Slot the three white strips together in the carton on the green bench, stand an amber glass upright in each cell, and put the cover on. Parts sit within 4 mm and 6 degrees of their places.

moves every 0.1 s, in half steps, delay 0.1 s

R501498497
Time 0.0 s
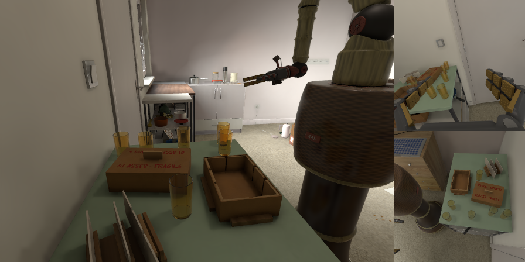C520 R567527502405520478482520596132e634410508

B504503500
B513511500
B524520500
B532526500
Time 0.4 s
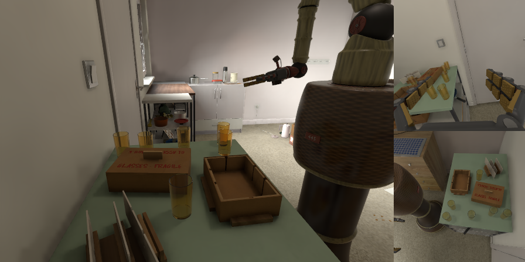C520 R564527498404520478482521596132e631409502

R493496488 B535528500
B531526500
B522519500
hold
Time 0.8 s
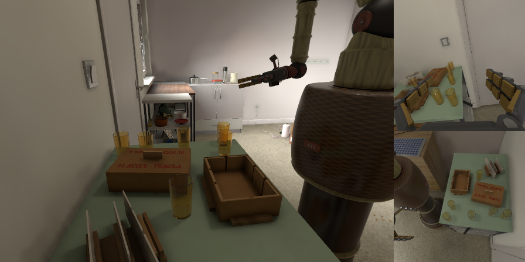C520 R555527481405521478482520596132e624409490

hold
hold
hold
hold
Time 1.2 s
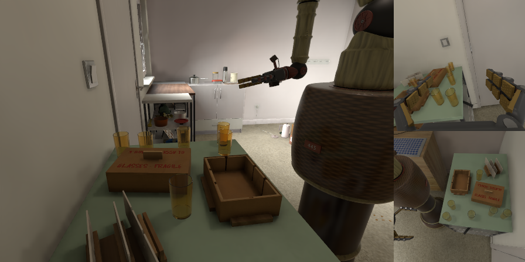C520 R556527483404520478482521596132e623410488

hold
hold
hold
hold
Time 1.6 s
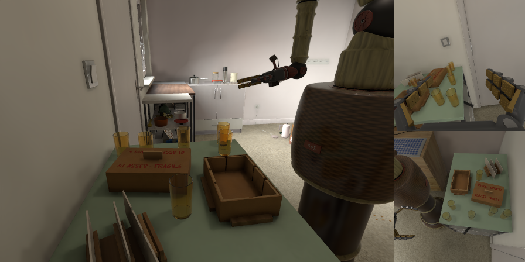C520 R555527481405520478482520596132e623409488

hold
R496498484501496497460
R487500468502490495460
R476504445505480491460
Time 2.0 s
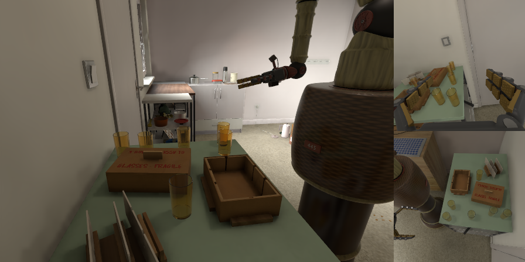C520 R554527479406522475479520596132e621409487

R466506427506472489500
R459508415507468486500
R457508409509466486460
R456508408512464487460
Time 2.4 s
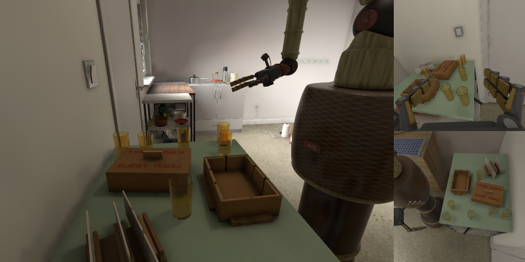C520 R546529465414531459463519591121e612405482

R458508407512464487460
R458508407512464487460
R461508408513466488460
R460506411513466490460
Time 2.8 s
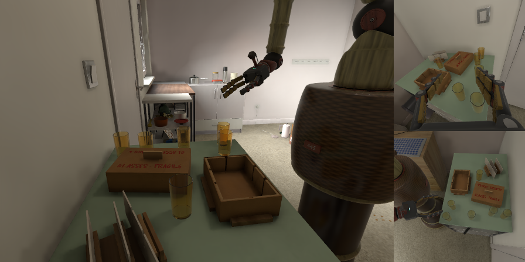C520 R536532445431543441442516580085e597400471

R460506411515466490460
R459508409515464490460
R459508409516464491460
R459508409517466493460
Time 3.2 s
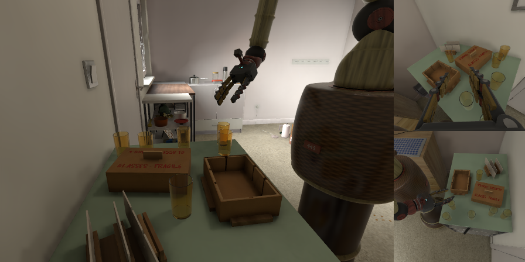C520 R526534425452555431424514564048e585397456

R460508411515466494500
R460508411515466494500
R458506411517466495500
R457506409518466497500
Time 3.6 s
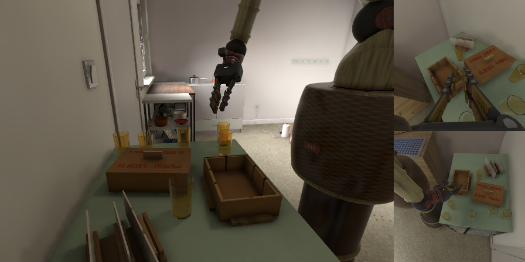C520 R516537406473565429411512544013e574395441

R459508409517464500500
R459508409517464500500
R457508409517466500500
R455508410518468501500
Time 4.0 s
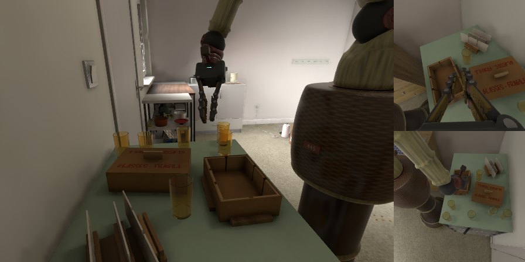C520 R506539386493574434403509520013e565396426

R458508411519466503500
R457506409517466504500
R455506410517466506500
R455508410517466506500
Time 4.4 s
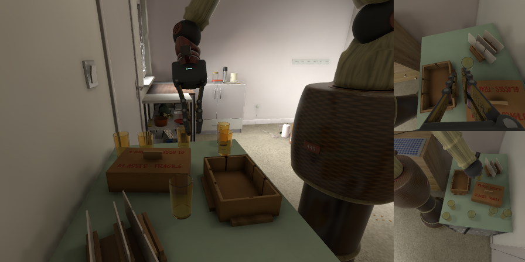C520 R494542364509584446400506493013e555402406

R455508410516466509500
R455510410516468509500
R453510411516468509500
R453516409515466511500
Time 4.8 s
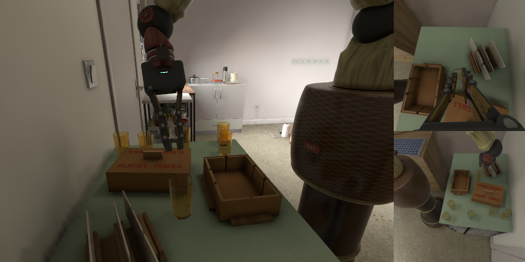C520 R485544347516590459404504472013e550408394

R453524411513466512500
R456538416512470513500
R463550429509474512500
R477542458506484509500
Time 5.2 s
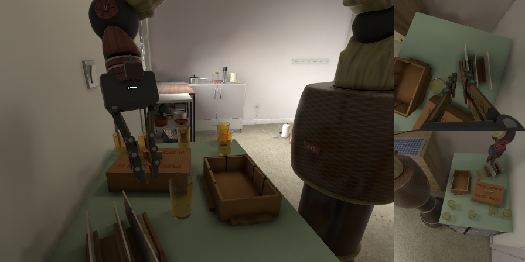C520 R474553326517595474415501448013e543426376

R491524484502494506500
R499504503
R505498507498500501500
hold
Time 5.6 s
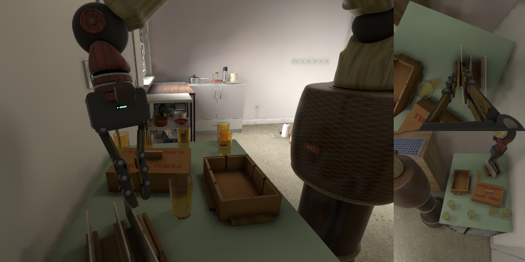C520 R473556323516596476416500445013e542429373

hold
R494508496498502501500
R491520493497502503500
R494538496
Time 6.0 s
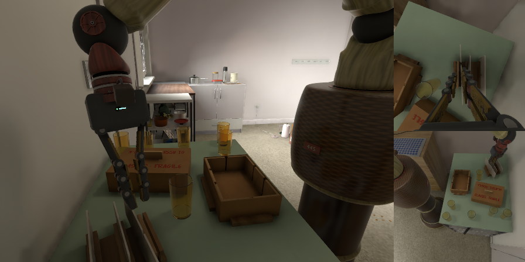C520 R472558322516596475416500446013e542430373

R500548500
R503546503
R501532504500500500487
R501516504
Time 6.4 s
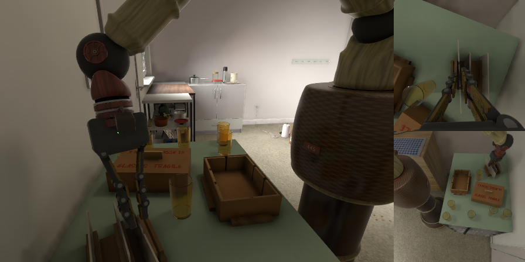C520 R471568322515596475416499446013e539438372

hold
R503498503
hold
hold
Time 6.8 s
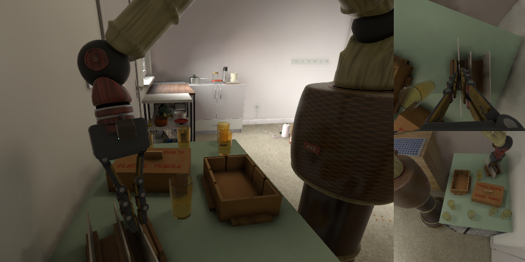C520 R471569322515596475416499446005e539439372

hold
hold
hold
hold
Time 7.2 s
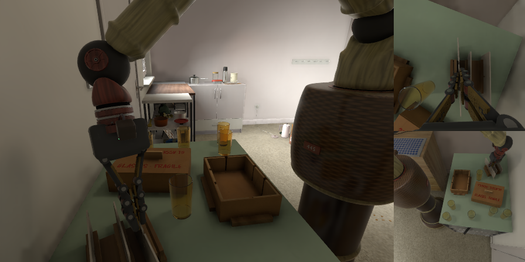C520 R471569322515596475416499446002e539439372

hold
R504492505
hold
hold
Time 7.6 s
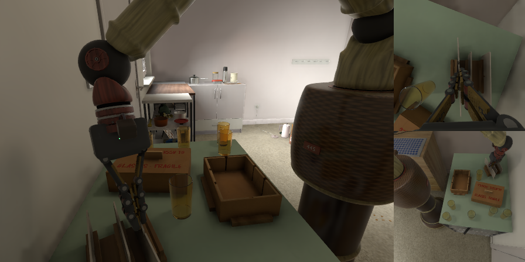C520 R471569322515596475416499446001e539438372

R501496504
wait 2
R501486504
R503472503
R503450503
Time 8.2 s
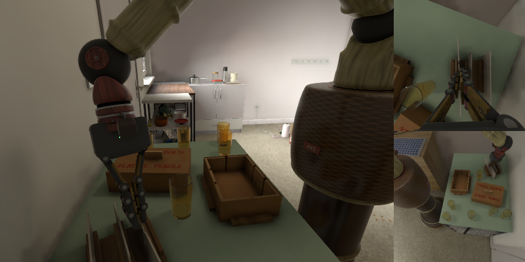C520 R471568322515596475416499446001e539438372

R503432503500498500500
R507422508500490500500
R514420514500482500500
R523432519499474498500
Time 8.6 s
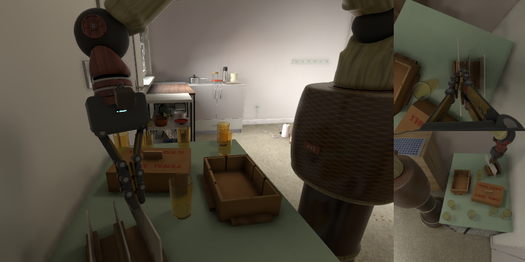C520 R472556323515596475418498443001e542429373

R526448522499466498500
R529468525499462498500
R529480525500460500500
R532490526500460500500
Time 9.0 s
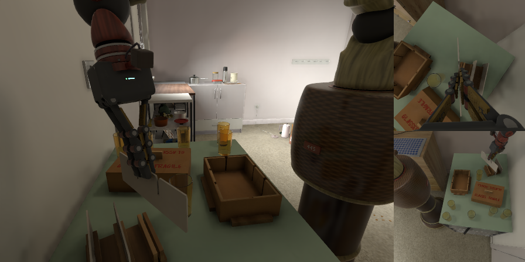C520 R478545327521596480436498424001e546421375

R531492524500460500500
R532496526501462497500
R530496527501462497500
R529496525500460500500
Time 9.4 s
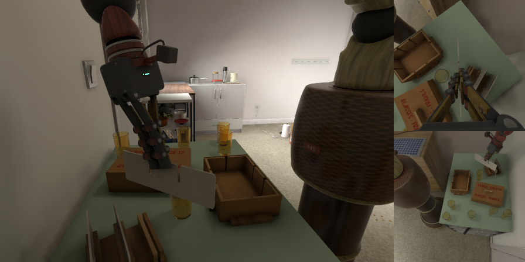C520 R484544331526596486457499410001e548419375

R531496524500460500500
R532496526500462500500
R530496527500462500500
R529496525500462500500
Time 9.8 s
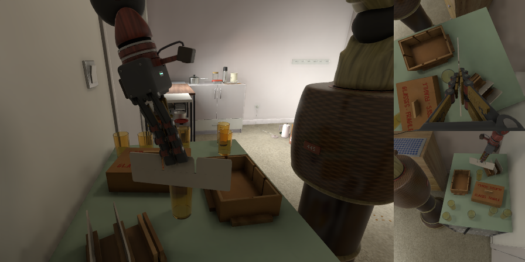C520 R490544336528596495485499401001e550416375

R530498527501462497500
R529496525499462498500
R529496525500460500500
R529496525500460500500
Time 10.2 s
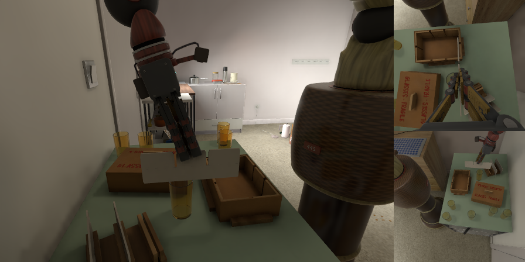C520 R496544341529596503513499401001e552413374

R530496527500462500500
R530496527500462500500
R528494526500462500500
R529496525502462499500
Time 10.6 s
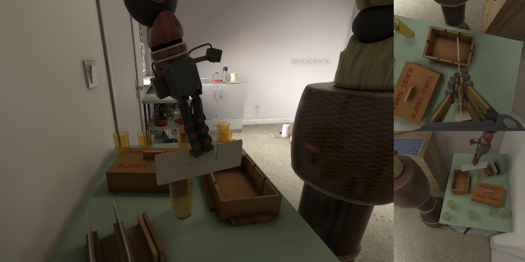C520 R503544347526596512545499411001e558408374

R529498525500462500500
R529498525500460500500
R529496525500460500500
R530496527500462500500
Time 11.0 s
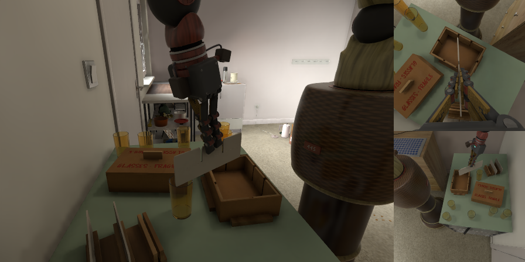C520 R509544351521596520569500428001e562404373

R530496527500462500500
R529496525500462500500
R529496525502462499500
R528496526502462499500
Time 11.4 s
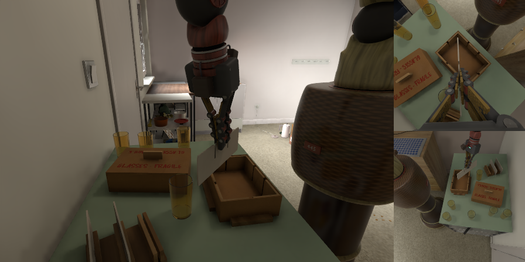C520 R514544356515596524585500447001e567400374

R527496524500460500500
R529498525500460500500
R530500527500462500500
R529504525499462498500
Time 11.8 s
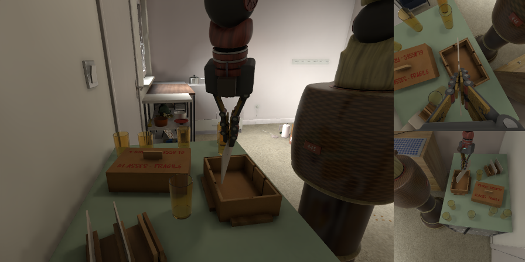C520 R520544360507596528597500474001e572396374

R529510525499462498500
R527522524500464500500
R523536521500466500500
R519540516500476500500
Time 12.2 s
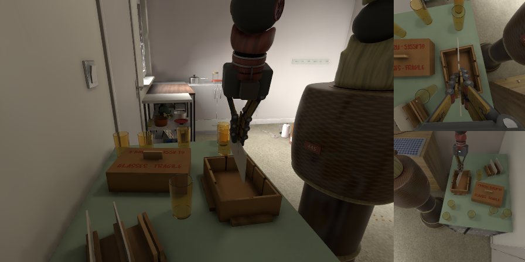C520 R526547365499596529600500502001e576394375

R510528509
R504512505498496501500
hold
R501496504500500500500
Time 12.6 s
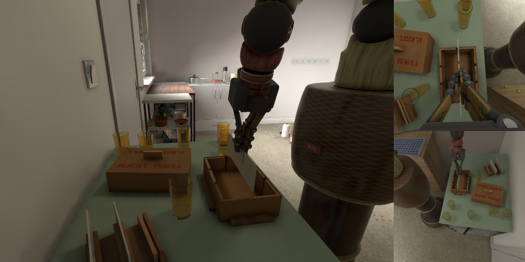C520 R528554367496596529599500513001e575396374

hold
R501498502
R500504500499500503500
R497514499497500503500
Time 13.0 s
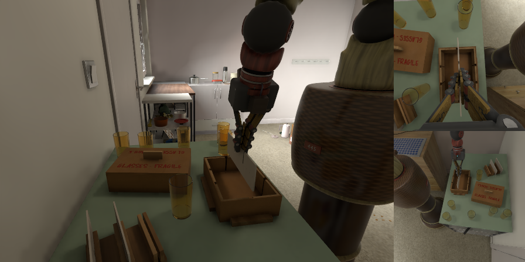C520 R528554367496596529599500514001e575396374

R497520499
R498522501499500503500
R499522503
R501526504
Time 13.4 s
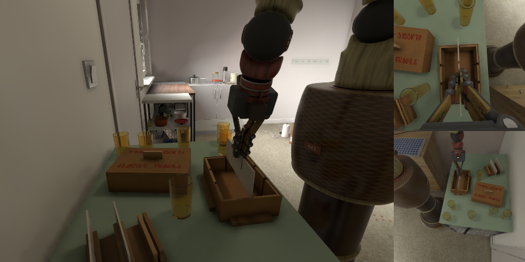C520 R528558366495596528599502514001e573399373

R501532504
R501536504
R501534502
R501530502
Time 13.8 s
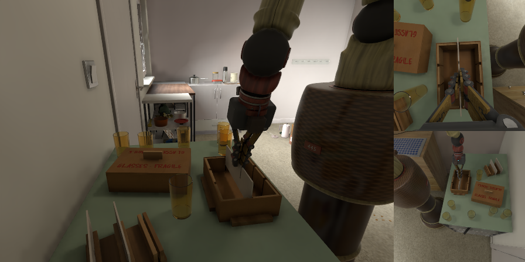C520 R528567366494596528599502513001e569406370

R501520502
R501512504500500500510
hold
R501500504
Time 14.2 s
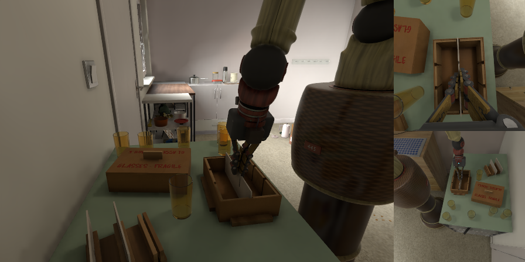C520 R527571366494596528599502513001e567408369

hold
hold
hold
hold
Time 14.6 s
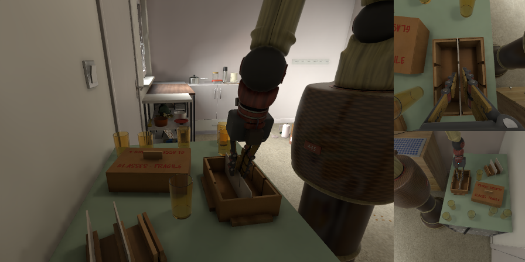C520 R527572366494596528599502513016e567409369

hold
hold
hold
hold
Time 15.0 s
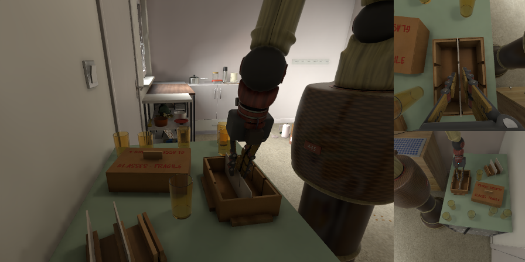C520 R527572366494596528599502513016e567409369

hold
hold
R503482501
R503466501
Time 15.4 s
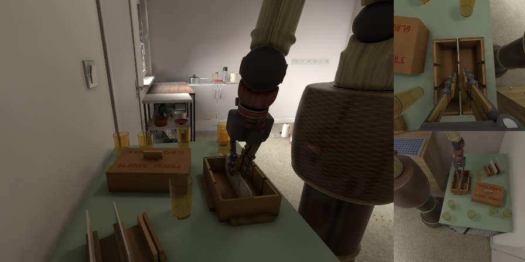C520 R528571366494596528599502513016e567409369

R501450502
R496444501
R476446488500496500500
R455456475502492499500
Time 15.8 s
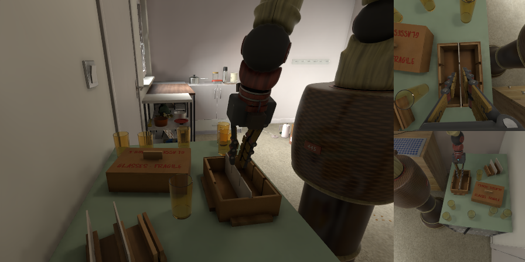C520 R527561366494596528599502514016e571402371

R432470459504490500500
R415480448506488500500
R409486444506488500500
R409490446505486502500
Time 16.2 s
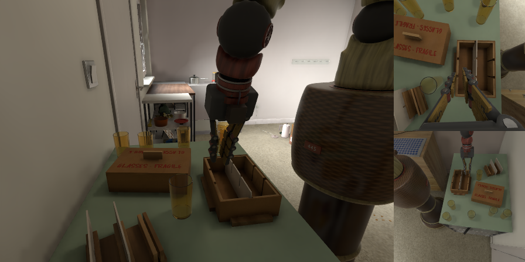C520 R511555356492595531598501522016e569403369

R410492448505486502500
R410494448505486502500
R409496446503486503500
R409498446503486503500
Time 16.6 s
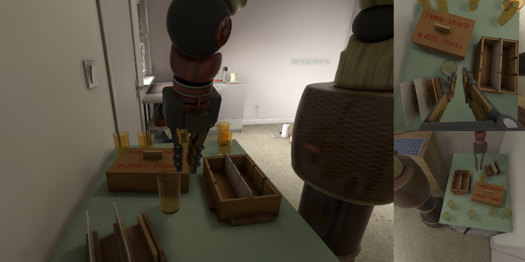C520 R489555342488593534595500533016e560416361

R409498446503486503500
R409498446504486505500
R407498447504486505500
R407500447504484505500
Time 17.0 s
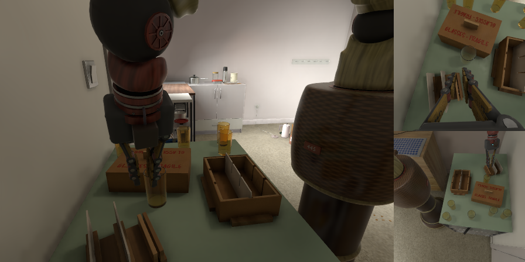C520 R471555331484592536591500540016e554427356

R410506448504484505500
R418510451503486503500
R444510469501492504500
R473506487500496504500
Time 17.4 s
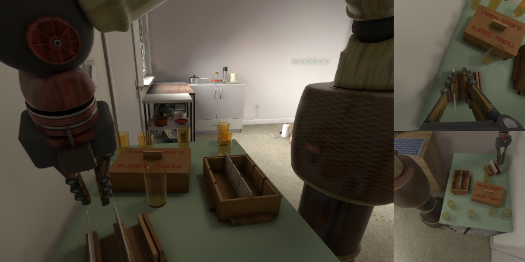C520 R452557320480590538587499549016e547448350

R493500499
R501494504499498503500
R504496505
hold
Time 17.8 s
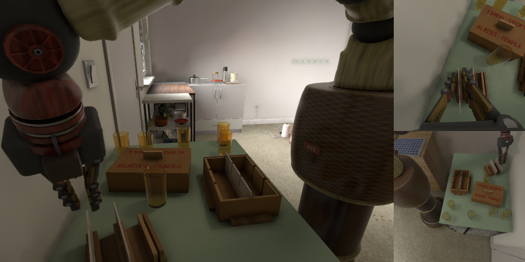C520 R450557319478590537586500550016e546453349

hold
hold
R503508501
R502522499499500503500
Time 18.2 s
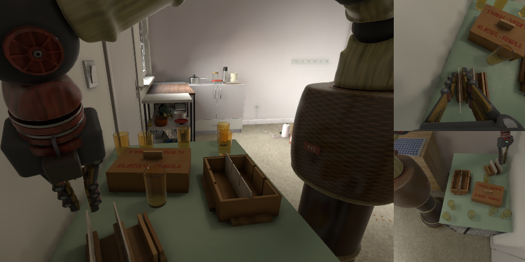C520 R450558319478590537586500550016e546453349

R502542499
R500548500
R501546504498498501500
R501530504498498501484
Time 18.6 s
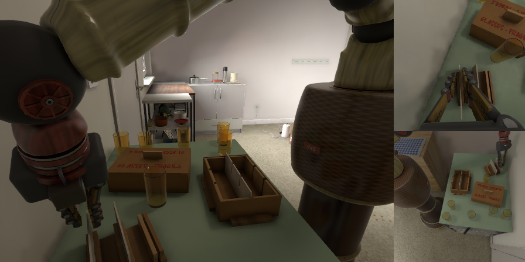C520 R450569318477590537586501551016e545461348

R504512505
R506502504
R503498503
hold
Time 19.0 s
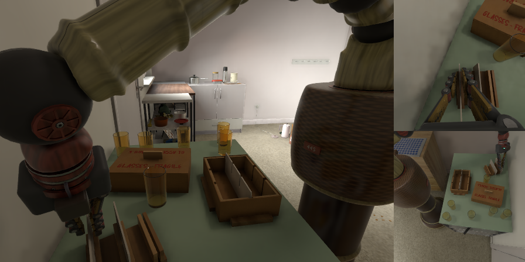C520 R450571318477590537586501551011e545462348

hold
hold
hold
hold
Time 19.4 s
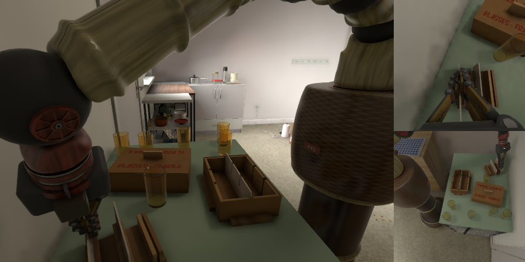C520 R450571318477590537586501551002e545463348

hold
hold
R504484505
R504468505
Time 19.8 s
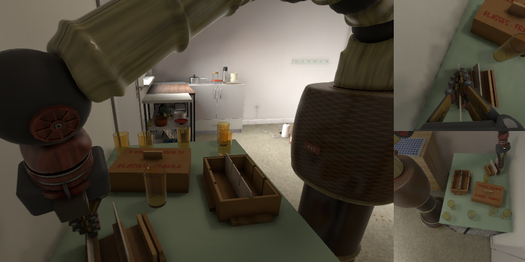C520 R450571318477590537586501551002e545463348

R504448505
R507434506498498501500
R521424515500492500500
R538422526500484500500
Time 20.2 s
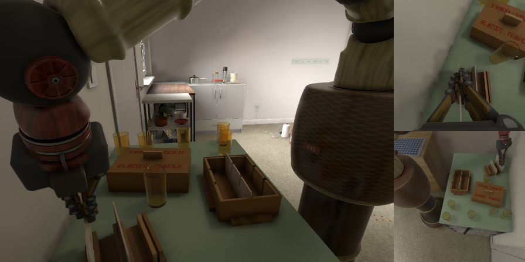C520 R451558319475590535585502553001e547448350

R556434533500476500500
R568450541501470497500
R575468547501466497500
R575478547501464497500
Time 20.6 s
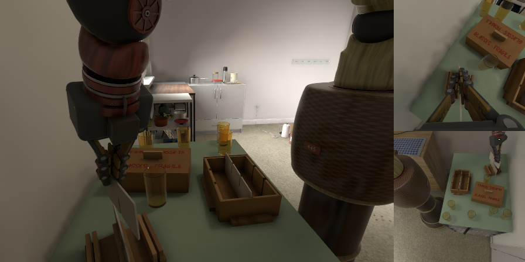C520 R463548326469590530573502568001e554428354

R577488547501464497500
R577492547501464497500
R577496547501464497500
R577496547502466499500
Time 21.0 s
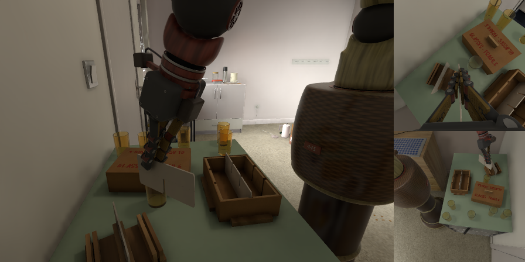C520 R479546335462590521552502586001e565410362

R577498547502466499500
R577498547500464500500
R577498547499464498500
R577498547501464497500
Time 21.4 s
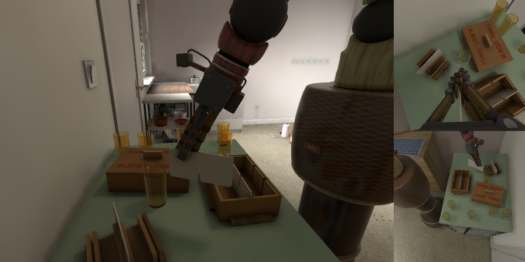C520 R496547344457590511527501596001e575399370

R575502547502464499500e529476534
R576506545500464500500
R573514542500466500500
R568520541502468499500
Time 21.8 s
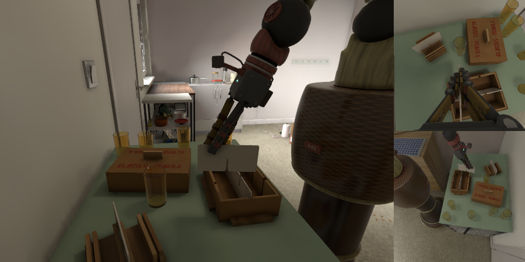C520 R512548353456590500501501600001e585394379

R551522531501476497500
R528520517499488498500
R509512507
hold
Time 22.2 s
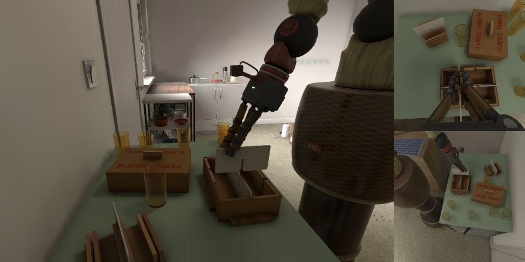C520 R521552358457590494486500599001e594398387

hold
hold
hold
hold
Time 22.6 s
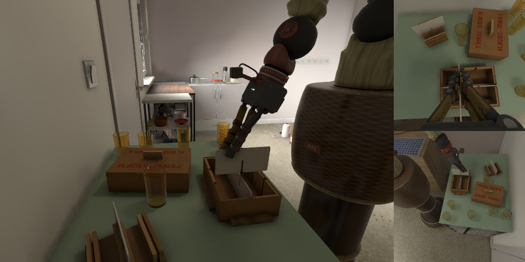C520 R521553358457590494487500599001e594398388

R501506502498498501500
R499516503
R501522504
R501520502
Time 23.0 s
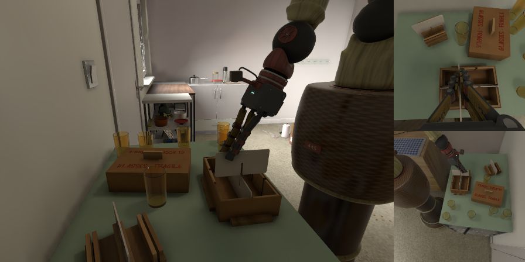C520 R521555358457590493486501599001e594400388

R501522502
R501524504
R503532503
R501536504
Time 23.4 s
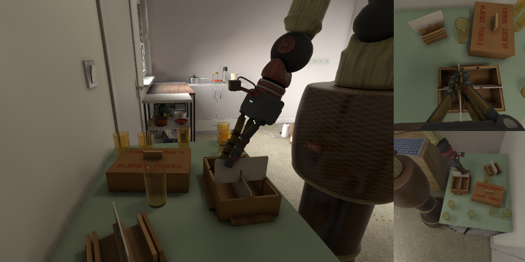C520 R521561358457590493486501599001e593407387

R501540504
R503540503
R503534503
R503528503499500503500
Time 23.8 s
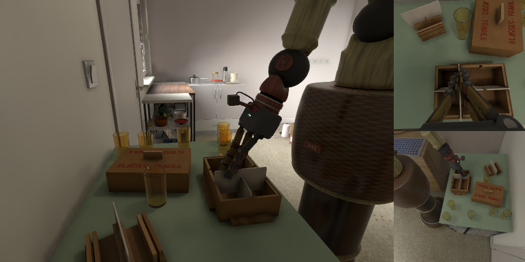C520 R521569358457590493486501599001e592412387

R501522504500500504500
R501516504498500505500
R501508504498500505500
R501506502500500504510
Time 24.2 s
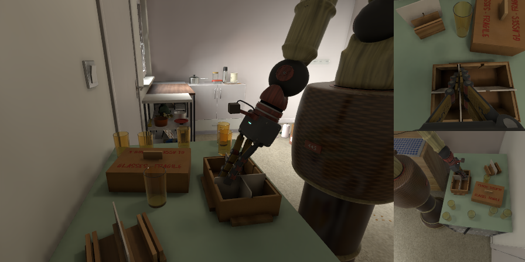C520 R521573358456590492486502599001e593418388

R501506502
hold
hold
hold
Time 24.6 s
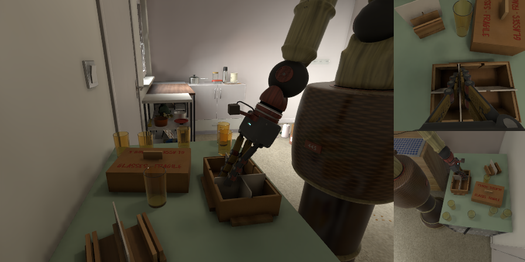C520 R521574358456590493486501599008e593418387

hold
hold
hold
hold
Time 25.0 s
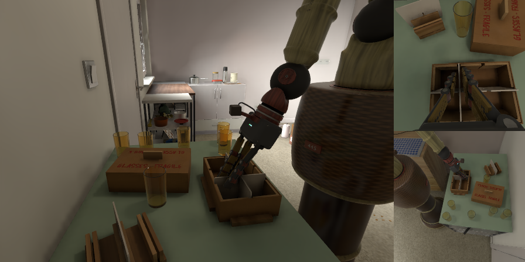C520 R521574358455589493486501599016e595420388

hold
hold
R501484504
R501466504
R501446504
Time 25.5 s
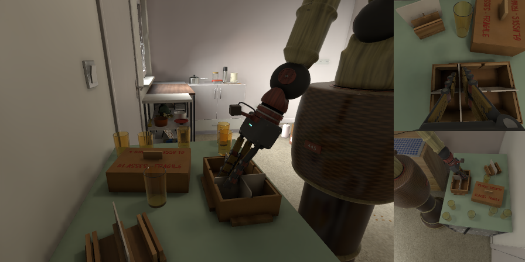C520 R521573358455589493486501599016e595419388

R501436502500502500500
R484438493500510500500
R468450485499518498500
R452466476501526497500
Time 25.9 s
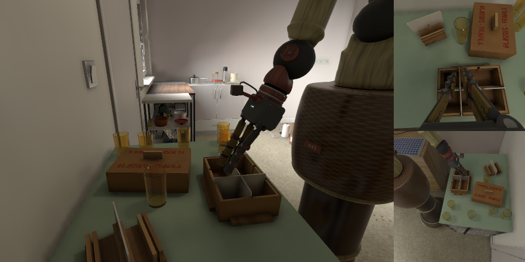C520 R520561358454588494489501599016e595408388

R441476470502532499500
R437486467502536499500
R440488468500536500500
R440490468500536500500
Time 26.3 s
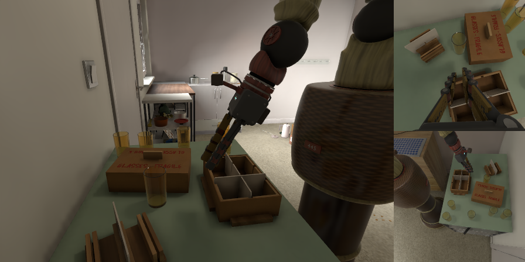C520 R508556351455589505511500599016e582402376

R440490468500538500500
R437494467500538500500
R436496465498536501500
R438498464498536501500
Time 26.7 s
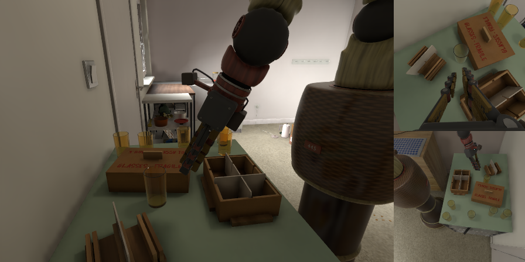C520 R494555344459589517538500592016e571406366

R439496466500536500500
R440496468500536500500
R439496466498536501500
R437498467498536501500
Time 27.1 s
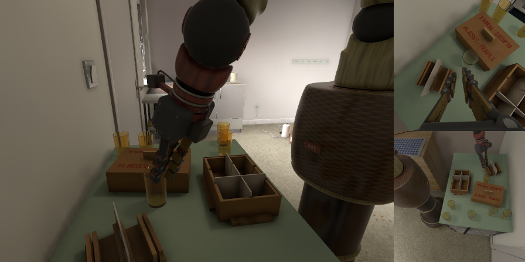C520 R480555336466590527562500579016e563415359

R437500467498534501500
R440504468498534501500
R447508470498532501500
R464508480498522501500
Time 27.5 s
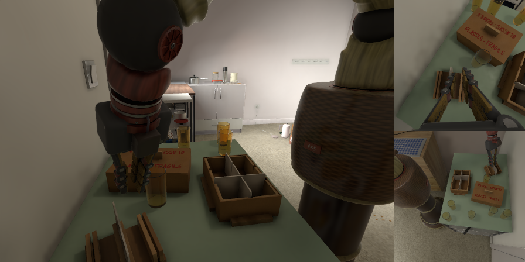C520 R466556328475590535580500560016e554430354

R482506492501510502500
hold
R503496503499500503500
hold
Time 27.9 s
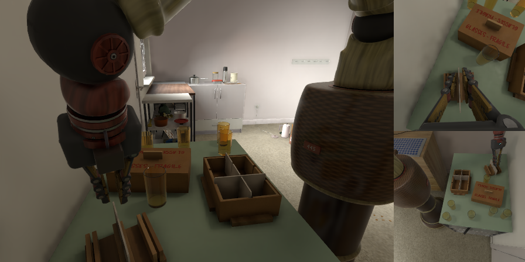C520 R461558325478590537586500551016e550439352

hold
R499498503
hold
R499496503
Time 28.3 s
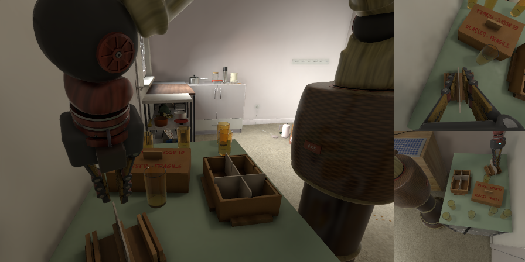C520 R461558325478590537586500551016e550439352

R499496503
hold
hold
R501508504
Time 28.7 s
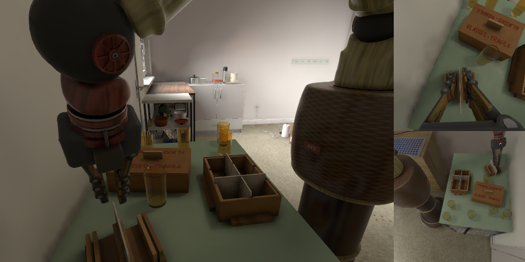C520 R460558325478590537586500551016e550440352

R501522502498500501500
R501538502
R501546502498500501500
R503542503
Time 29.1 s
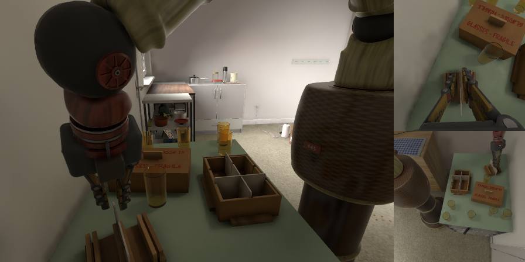C520 R460563324478591536586501551016e549443351

R503528503499500503484
R501512504
R504504505
hold
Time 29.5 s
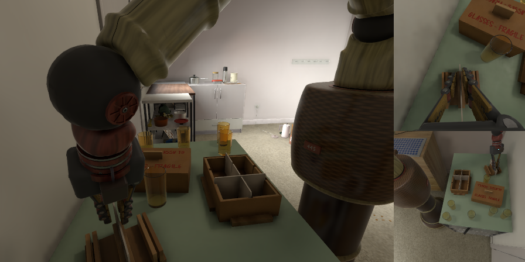C520 R460571324477590536586502551016e548448350

hold
R501496502
hold
hold
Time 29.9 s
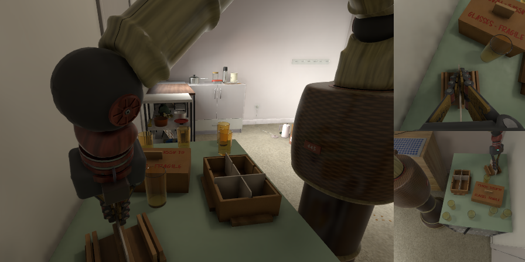C520 R460571325477590536586502551002e548448350

hold
hold
hold
R503494503
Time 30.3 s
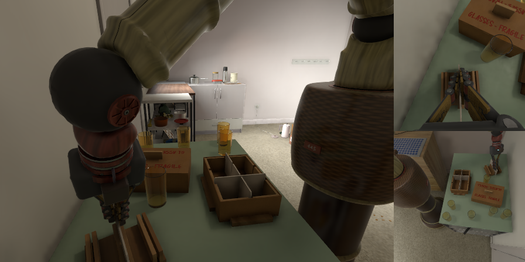C520 R460571324477590536586502551002e548448350

hold
hold
hold
R501484504
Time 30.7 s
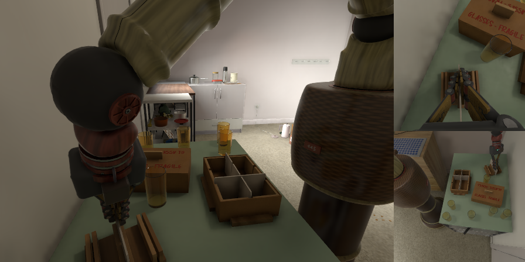C520 R460570324477590536586502551001e548448350

R501470504
R503450503
R507434506499498498500
R518422519499490498500
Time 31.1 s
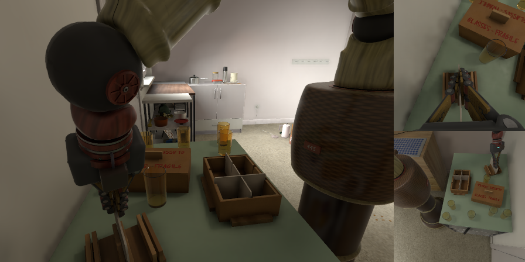C520 R461564324477591536586502551001e549443351

R532420532500482500500
R549432547500474500500
R561450555501468497500
R562470559501466497500
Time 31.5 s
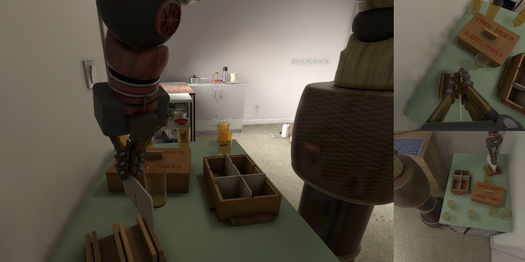C520 R468549332471591531577502564001e556423357

R560482558502464499500
R562492557502464499500
R564494556502464499500
R564494556501464497500
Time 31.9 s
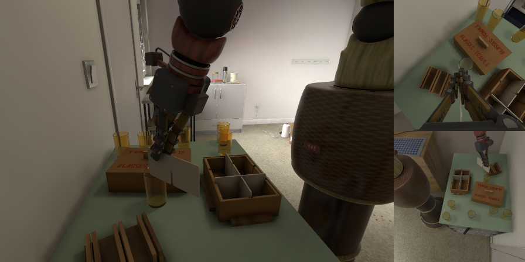C520 R483546345463590522554502584001e568404368

R564496556501464497500
R562498559500466500500
R562498559500466500500
R564498556501464497500
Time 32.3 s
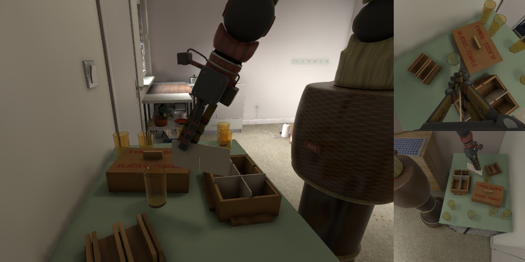C520 R495546355459590513533501594001e575398375

R564498556501464497500
R564502556500464500500
R564506556500464500500
R561516555502466499500
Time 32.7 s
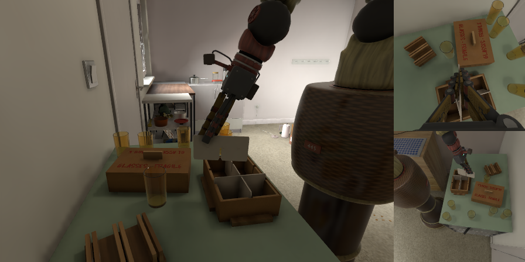C520 R509546366457590502506501600001e585393387

R554524549500470500500
R539524532500478500500
R520518518500488500500
R507510506
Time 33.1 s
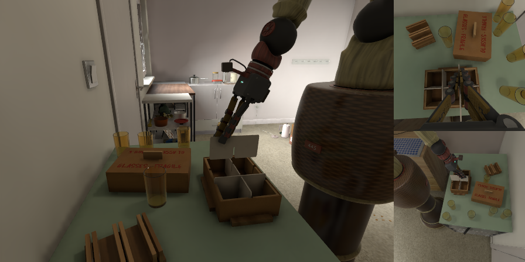C520 R519551375457590494486500599001e598398397

hold
hold
hold
hold
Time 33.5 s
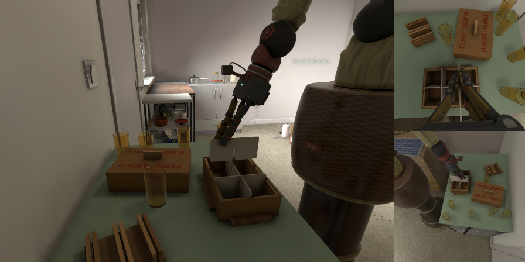C520 R519552375457590494486500599001e598400398

hold
R499504503498500501500
R496514501496502501500
R498520501
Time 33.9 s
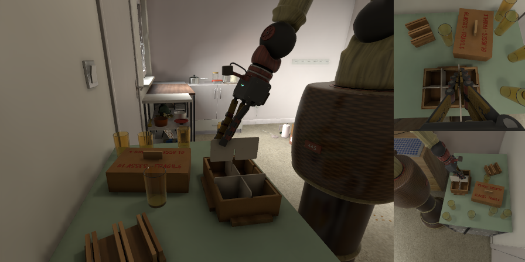C520 R519553375457590493486501599001e599400398

R501520502
R501522504
R501524504
R503532503
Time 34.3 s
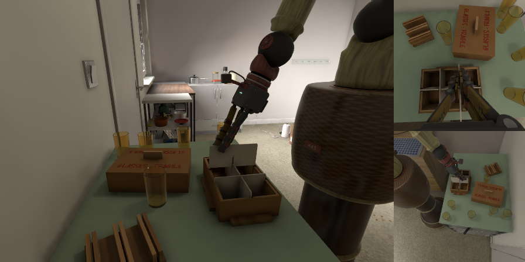C520 R518558375457590493487502599001e599405398

R501538502
R501540504
R503540503
R503536503
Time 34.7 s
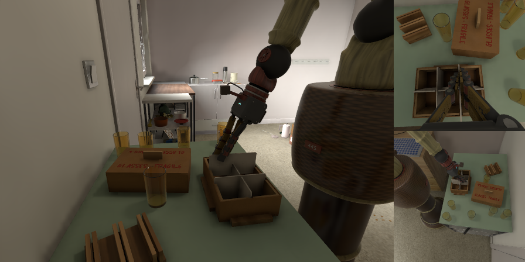C520 R518566375457590493487502599001e598412398

R503530503
R503524503500500504500e497526499
R503518501498500505500e495520498
R501512502498500505500e495514498
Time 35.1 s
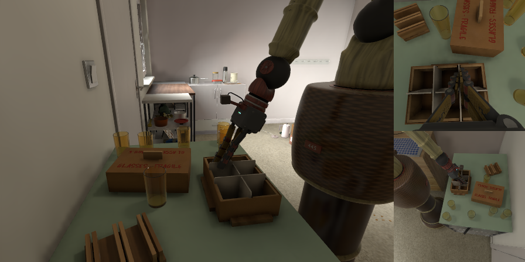C520 R518571375456590493487501599001e598418398

R501506502499500503510
hold
hold
hold
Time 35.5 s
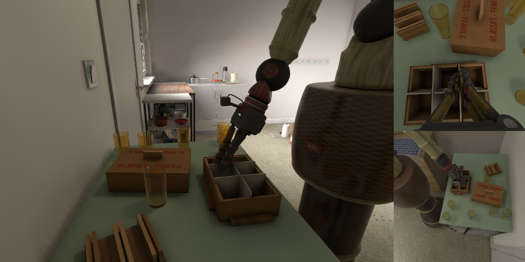C520 R518573375456590493487502599006e595418397

hold
hold
hold
hold
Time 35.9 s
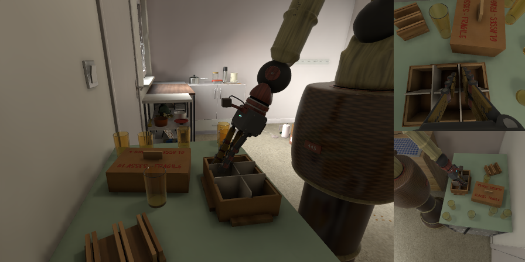C520 R519573375455589492487502599016e597420398

hold
hold
R501480502
R501462502
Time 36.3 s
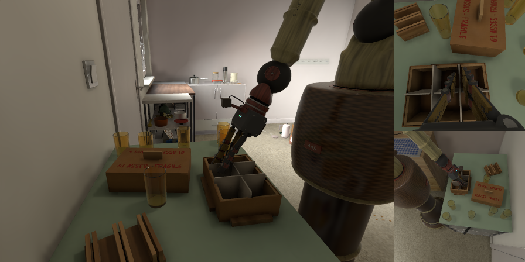C520 R518573375455589493487502599016e597420398

R492442507500502500500
R480432515500506500540
R451434528500512500540
R424448541501518497540
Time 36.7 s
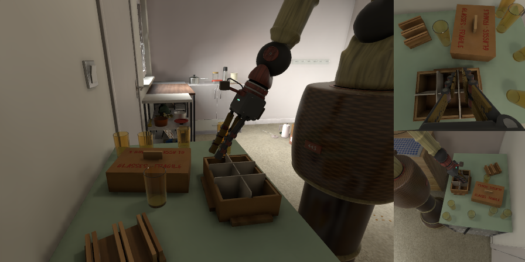C520 R515560377454589494489502599016e597410398

R406464551501522497540
R401478553502524499540
R402486557502524499540
R406490555502524499536
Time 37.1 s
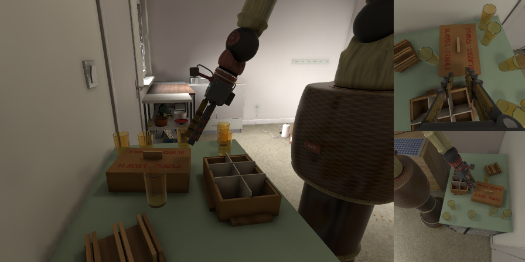C520 R495554387455589501506501600036e579401398

R406494555500524500500e419516507
R402494552501526502500
R401492553501526502500
R402496552502524499500e429532511
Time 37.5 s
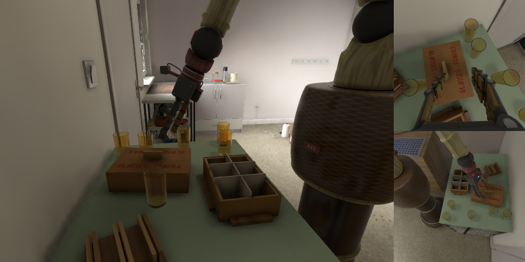C520 R471553400457590510526501597068e556402401

R400498551502524499500
R401492548501524502500
R402492550501524502500
R402492550501524502500
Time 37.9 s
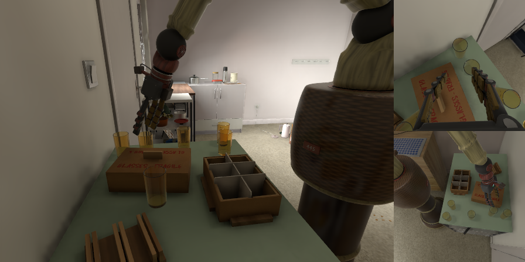C520 R452554410460590517540500591068e548408403

R399492549501524502500
R405492547501524502500
R434492533501516502500
R467492515501508502500
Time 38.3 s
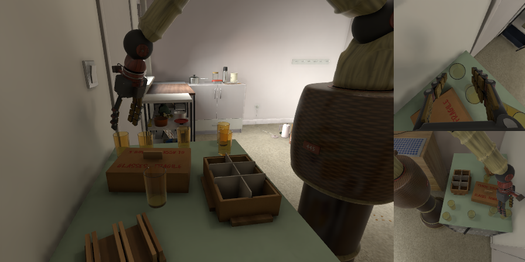C520 R430554421465591524556500583068e536423408

R493490503
R502490499
hold
hold
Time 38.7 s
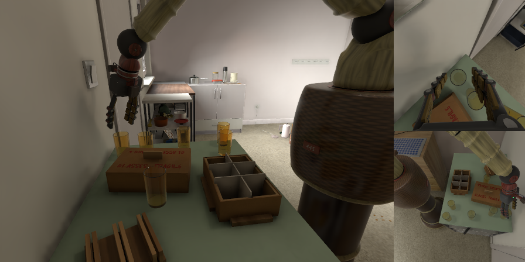C520 R429553422465590525557500582068e536423408

hold
R502498499
R503496497
R504496494
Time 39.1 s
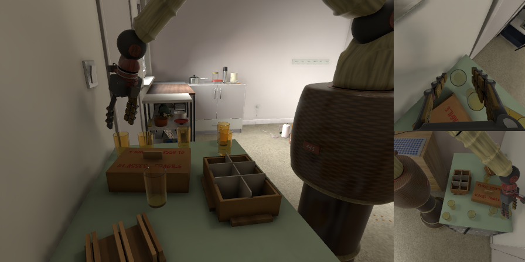C520 R429553422465590525557500582068e536424408

hold
hold
hold
R503506497499500503500
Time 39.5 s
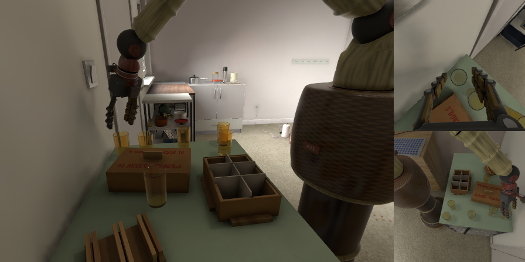C520 R429553421464590525557500582068e536424408

R502518495
R502534495499502503500
R502540495
R503536497501500502500
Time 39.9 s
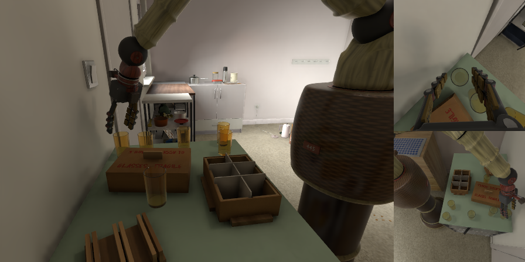C520 R429559420463590524558502582068e535427407

R502522499501500502482
R504510499
R506504500
hold
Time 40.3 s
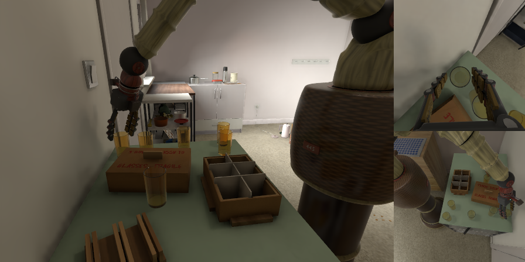C520 R428564420463590524558502581066e533431407

hold
hold
hold
R504496499500500500494
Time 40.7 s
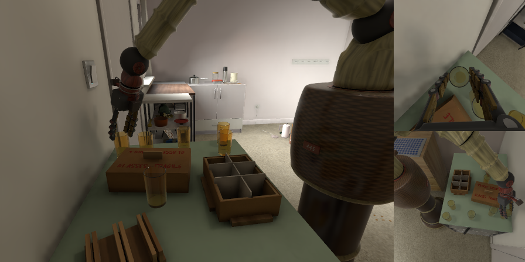C520 R429564420463590524558502581055e533431407

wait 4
R506496498
hold
hold
hold
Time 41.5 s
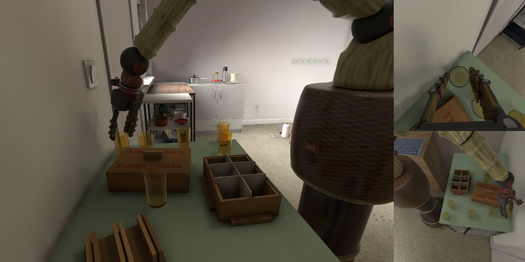C520 R429564420463590524558502581054e533431407

R504482499
R504466499
R502444499
R506428498
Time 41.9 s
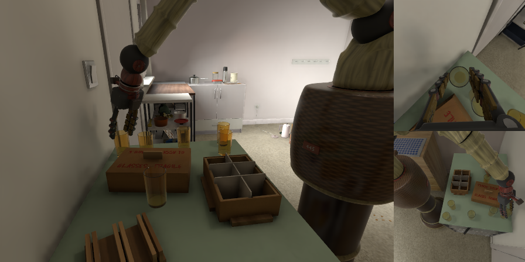C520 R429561420463590524558502582054e535427407

R517410489
R532404478
R552412462
R568432449
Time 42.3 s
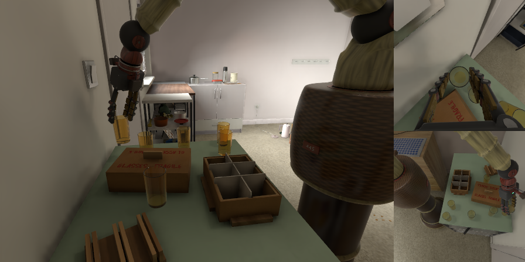C520 R432545418463590524558502582054e541416406

R580452442502500499500
R587468437
R588480435
R590490434
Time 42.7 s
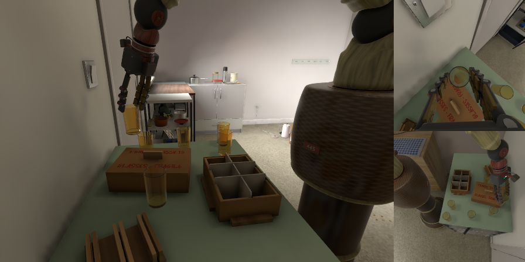C520 R448534406462589525558502582054e552402400

R591494436501500497500
R591496436
R591496436
R591498436
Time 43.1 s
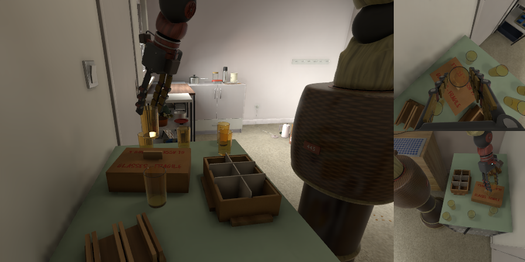C520 R466533392463589525558501582054e562394393

R591498436
R589498436
R589498436
R589500436
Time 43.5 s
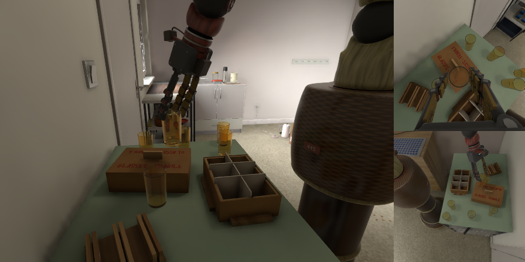C520 R485533377463589525558501582054e572389386

R589500436
R589504438e530492458
R589508438
R588514439
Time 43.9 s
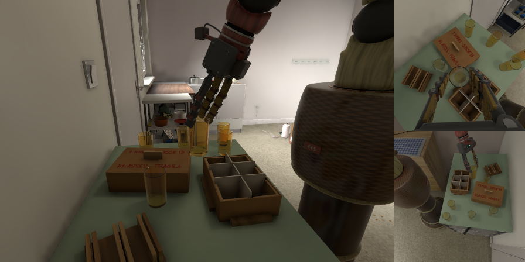C520 R506534361463590525558501582054e583385376

R581530444
R569540451
R545538471501498497500
R519524488
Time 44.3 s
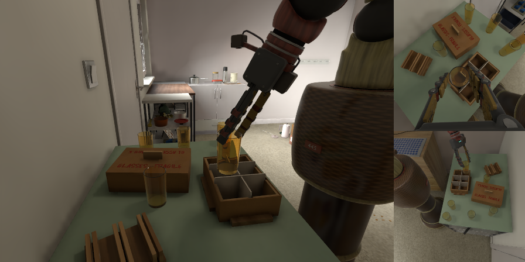C520 R521540350464590525558500582054e586387369

hold
R501500504498500501500
hold
hold
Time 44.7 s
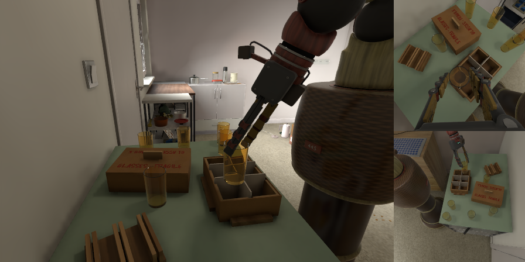C520 R523543349464590525557500582054e586389366

hold
hold
R500498504
R499498507
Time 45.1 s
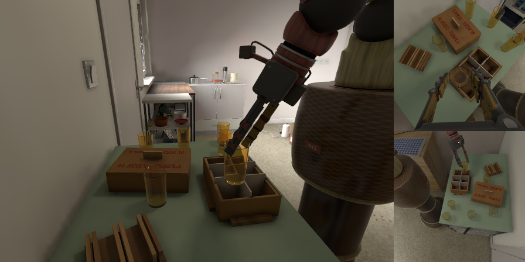C520 R523543348464590525557500582054e586389366

hold
hold
hold
R501508502496502501500
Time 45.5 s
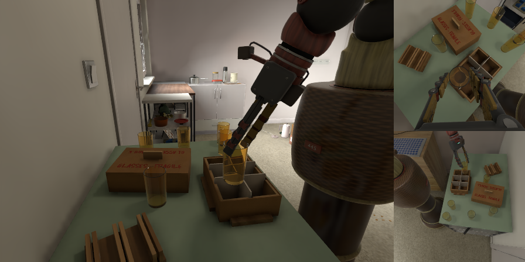C520 R523544349464590525557500582054e586389366

R499524503494502502500
R500540504
R500548504498500501500
R501556504
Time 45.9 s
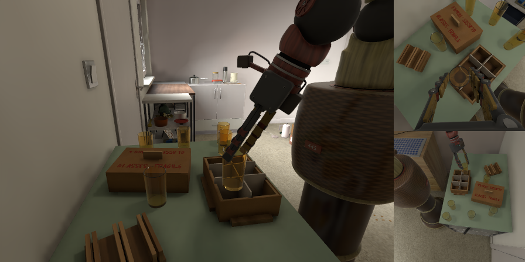C520 R523549349464590523558502581054e583393365

R501556502
R503546503
R503532503
R503518503
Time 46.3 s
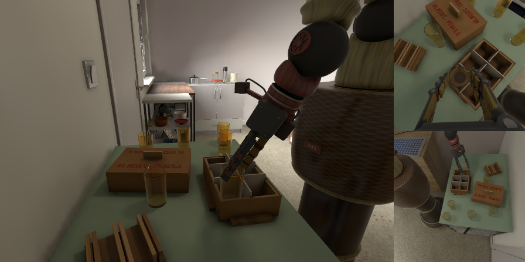C520 R522561349464590523558502581054e578402360

R501510504498500501513
R501504504
Re485506484
hold
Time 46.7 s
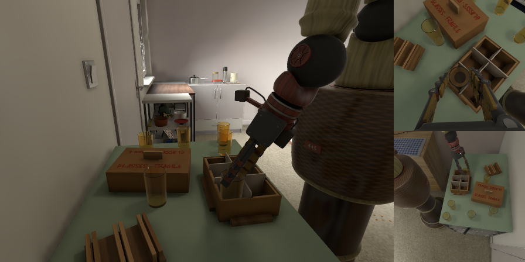C520 R522564349463590523558503581054e577404359

hold
hold
hold
hold
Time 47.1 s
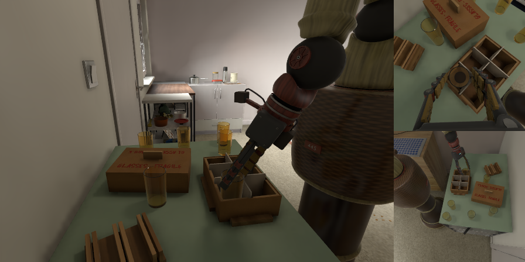C520 R522565349463590523558503581067e576404359

hold
hold
R501482502
R501466502
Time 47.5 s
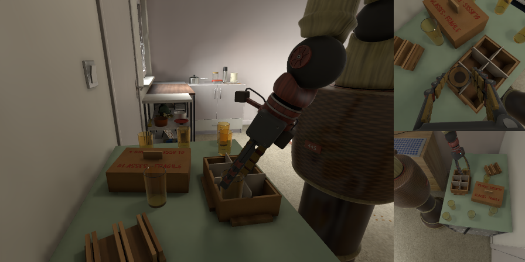C520 R523564349464590523558503581068e577403359

R497450503
R490446506500498500500
R459452510502492499500
R428466514501486497500
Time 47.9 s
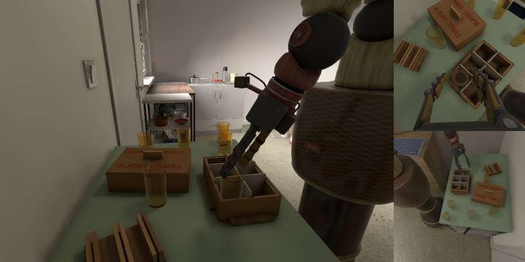C520 R521556349463590522557504582067e579397362

R404480513501484497500
R394488515501482497500
R390494516501480497500
R392496515500478500500
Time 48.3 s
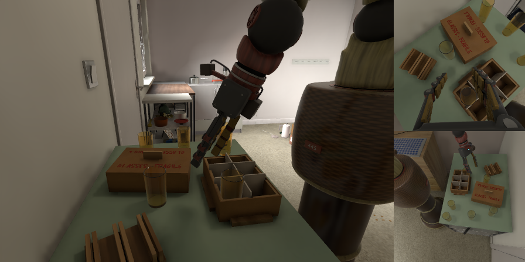C520 R502551352463591519548501588067e572397368

R394502515500478500500
R401508516502482499500
R431510510500488500500
R467508505501492502500
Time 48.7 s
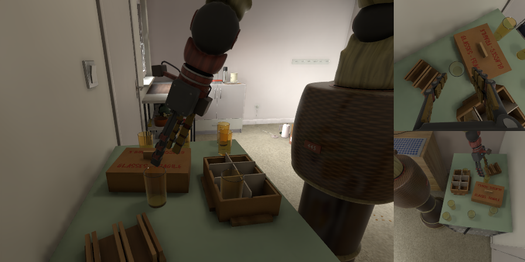C520 R477553355462591514533499594067e558404374

R492500501
hold
R503496501
hold
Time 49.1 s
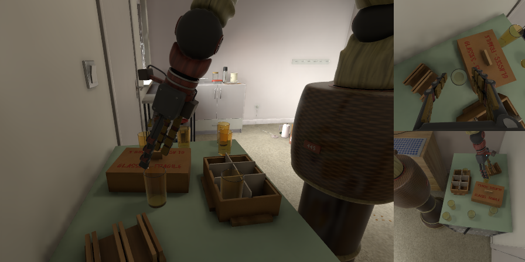C520 R474553355461591513531499595067e558405374

hold
hold
R501506504496500501500
R503518503
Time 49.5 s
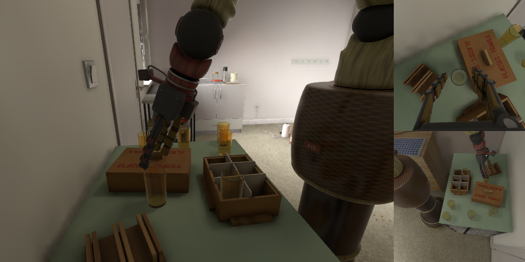C520 R474554355460591513531499595068e558405374

R503534503496502501500
R501544502
R501540502498500501500
R501526504498498501482
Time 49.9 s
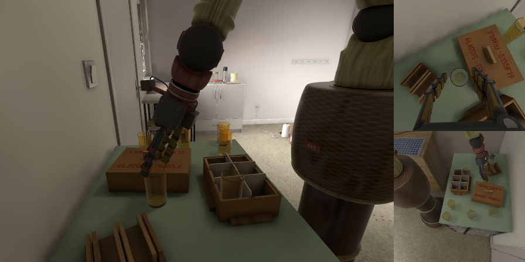C520 R474561355460591512532502595067e555410373

R503512503
hold
hold
hold
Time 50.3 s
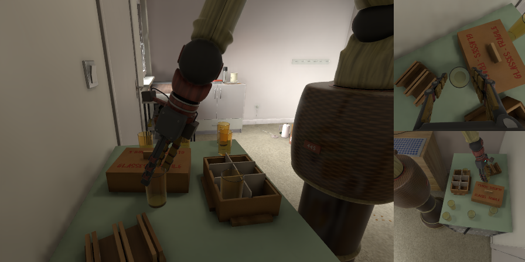C520 R474565355460591511531502595064e554413372

R501498504
hold
hold
R501500504500502500494
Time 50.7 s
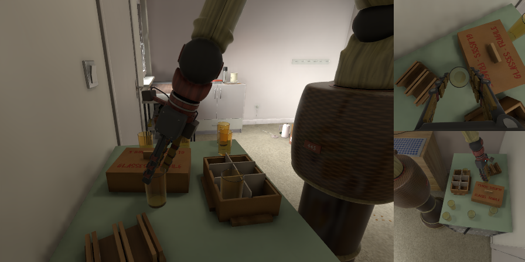C520 R474565355460591511531503595054e554413372

hold
hold
R501486504
R501472504
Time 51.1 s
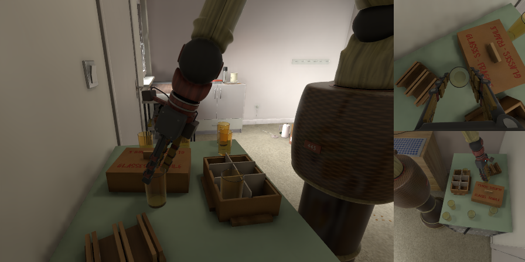C520 R474565355460591511531503595054e554413372

R501450504
R509434505
R517416506500502500500
R533408508500506500500
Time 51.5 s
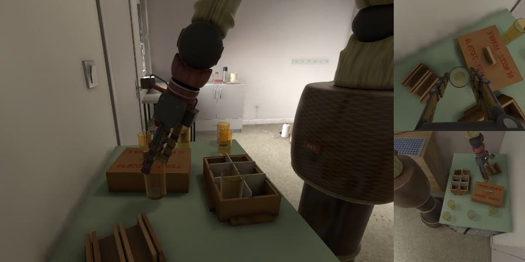C520 R474556355460591511531503595054e557406374

R558418516502510499500
R580436522502514499500
R595460527502518499500
R602480528502520499500
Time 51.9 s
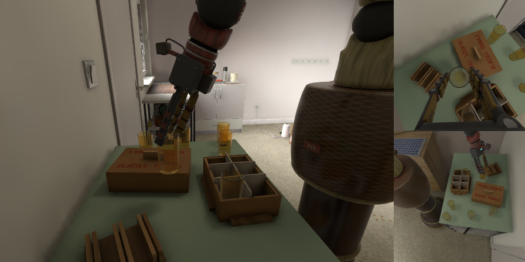C520 R488538358460591515539502592054e573390378

R604494529501520497500
R604504527501520497500
R599516527502518499500
R588526525502516499500
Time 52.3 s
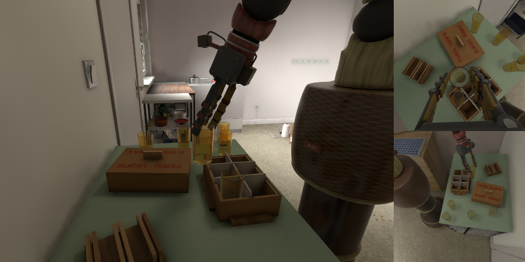C520 R507538363463591520550502586054e581386378

R557526518499510498500
R527518509499504498500
R509510505
hold
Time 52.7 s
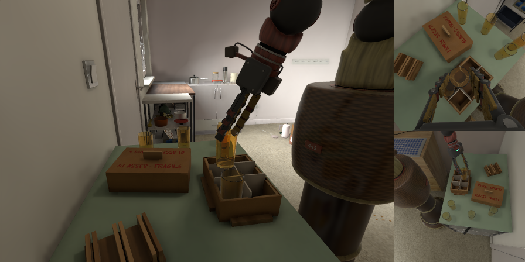C520 R520543366465591523557501582054e583387377

hold
hold
hold
hold
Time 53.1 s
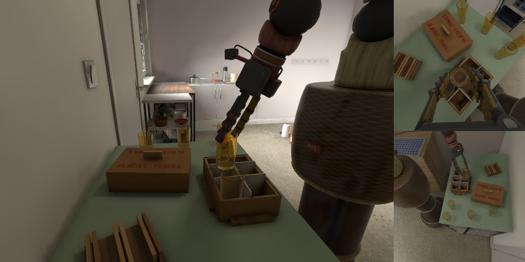C520 R520544366466591523557501582054e583387377

R501496504
hold
hold
R501508504499502503500
R503522503497504503500
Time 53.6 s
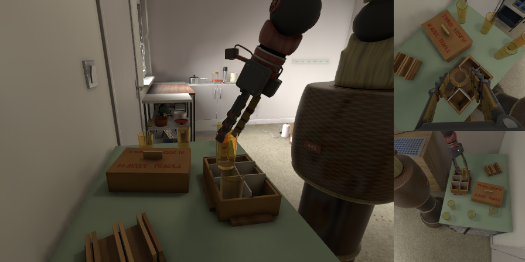C520 R520544366466591523557501582054e583387377

R503540503496502501500
R501552502
R501558502
R501554502
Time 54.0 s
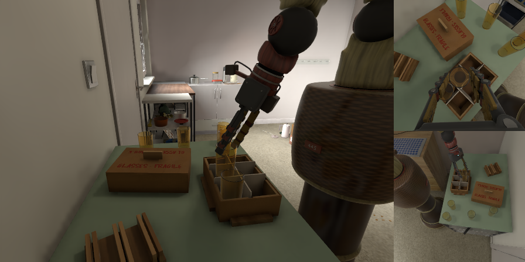C520 R520556366465591522558502581054e577395373

R503542503
R503530503
R503516503
R501510504498500501514
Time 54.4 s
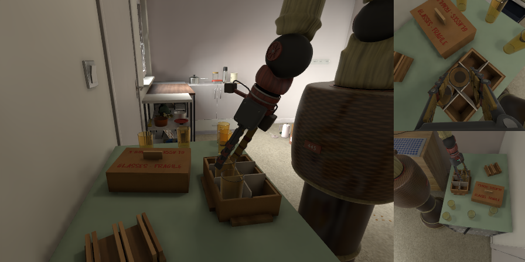C520 R520563366465591522558503581054e575401371

Re479506485
R501498502
Re484504487
hold
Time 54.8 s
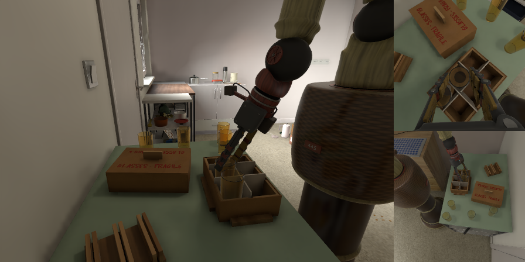C520 R520564366465591522558503581056e573402370

hold
R501498504
hold
hold
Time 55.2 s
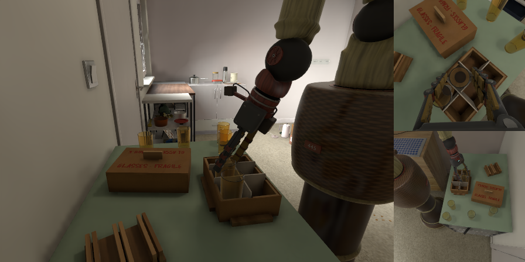C520 R520564366465591522558503581068e573402370

hold
R503482503
R501464504
R492446512
R477438522
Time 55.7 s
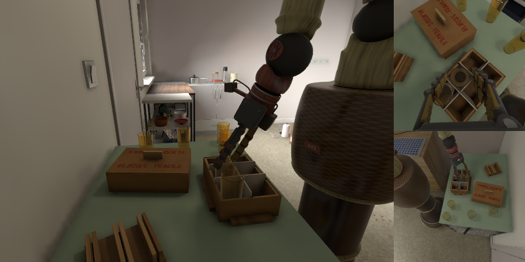C520 R520560366465591521558503581068e575397373

R453442543502500499500
R431456560
R418472570
R414482571
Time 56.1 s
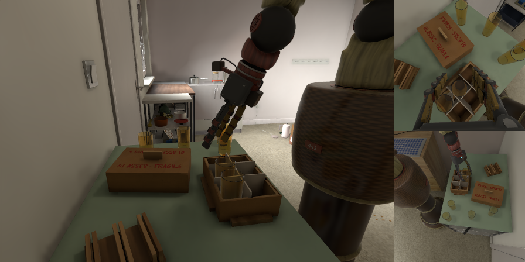C520 R511550374465591522558503581068e574392380

R414488571503500501500
R416490570
R417494572503500501500
R415496573
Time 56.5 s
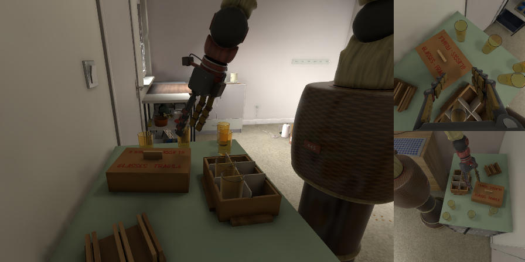C520 R492547389465591523558502582068e565393389

R414498571
R414500571502500499500
R414502571
R415506568
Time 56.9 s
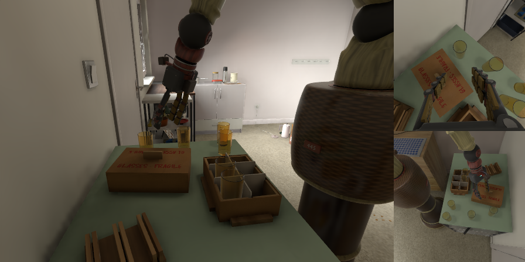C520 R473547405466591523558501582068e556398399

R417514568
R425522560
R451522539503498501500
R479514517
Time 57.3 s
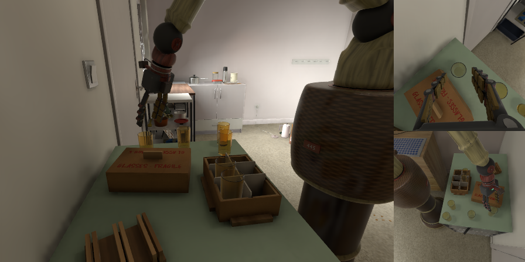C520 R455551419466591524558500582068e546407407

R496502501501500504500
hold
hold
hold
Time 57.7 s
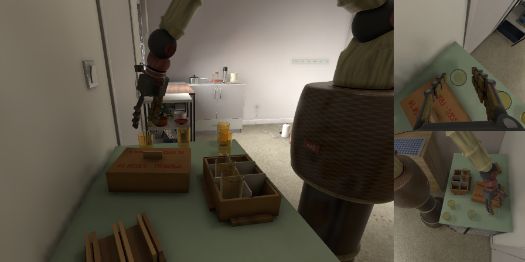C520 R451553422465591524558500582068e544410408

R502500499
hold
R503502497
R504510494499500503500
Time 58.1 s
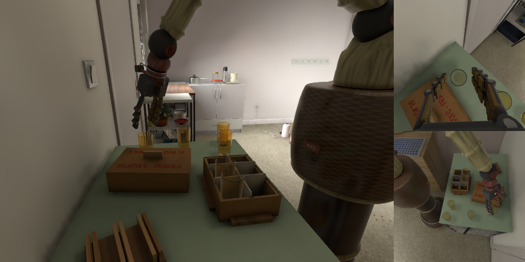C520 R451554422465591524558500582068e544410408

R504526494
R503540497
R501542497
R501532497
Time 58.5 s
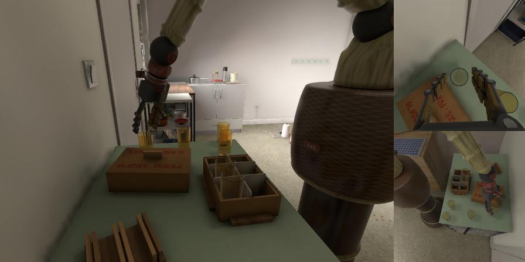C520 R451561421465590524558501582068e541416408

R504518499501500502482
R504506499
hold
hold
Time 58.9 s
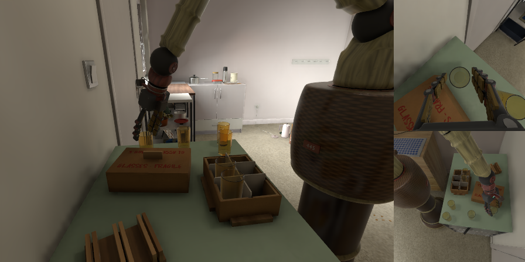C520 R451565421464590524558501582068e540418407

hold
hold
hold
hold
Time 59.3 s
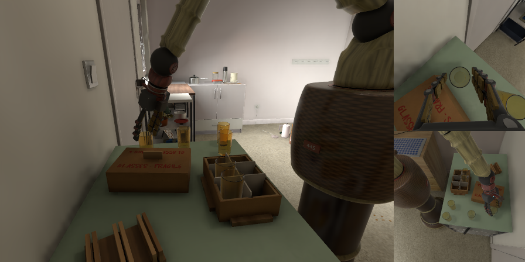C520 R451565421464590524558501582063e540418407

hold
hold
hold
hold
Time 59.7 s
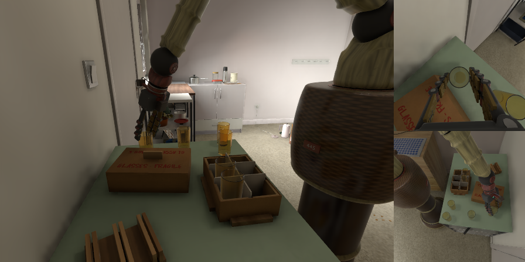C520 R451565421464590524558501582054e540418407

R504496499500500500495
R505496496
hold
hold
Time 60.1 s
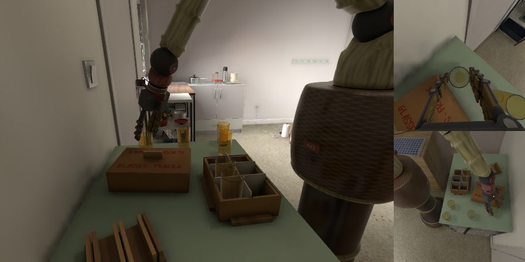C520 R451565421464590524558501582054e540418407

hold
hold
hold
hold
R504482499
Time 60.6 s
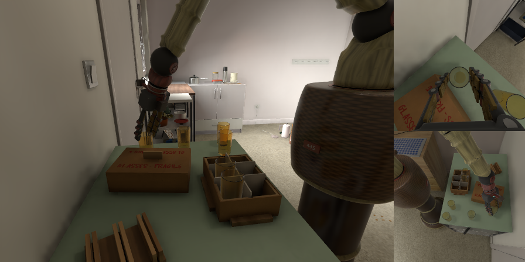C520 R451565421464590524558501582054e540418407

R504468499
R506448498
R513436495
R528424484
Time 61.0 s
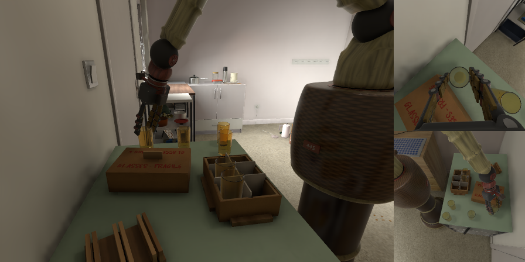C520 R452558420464590524558501582054e542414407

R550424474
R571438461
R585454453
R592470450
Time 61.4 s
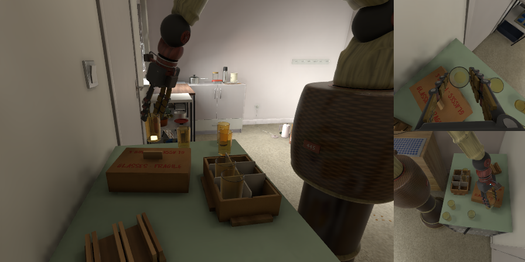C520 R463544414464590524557502582054e552400405

R594482449501500497500
R596490449
R597494446
R598498448
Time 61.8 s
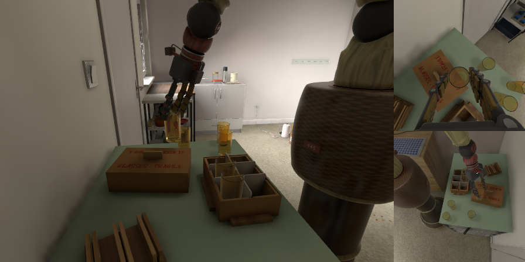C520 R485540401464590524557501582054e566390397

R598500448
R596502449
R596502449
R592508450502500499500
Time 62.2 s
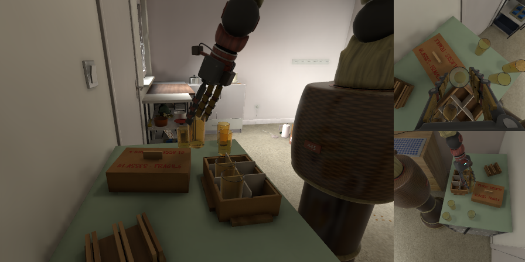C520 R502541391464590524558501582054e574387392

R585512455
R561512469
R531508485
R510504498
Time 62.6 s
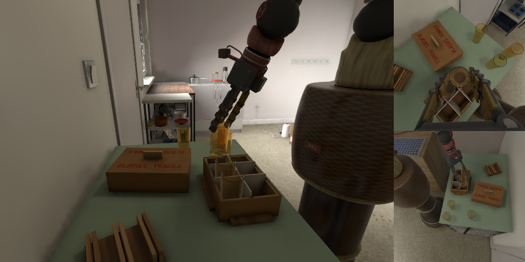C520 R517543382464590525558500582054e582386385

hold
hold
hold
hold
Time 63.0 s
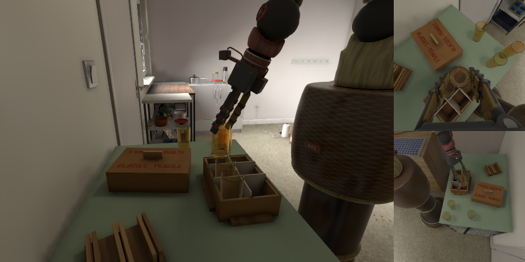C520 R518544382465590525558500582054e582386385

hold
R502498506
hold
hold
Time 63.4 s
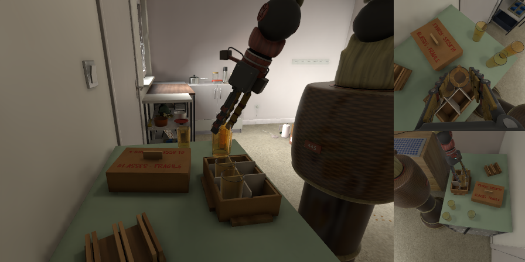C520 R518544382465590525558500582054e582386385

hold
R500508504496500501500
R497522508494500502500
R497534508494500502500
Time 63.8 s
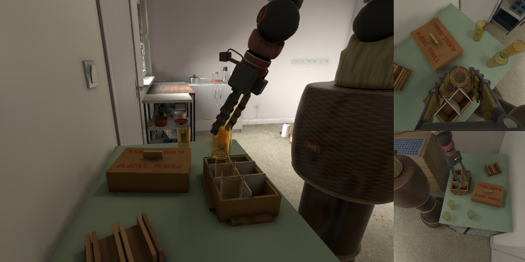C520 R518546382465591524558501582054e581387385

R500544504
R501554502
R501558502
R503550501
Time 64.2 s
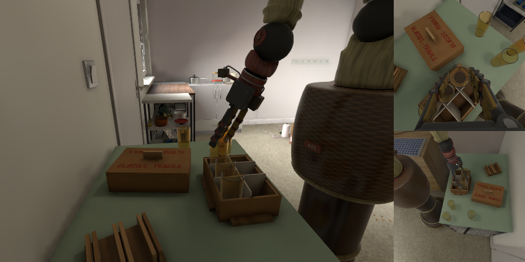C520 R517558383464591522558502582054e575397383

R503536503
R501520504
R501510504498500501514
hold
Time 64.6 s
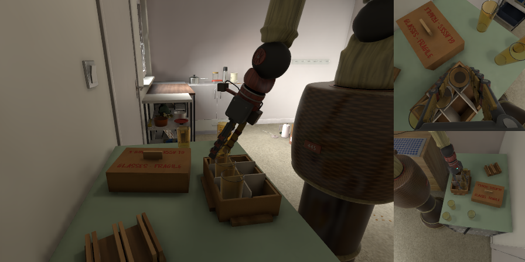C520 R517564383464591522558503582054e573402382

hold
R501502502
hold
R501498504
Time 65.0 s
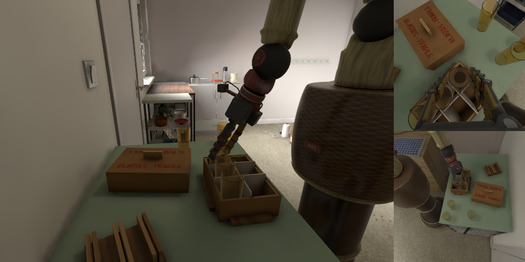C520 R517565383464591522558503582062e573403382

R503496503500500500500
R503496503
hold
hold
R501498504
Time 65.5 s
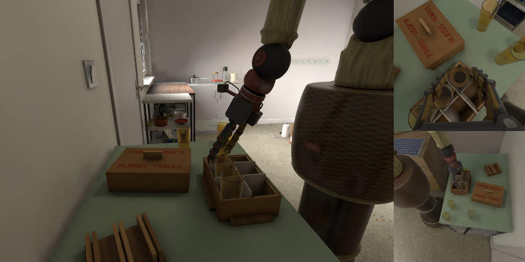C520 R517565383464591522558503582068e573403382

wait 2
R501482504
R500466506
R495452515
R487446531
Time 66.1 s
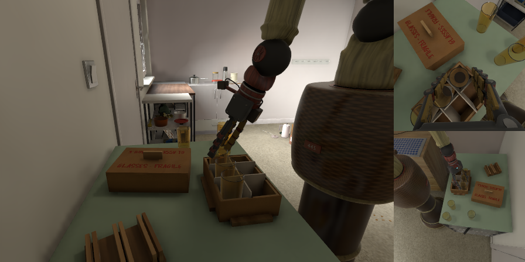C520 R517561383464591522558503582068e575398384

R469452558
R457464582501500497500
R452478595
R448486596
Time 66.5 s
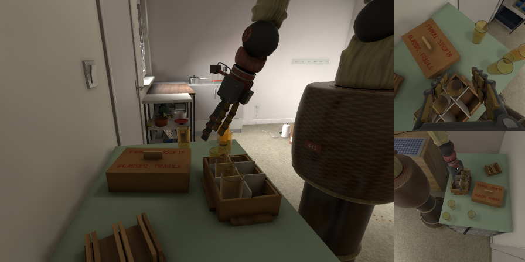C520 R511552394465591522558503582068e575393392

R450494596502500499500
R449496594502500499500
R452500595
R449500594502500499500
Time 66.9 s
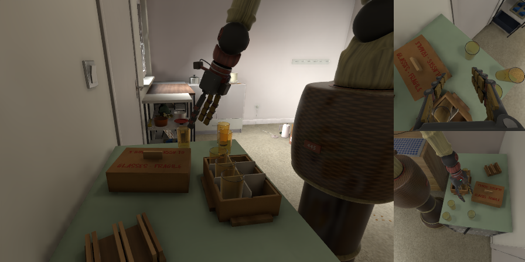C520 R498551417466591522557501582068e567394408

R450504591
R454508585502500499500
R470510559
R486506529
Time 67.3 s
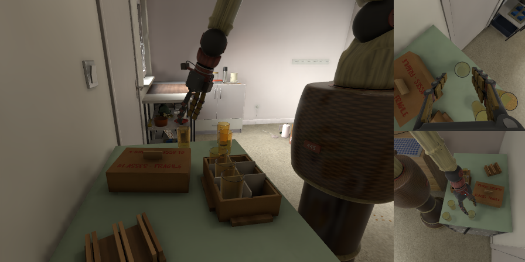C520 R488553437467592522557500582068e560397418

R498500505
hold
hold
hold
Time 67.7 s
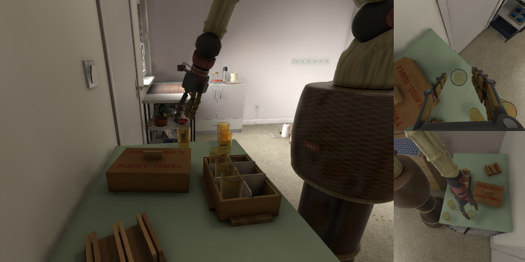C520 R486554439467591523557500582068e559398419

hold
hold
hold
R505498496
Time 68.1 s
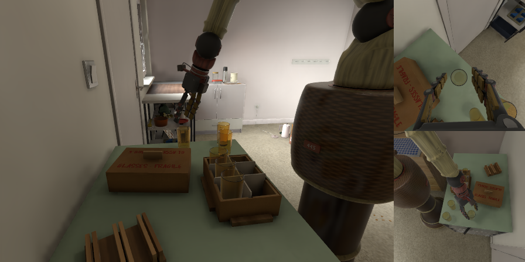C520 R486554439467591523557500582068e559398419

hold
hold
hold
R504506499
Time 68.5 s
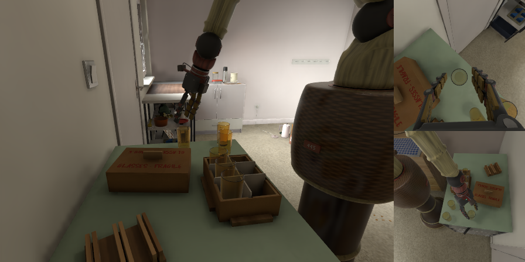C520 R486554438467591523557500582068e559398418

R505518496498502501500
R505532496
R505542496499500503500
R504538499
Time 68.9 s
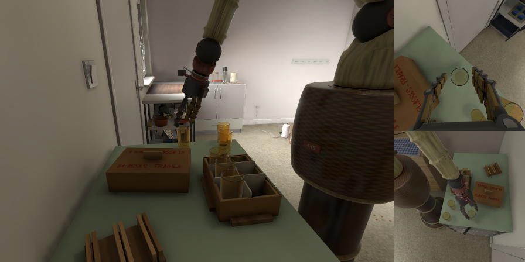C520 R487561438466592522558501582068e557404418

R504524499501500502482
R504510499
R504504499500500500500
hold
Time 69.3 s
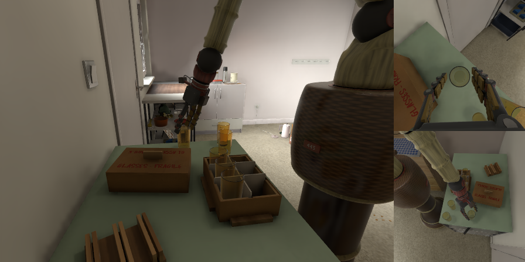C520 R487565438466591523558501582068e557407418

hold
hold
R504496499
hold
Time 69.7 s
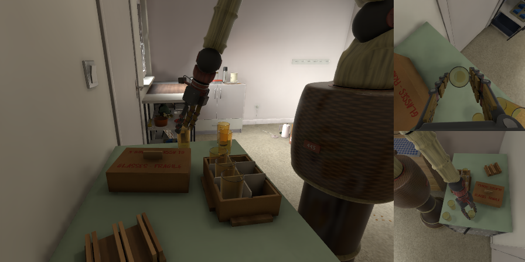C520 R487565438466591522558501582055e556407419

R504496499500500500494
hold
hold
hold
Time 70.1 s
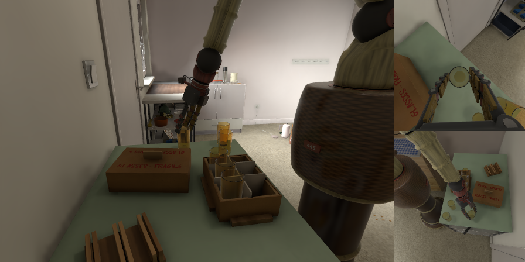C520 R487565438466591522558501582054e556407419

hold
hold
R506494498
hold
hold
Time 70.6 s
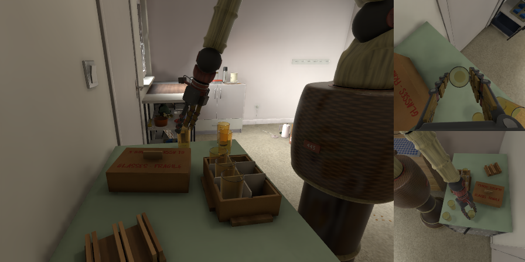C520 R487565438466591522558501582054e556407419

hold
R504484500
R504468500
R504446499
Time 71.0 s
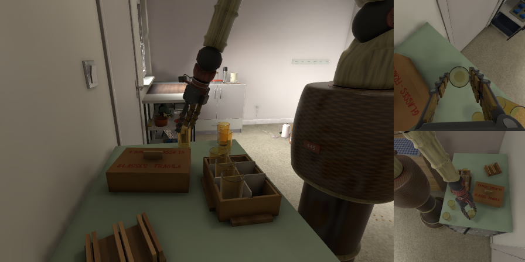C520 R487563438466591522558501582054e557406418

R506430498
R509410490
R517400478
R529404458
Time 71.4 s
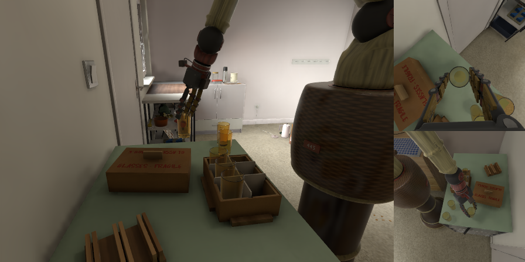C520 R488547436466591522558502582054e562394418

R541418441
R551436423
R558454414
R559472410
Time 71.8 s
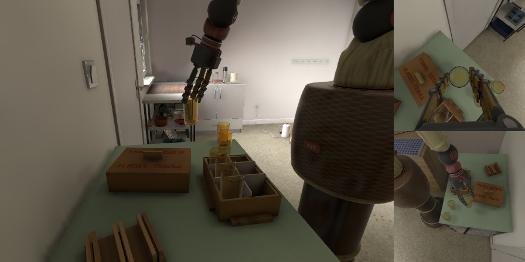C520 R496531423466591523558501582054e575381411

R560484407
R561492404501500497500
R561496404
R562498406
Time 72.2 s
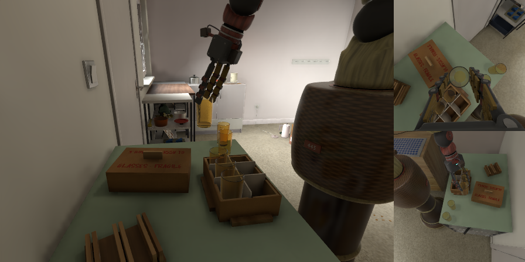C520 R508528403466591524558500581054e585376401

R562498406
R562500406
R562502408
R560504407
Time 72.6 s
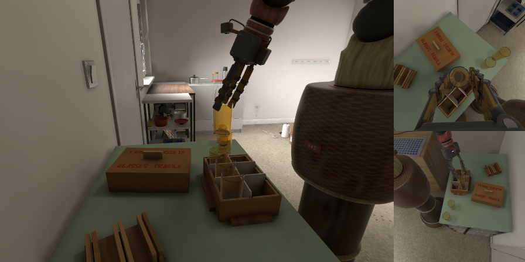C520 R521528382466591524558500581054e591375391

R558508408500498500500e510506444
R559516410e503514438
R557528412e500522435
R550550426e487536430
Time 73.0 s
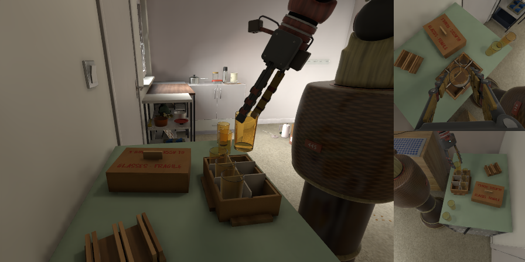C520 R534532360466591524558500582054e596377376

R539564441e477546427
R523552467e477540447
R511530489e484524472
Re489512489
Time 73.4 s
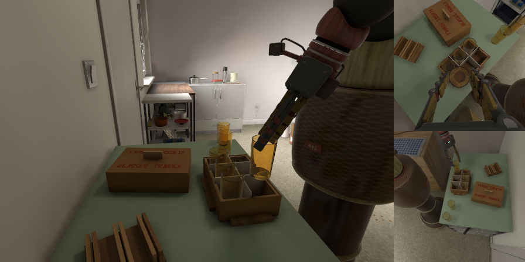C520 R539542351466591524557499582054e593383366

hold
R503496503
hold
hold
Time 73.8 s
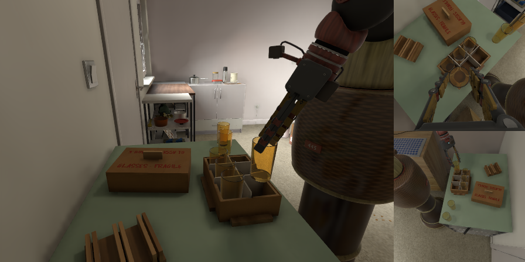C520 R540543351467591523557500582054e592384366

R501498502
R500498504
R499498507
R498498505
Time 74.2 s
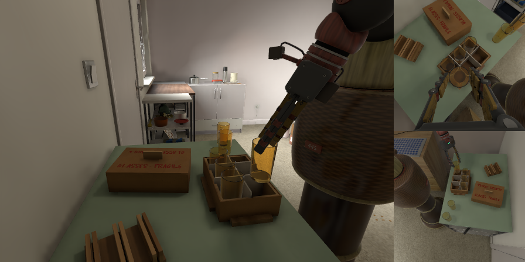C520 R540544351467591524557500582054e592384366

hold
hold
R501498504
R501508504496500501500
R501522504494502502500
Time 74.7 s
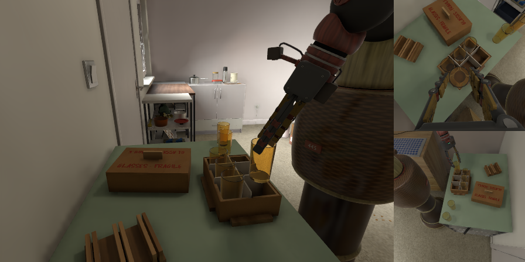C520 R539544351467591524557500582054e592384366

R502538506
R501550504
R501558502
R501556502
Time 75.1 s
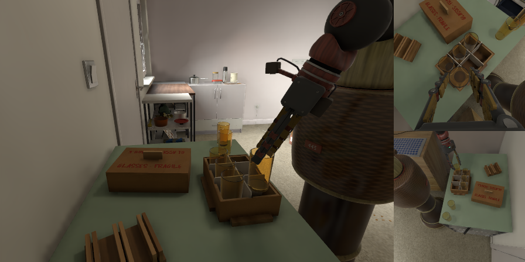C520 R539554351466592522558502581054e586393360

R501546504
R501530504
R503518503
R503510503498500501514
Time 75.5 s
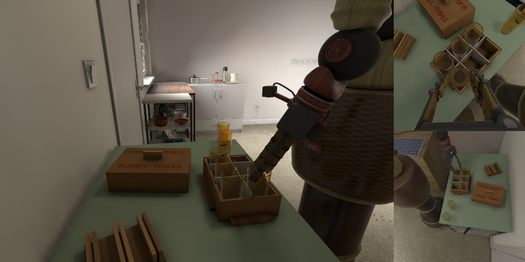C520 R539563351466592522558502581054e583399357

hold
hold
R501502502
hold
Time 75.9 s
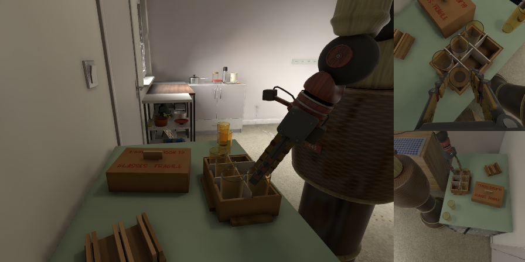C520 R539564351466591522558502581054e582400357

hold
hold
hold
hold
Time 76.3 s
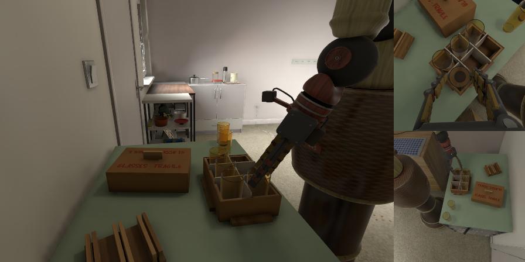C520 R539565351466592522558502581068e582400357

hold
R501482502
R500468506
R499460524
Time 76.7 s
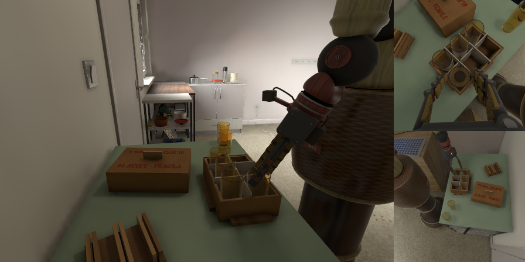C520 R539563351466592521558503581068e583398358

R498460548
R492466577
R488476598
R486484609501500497500e479484565
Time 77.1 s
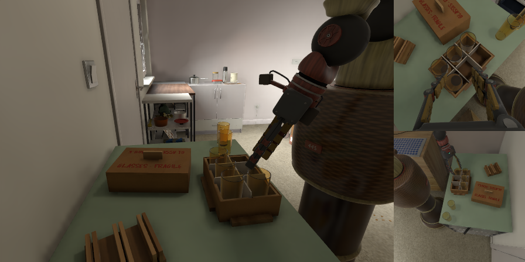C520 R538556360466592521558503581068e584392366

R486488609e477488565
R486494609502500499500e474494564
R488496608
R485496607502500499500
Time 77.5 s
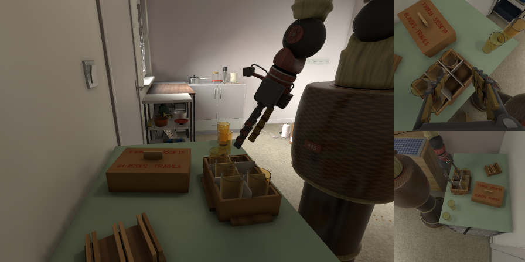C520 R535554383467592521558502582068e581389382

R488498608
R486498609
R486498609
R486498609502500499500
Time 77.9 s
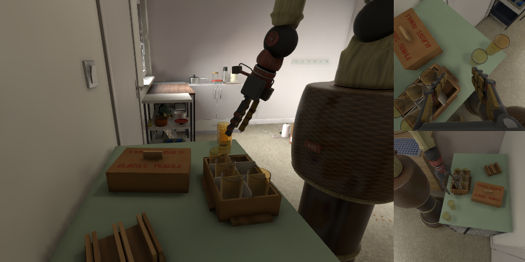C520 R531554406468592521557501582068e579389398

R487498602
R490498571
R495498536
R498498512
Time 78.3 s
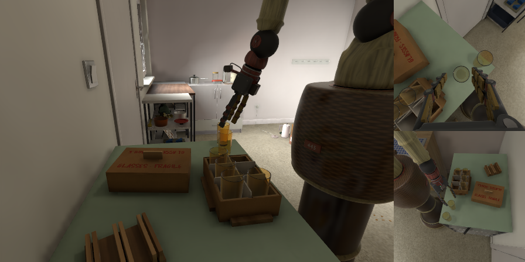C520 R528554428468593521557501582068e580390413

hold
hold
hold
hold
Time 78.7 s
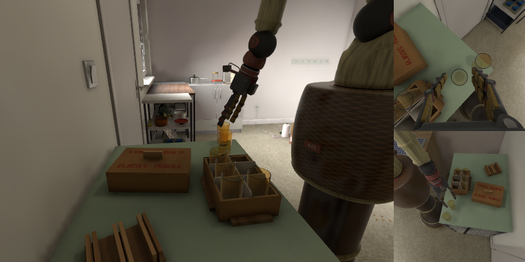C520 R528554428468592522557500582068e580390413

hold
R504496500
hold
hold
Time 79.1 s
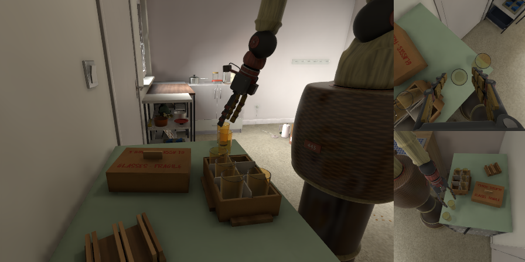C520 R528554428468592522557500582068e580390413

hold
R504508499
R504520499498500501500
R504534499
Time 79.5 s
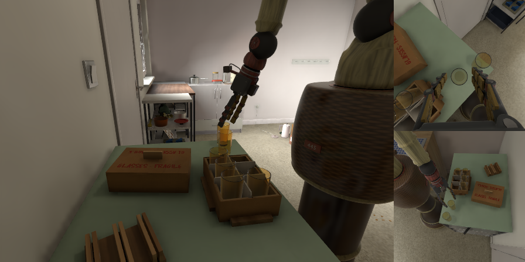C520 R529556428469592522557500582068e580390413

R502540499
R502536499
R502526499498500501481
R504512500
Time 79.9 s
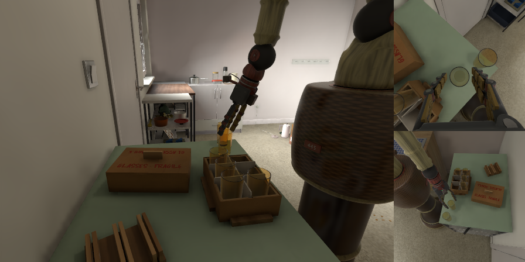C520 R528564428468592521557501582068e576398413

R504502500500500500500
hold
hold
hold
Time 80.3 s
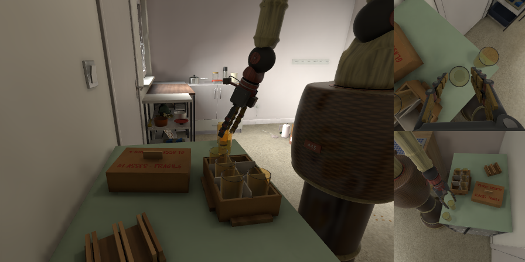C520 R529565428468593521558501582056e576399413

hold
R503498501
hold
R503498501500500500495
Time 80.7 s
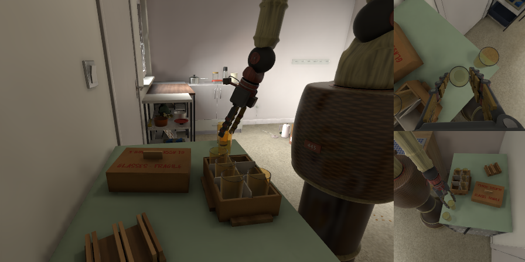C520 R529565428468593521558501582054e576400413

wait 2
R503486501
R503470501
R502450499
R503436497
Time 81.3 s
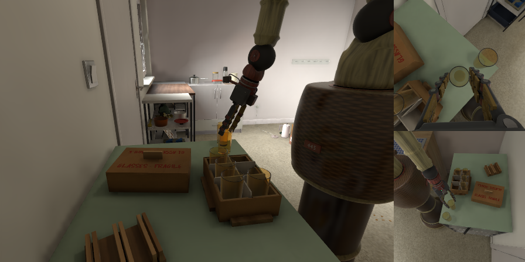C520 R529562428469593521557501582054e577397413

R504418483
R509412464
R511424437
R514442417502500499500
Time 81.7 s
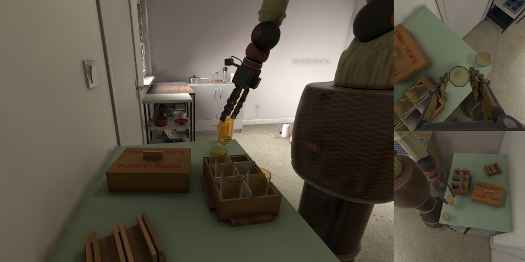C520 R529546424468592521557501582054e585383411

R514462402
R517478396
R518490394
R518496396
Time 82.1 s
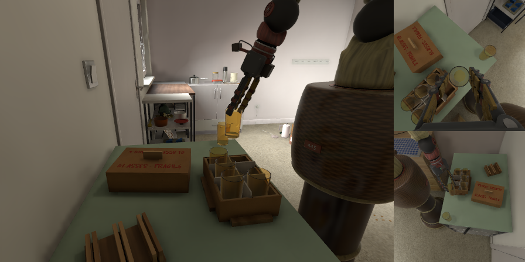C520 R532538404468592522558500582054e589376399

R518502396
R517506396500500500500
R516516401
R512524411
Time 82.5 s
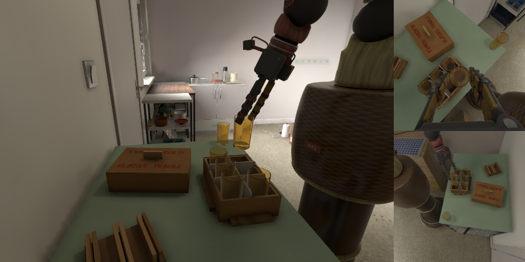C520 R535538382468592523558500582054e590377385

R510524444
R506518476
R503508497
hold
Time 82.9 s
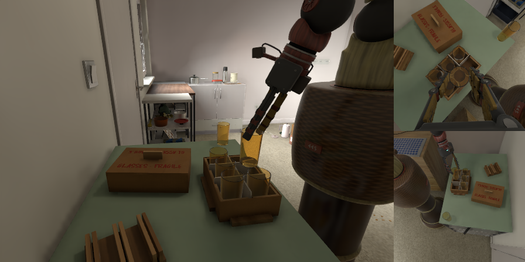C520 R537543368469592523558499582054e588381375

hold
hold
R501510502498500501500
R501522504496500501500
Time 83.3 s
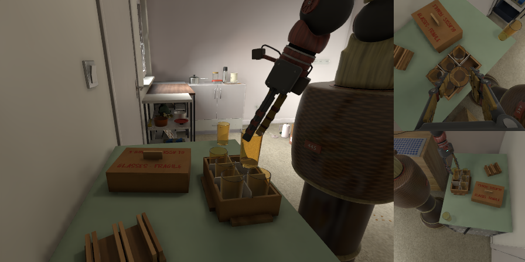C520 R537544368469592522558500582054e587382375

R502538506496500501500
R501546504
R501556504
R501558502
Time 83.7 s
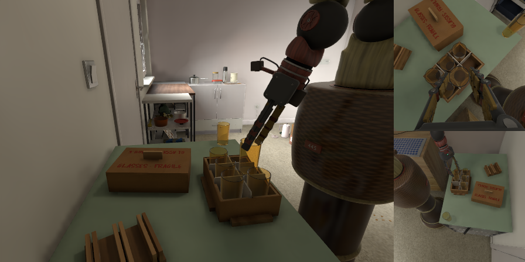C520 R537553368468593521558502582054e581390371

R503548503
R503532503498500501500
R503516503
R501508504498500501514
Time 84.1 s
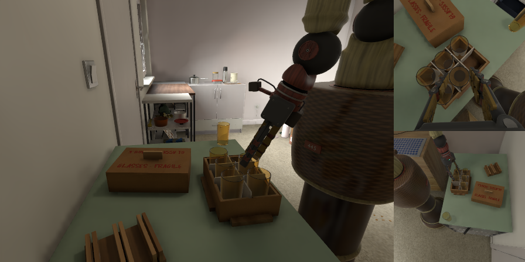C520 R537563368468593521558502582054e578397368

R501504504
hold
hold
hold
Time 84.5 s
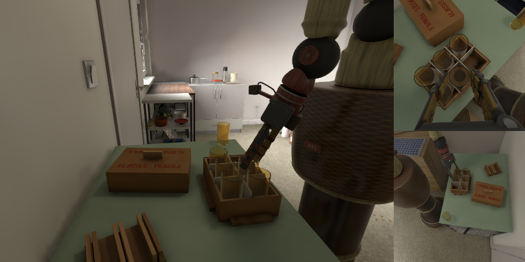C520 R537564368468593520558502581056e577398368

hold
hold
hold
hold
hold
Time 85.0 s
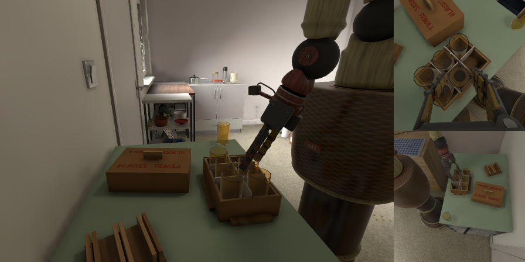C520 R537564368468593520558502582068e577398368

R501498504
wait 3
R501484504
R500470506
R500462522500502500500
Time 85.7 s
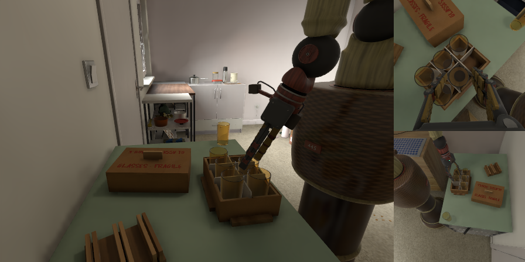C520 R537563368468593520558503582068e578397368

R498464544502504499500
R494468571502508499500
R494476593500510500500
R492484604500510500500
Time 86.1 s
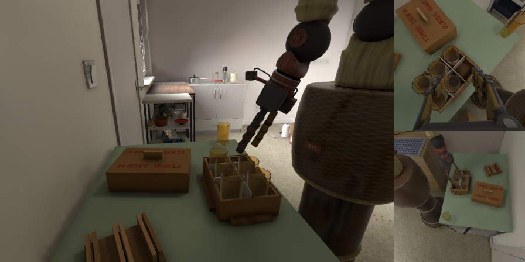C520 R536555382469593522562502579068e579390380

R493490606502510499500
R492494604503510501500
R492494604503512501500
R493496606503512501500
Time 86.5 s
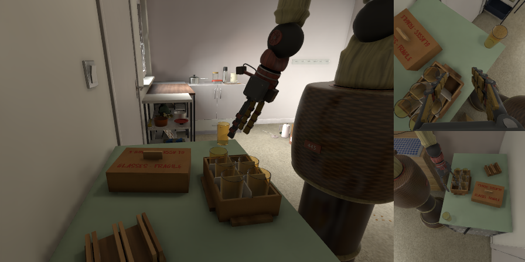C520 R534554401471593524567502575068e578389391

R493498606502510499500
R492498604502510499500
R490498605503512501500
R490498605503512501500e483508561
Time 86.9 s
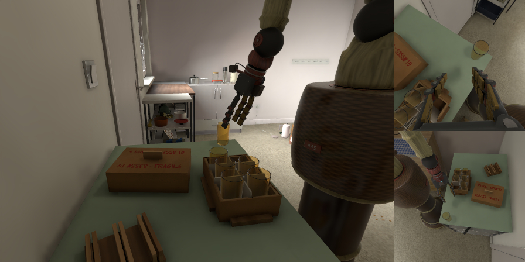C520 R532554427473593527573501568068e577389410

R492498604503510501500e482508561
R492498603503510501500
R494498593504510499500
R496498566504508499500
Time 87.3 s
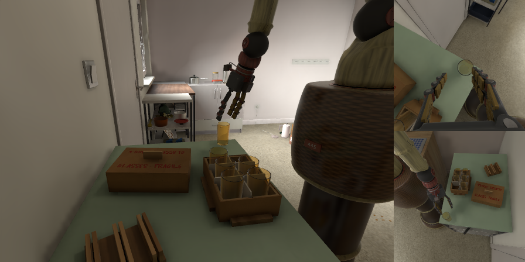C520 R530554449476593529578501563068e575389423

R496498534
R500498511
hold
hold
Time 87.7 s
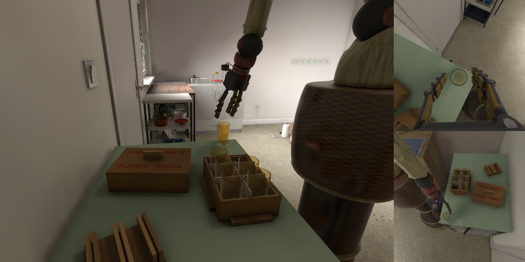C520 R529554453477592530579500562068e575390426

hold
hold
R503498497
hold
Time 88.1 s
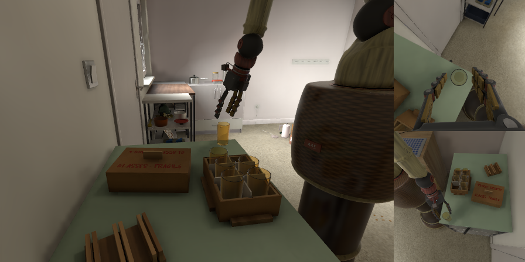C520 R529554453476592531579500562068e575390426

hold
R504496499
hold
R502498499
R502508499498502501500
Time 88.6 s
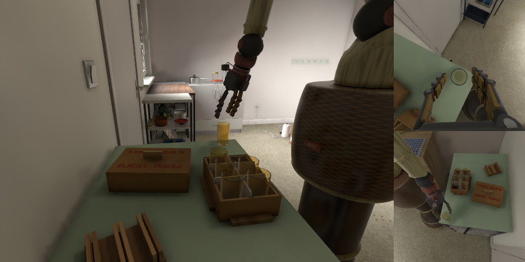C520 R529554453476592531579500562068e575390425

R503518497497502503500
R505532496
R504540499
R504538499
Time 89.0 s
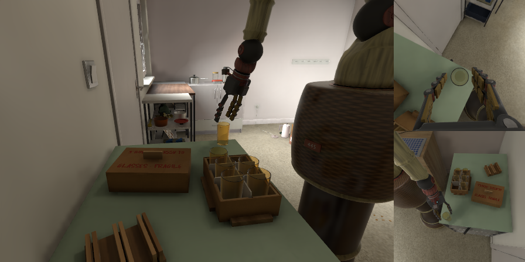C520 R529560453476592530579501561068e574394426

R502526499498500501482
R504512499
R504502499
hold
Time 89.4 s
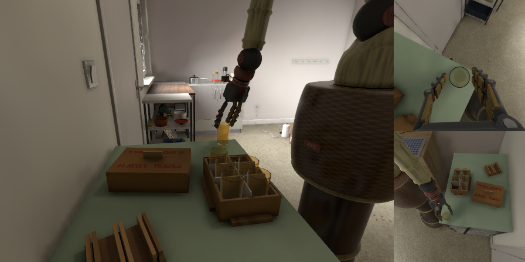C520 R529565453476593529579502561068e571400427

hold
hold
hold
hold
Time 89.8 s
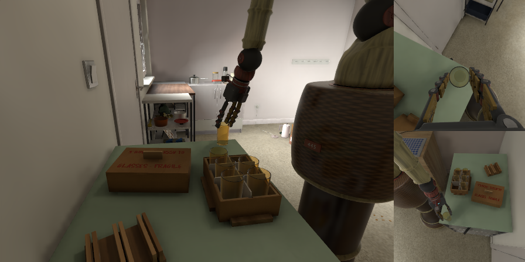C520 R529565453476593529579502561054e571400427

hold
R504484499500500500495
R504468499
R504448499
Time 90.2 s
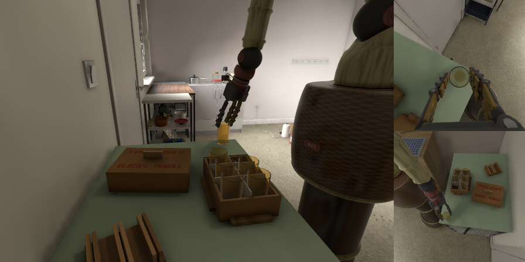C520 R529563453476593529579502561054e572399427

R505432491502498499500
R505422470502496499500
R508422445500494500500
R509438421500490500500
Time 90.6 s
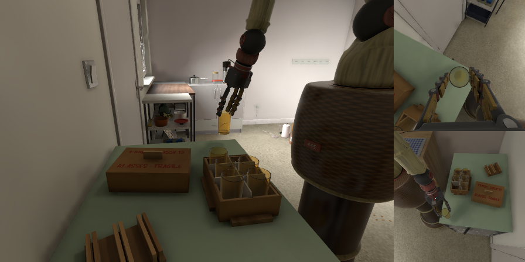C520 R530549448475592529578502562054e578387424

R511456403500486500500
R511474392500486500500
R509484389500486500500
R511492388499486498500
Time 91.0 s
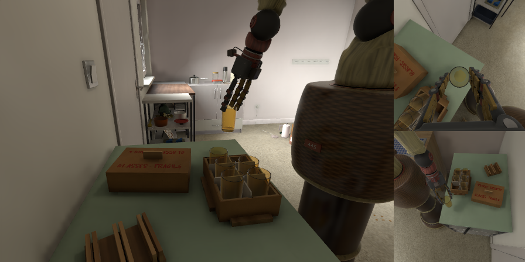C520 R531541428472592527572501569054e584379412

R510496390499484498500
R512500392499484498500
R510502390498484501500
R511506392498486501500
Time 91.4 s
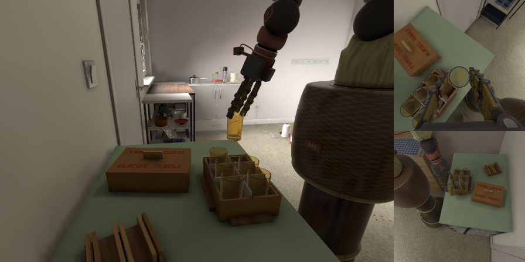C520 R533541404470592525564500577054e586378398

R509510399497486499500
R507512431497490499500
R503508464
R503504490498498501500
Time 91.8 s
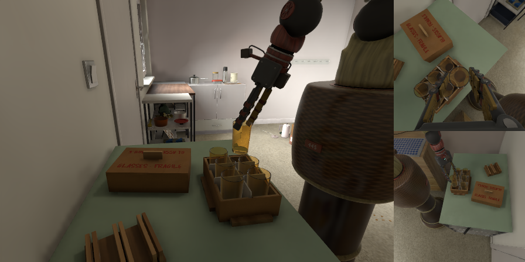C520 R534543385469592522558500581054e586380386

hold
hold
hold
hold
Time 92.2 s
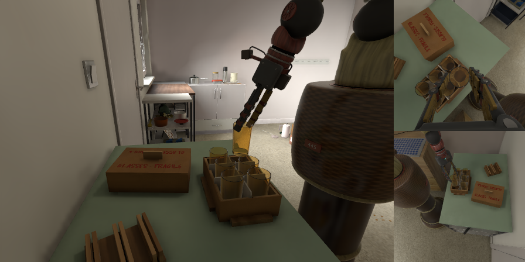C520 R534543385468592521558501582054e586380386

hold
hold
R500498506
hold
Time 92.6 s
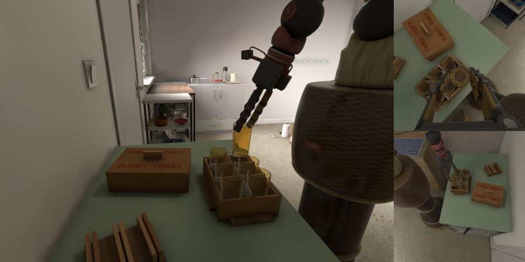C520 R534544384468592522558501582054e586380385

hold
hold
R501508504498500501500
R502520506496502501500
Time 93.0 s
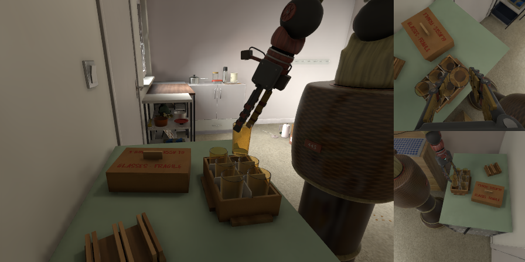C520 R534544385468592521558501582054e586381386

R504536505e469532487
R501546504e459542480
R501556502
R501558502
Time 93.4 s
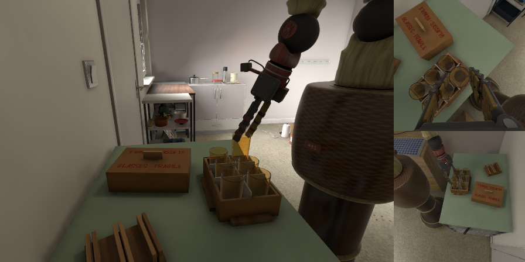C520 R534553385468593521559502581054e580386383

R503546503
R503532503
R503518503
R503510503498500501514
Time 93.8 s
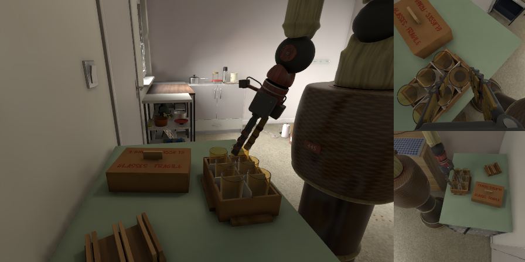C520 R534563385468592521559502581054e575396380

R501504504
hold
hold
hold
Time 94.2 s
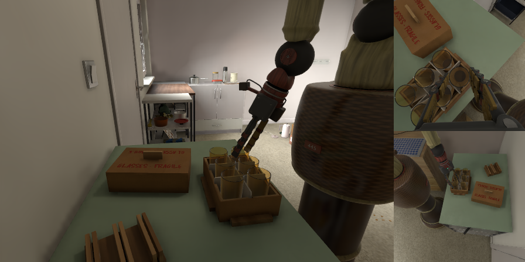C520 R534564385468593520559503581054e574397380

hold
hold
hold
hold
hold
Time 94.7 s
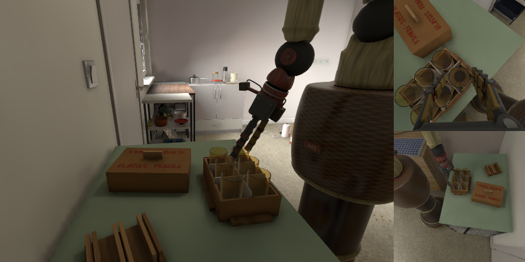C520 R534564385468593520559503581068e574397380

R501498502
R501496502
R501484504
R501470504
R499458503500498500500
R493454503
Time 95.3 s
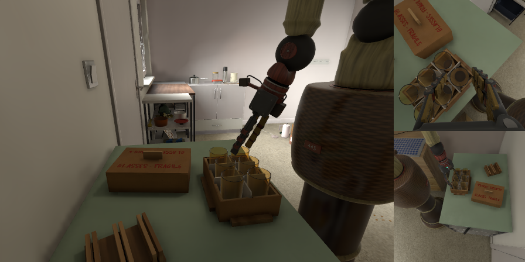C520 R534559385468593520558503581068e577393382

R465460503500492500500
R437472504502484499460
R413482503502478499460
R399488502502474499460
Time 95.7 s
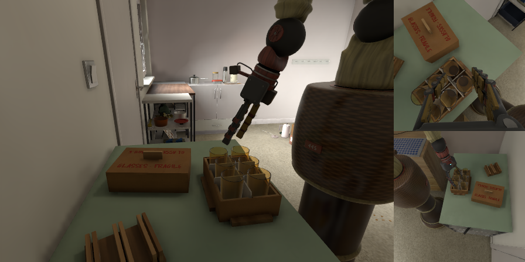C520 R522553385466593517549502587068e574389386

R394490504500474500500
R396492503501474502500
R396492503501472502460
R397496502501472502466
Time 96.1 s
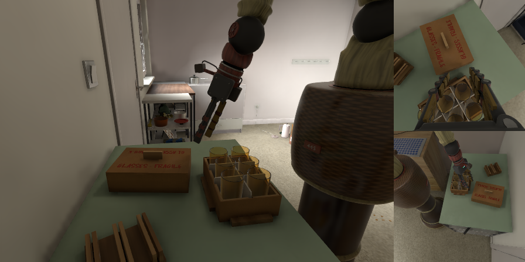C520 R502552385464593512533501594051e567391390

R401498501501474502500
R404500502501474502500
R415502502501476502500
R427504501501480502500
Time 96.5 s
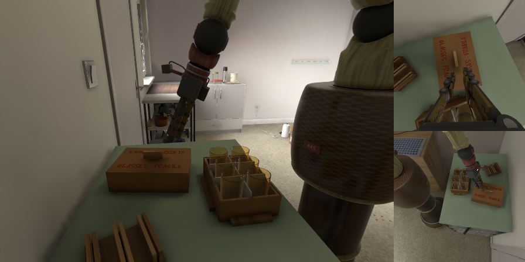C520 R480552386462592505514500599021e558396393

R439504499500484500500
R456504498500488500500
R474506500501492502500
hold
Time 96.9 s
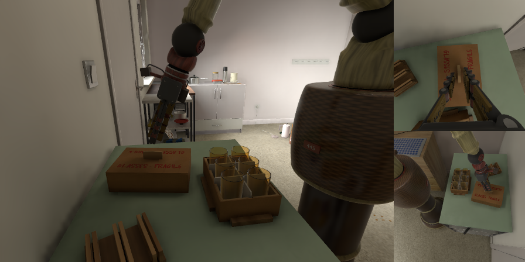C520 R467554386462592502504500600021e551401396

R500498500
hold
R504498500
R504500500500498500500
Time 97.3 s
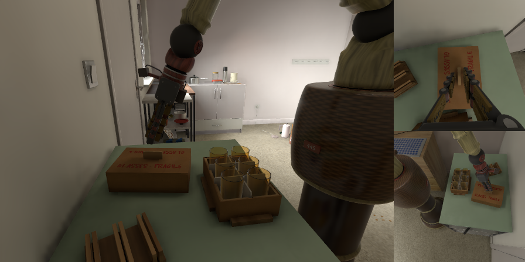C520 R466554386461592502503500600021e551402396

hold
hold
R505508502499502503500
R507520501497502503500
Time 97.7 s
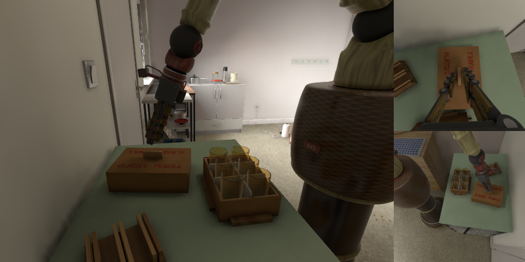C520 R466555386461592501503500600021e550403396

R506536500496500501500
R504544499
R506540500499500503500
R506526500500500504486
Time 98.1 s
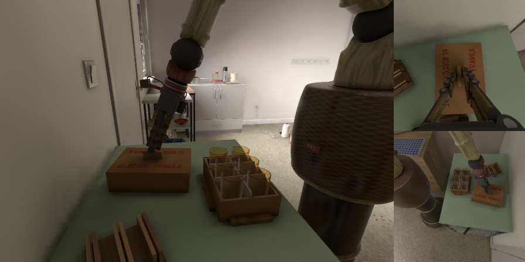C520 R467563386461592500503502600021e547407396

R509512501
R510506503
hold
hold
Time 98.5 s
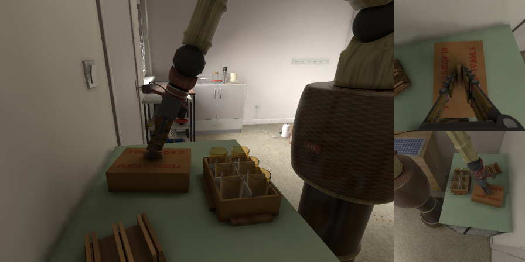C520 R467566386459591500503502600021e547411396

hold
hold
hold
hold
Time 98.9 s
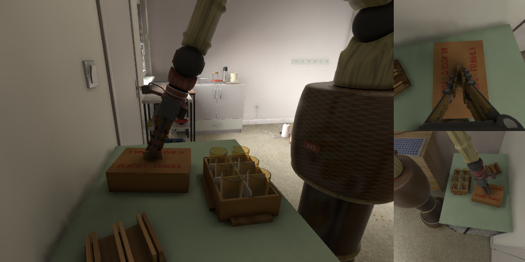C520 R467566386460591500503502600009e547411396

R506500500500500500497
hold
hold
hold
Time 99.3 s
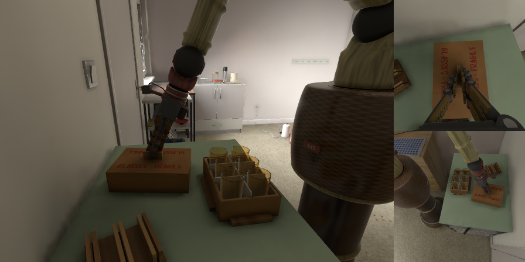C520 R467566386460591500503502600009e547411396

hold
R508500503
R510500503
hold
R509500501
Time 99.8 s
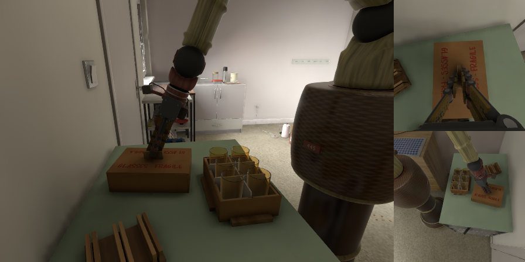C520 R467566386460591500503502600009e547411396

hold
hold
R505486502
R505472502
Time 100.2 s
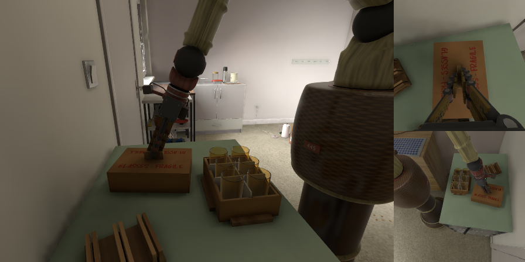C520 R468566386460591500503502600009e548411396

R505454502
R510448503
R514434498499504498500
R526418494499512498500
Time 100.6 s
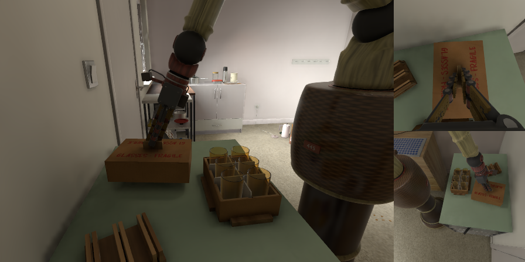C520 R468556386459591500503502600009e550404396

R539410489499520498500
R552422484502530499500
R560448482503536501500
R557468481503540501500
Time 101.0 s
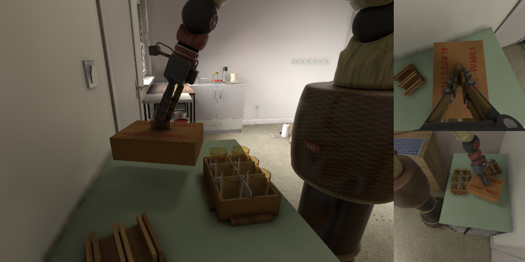C520 R476539383460592507520502598009e561391395

R557482481502540499500
R557490481500540500500
R561496484500540500500
R561496484502538499500
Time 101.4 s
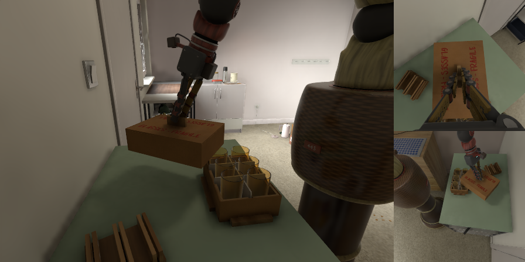C520 R490536378465592519551502586009e570386387

R561496484502538499500
R561496484500540500500
R559498485500540500500
R558498483500538500500
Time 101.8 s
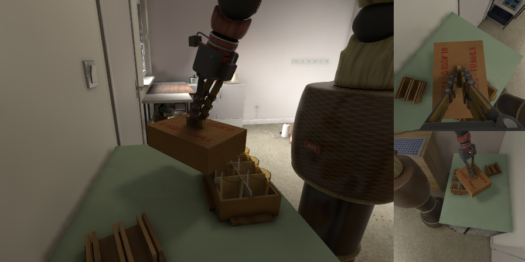C520 R501536375471591528571501570009e573385382

R558498483500538500500
R558496483499538498500
R559498485499540498500
R559500485499540498500
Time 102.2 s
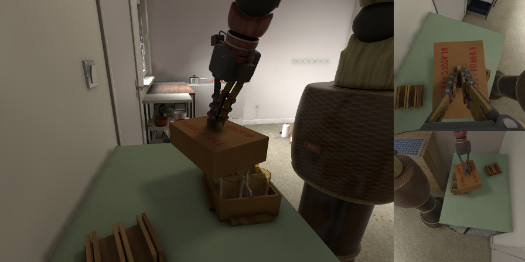C520 R513536370480592535588501547009e576385377

R558502483502538499500
R558506483502538499500
R550510486499532498500
R532510494497520499500
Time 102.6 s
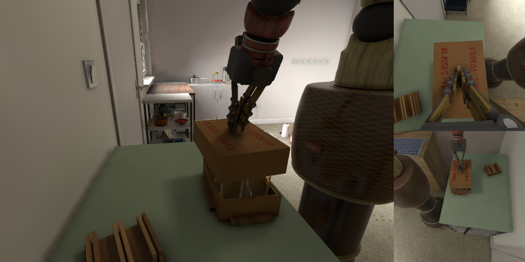C520 R526538366491591540598500521009e578386372

R514506498499510498500
hold
hold
R500496504498500501500
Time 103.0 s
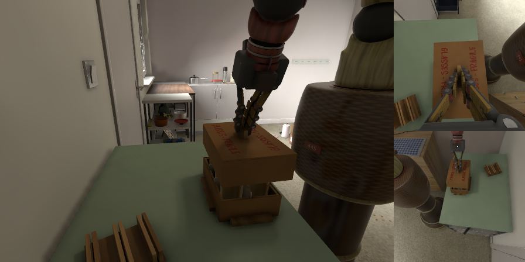C520 R528539365495591540599500514009e578387371

R501496504
hold
hold
hold
R497496503
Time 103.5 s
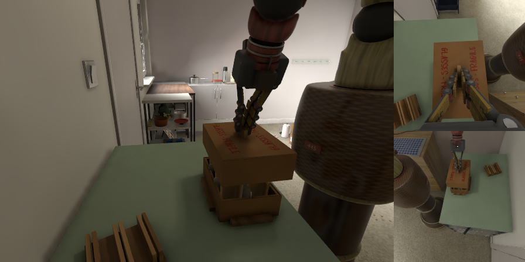C520 R528539366495592540599500514009e578387371

hold
R499496503
hold
R501496502
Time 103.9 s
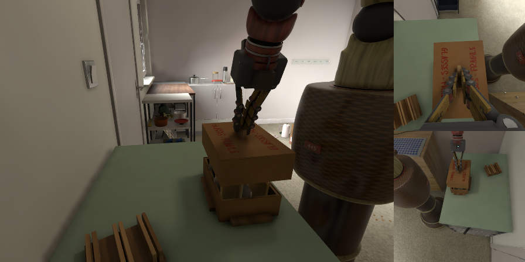C520 R528539366495592539599500514009e578387371

hold
R501502504
R500514504
R500528506499500503500
R500540506
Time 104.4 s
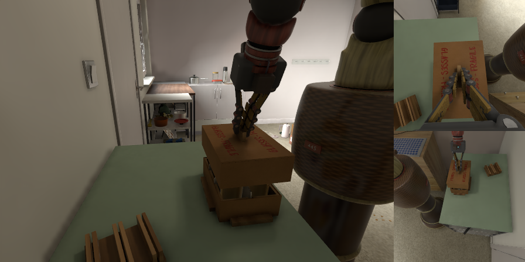C520 R527541366494592539599500514009e577388370

R501542508499500503500
R500536506
R501528504
R503524503
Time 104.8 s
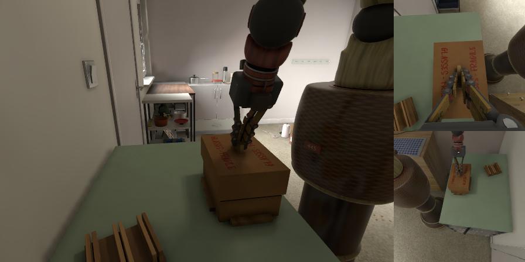C520 R527550366493592539599502514009e572393368

R501522504
R501520502
R501516504
R501510502
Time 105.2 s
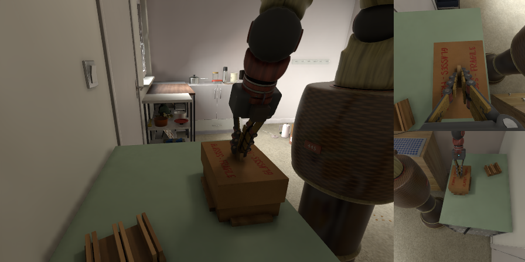C520 R527556366493592539599501514009e569397365

R501506502498500501512
hold
hold
hold
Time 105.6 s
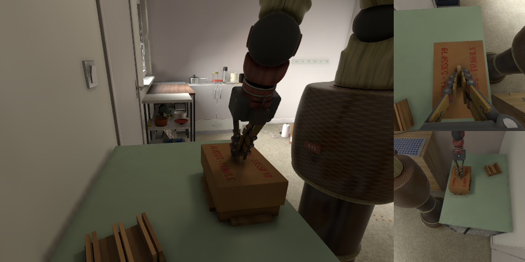C520 R527557366493592538599502514012e568398365

hold
hold
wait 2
R501486504500500500540
R501472504500500500540
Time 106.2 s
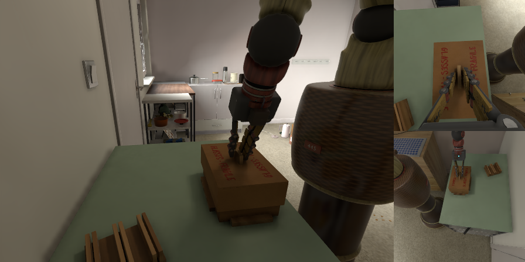C520 R527557366493592538599502514021e568398365

R502452499500500500540
R505434496500500500540
R506420483500500500540
R507416469500500500540
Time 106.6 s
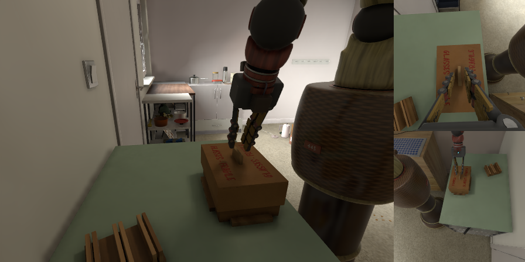C520 R527548366493592538599502514030e573392368

R508424462
R507436465
R506454476
R504470488
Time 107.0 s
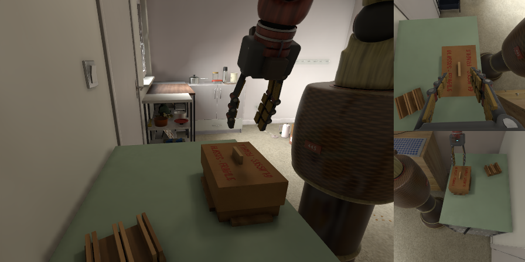C520 R529532358492592538599503514064e583384370

R500482496
R500492500
hold
hold
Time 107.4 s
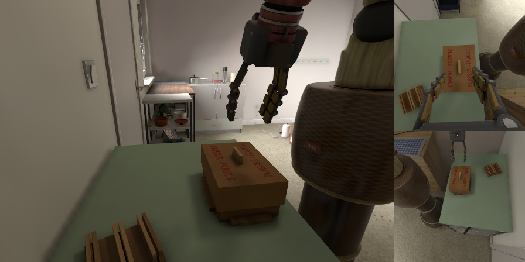C520 R529529356493592538599502514070e585382371

hold
hold
hold
hold
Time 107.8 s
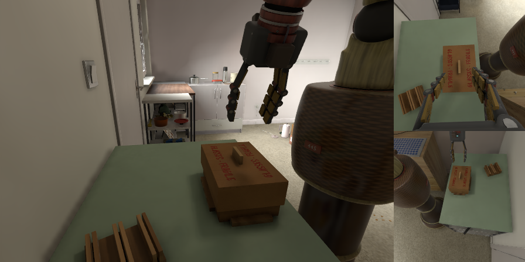C520 R529529356493592539599502514070e585382371

hold
hold
hold
hold
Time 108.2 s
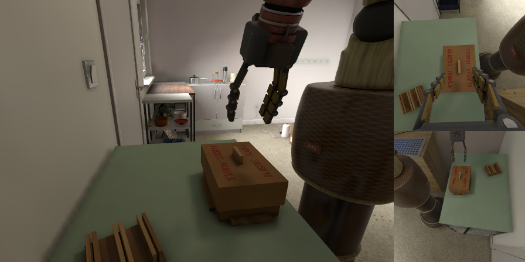C520 R529529356493592538599502514070e585382371

done
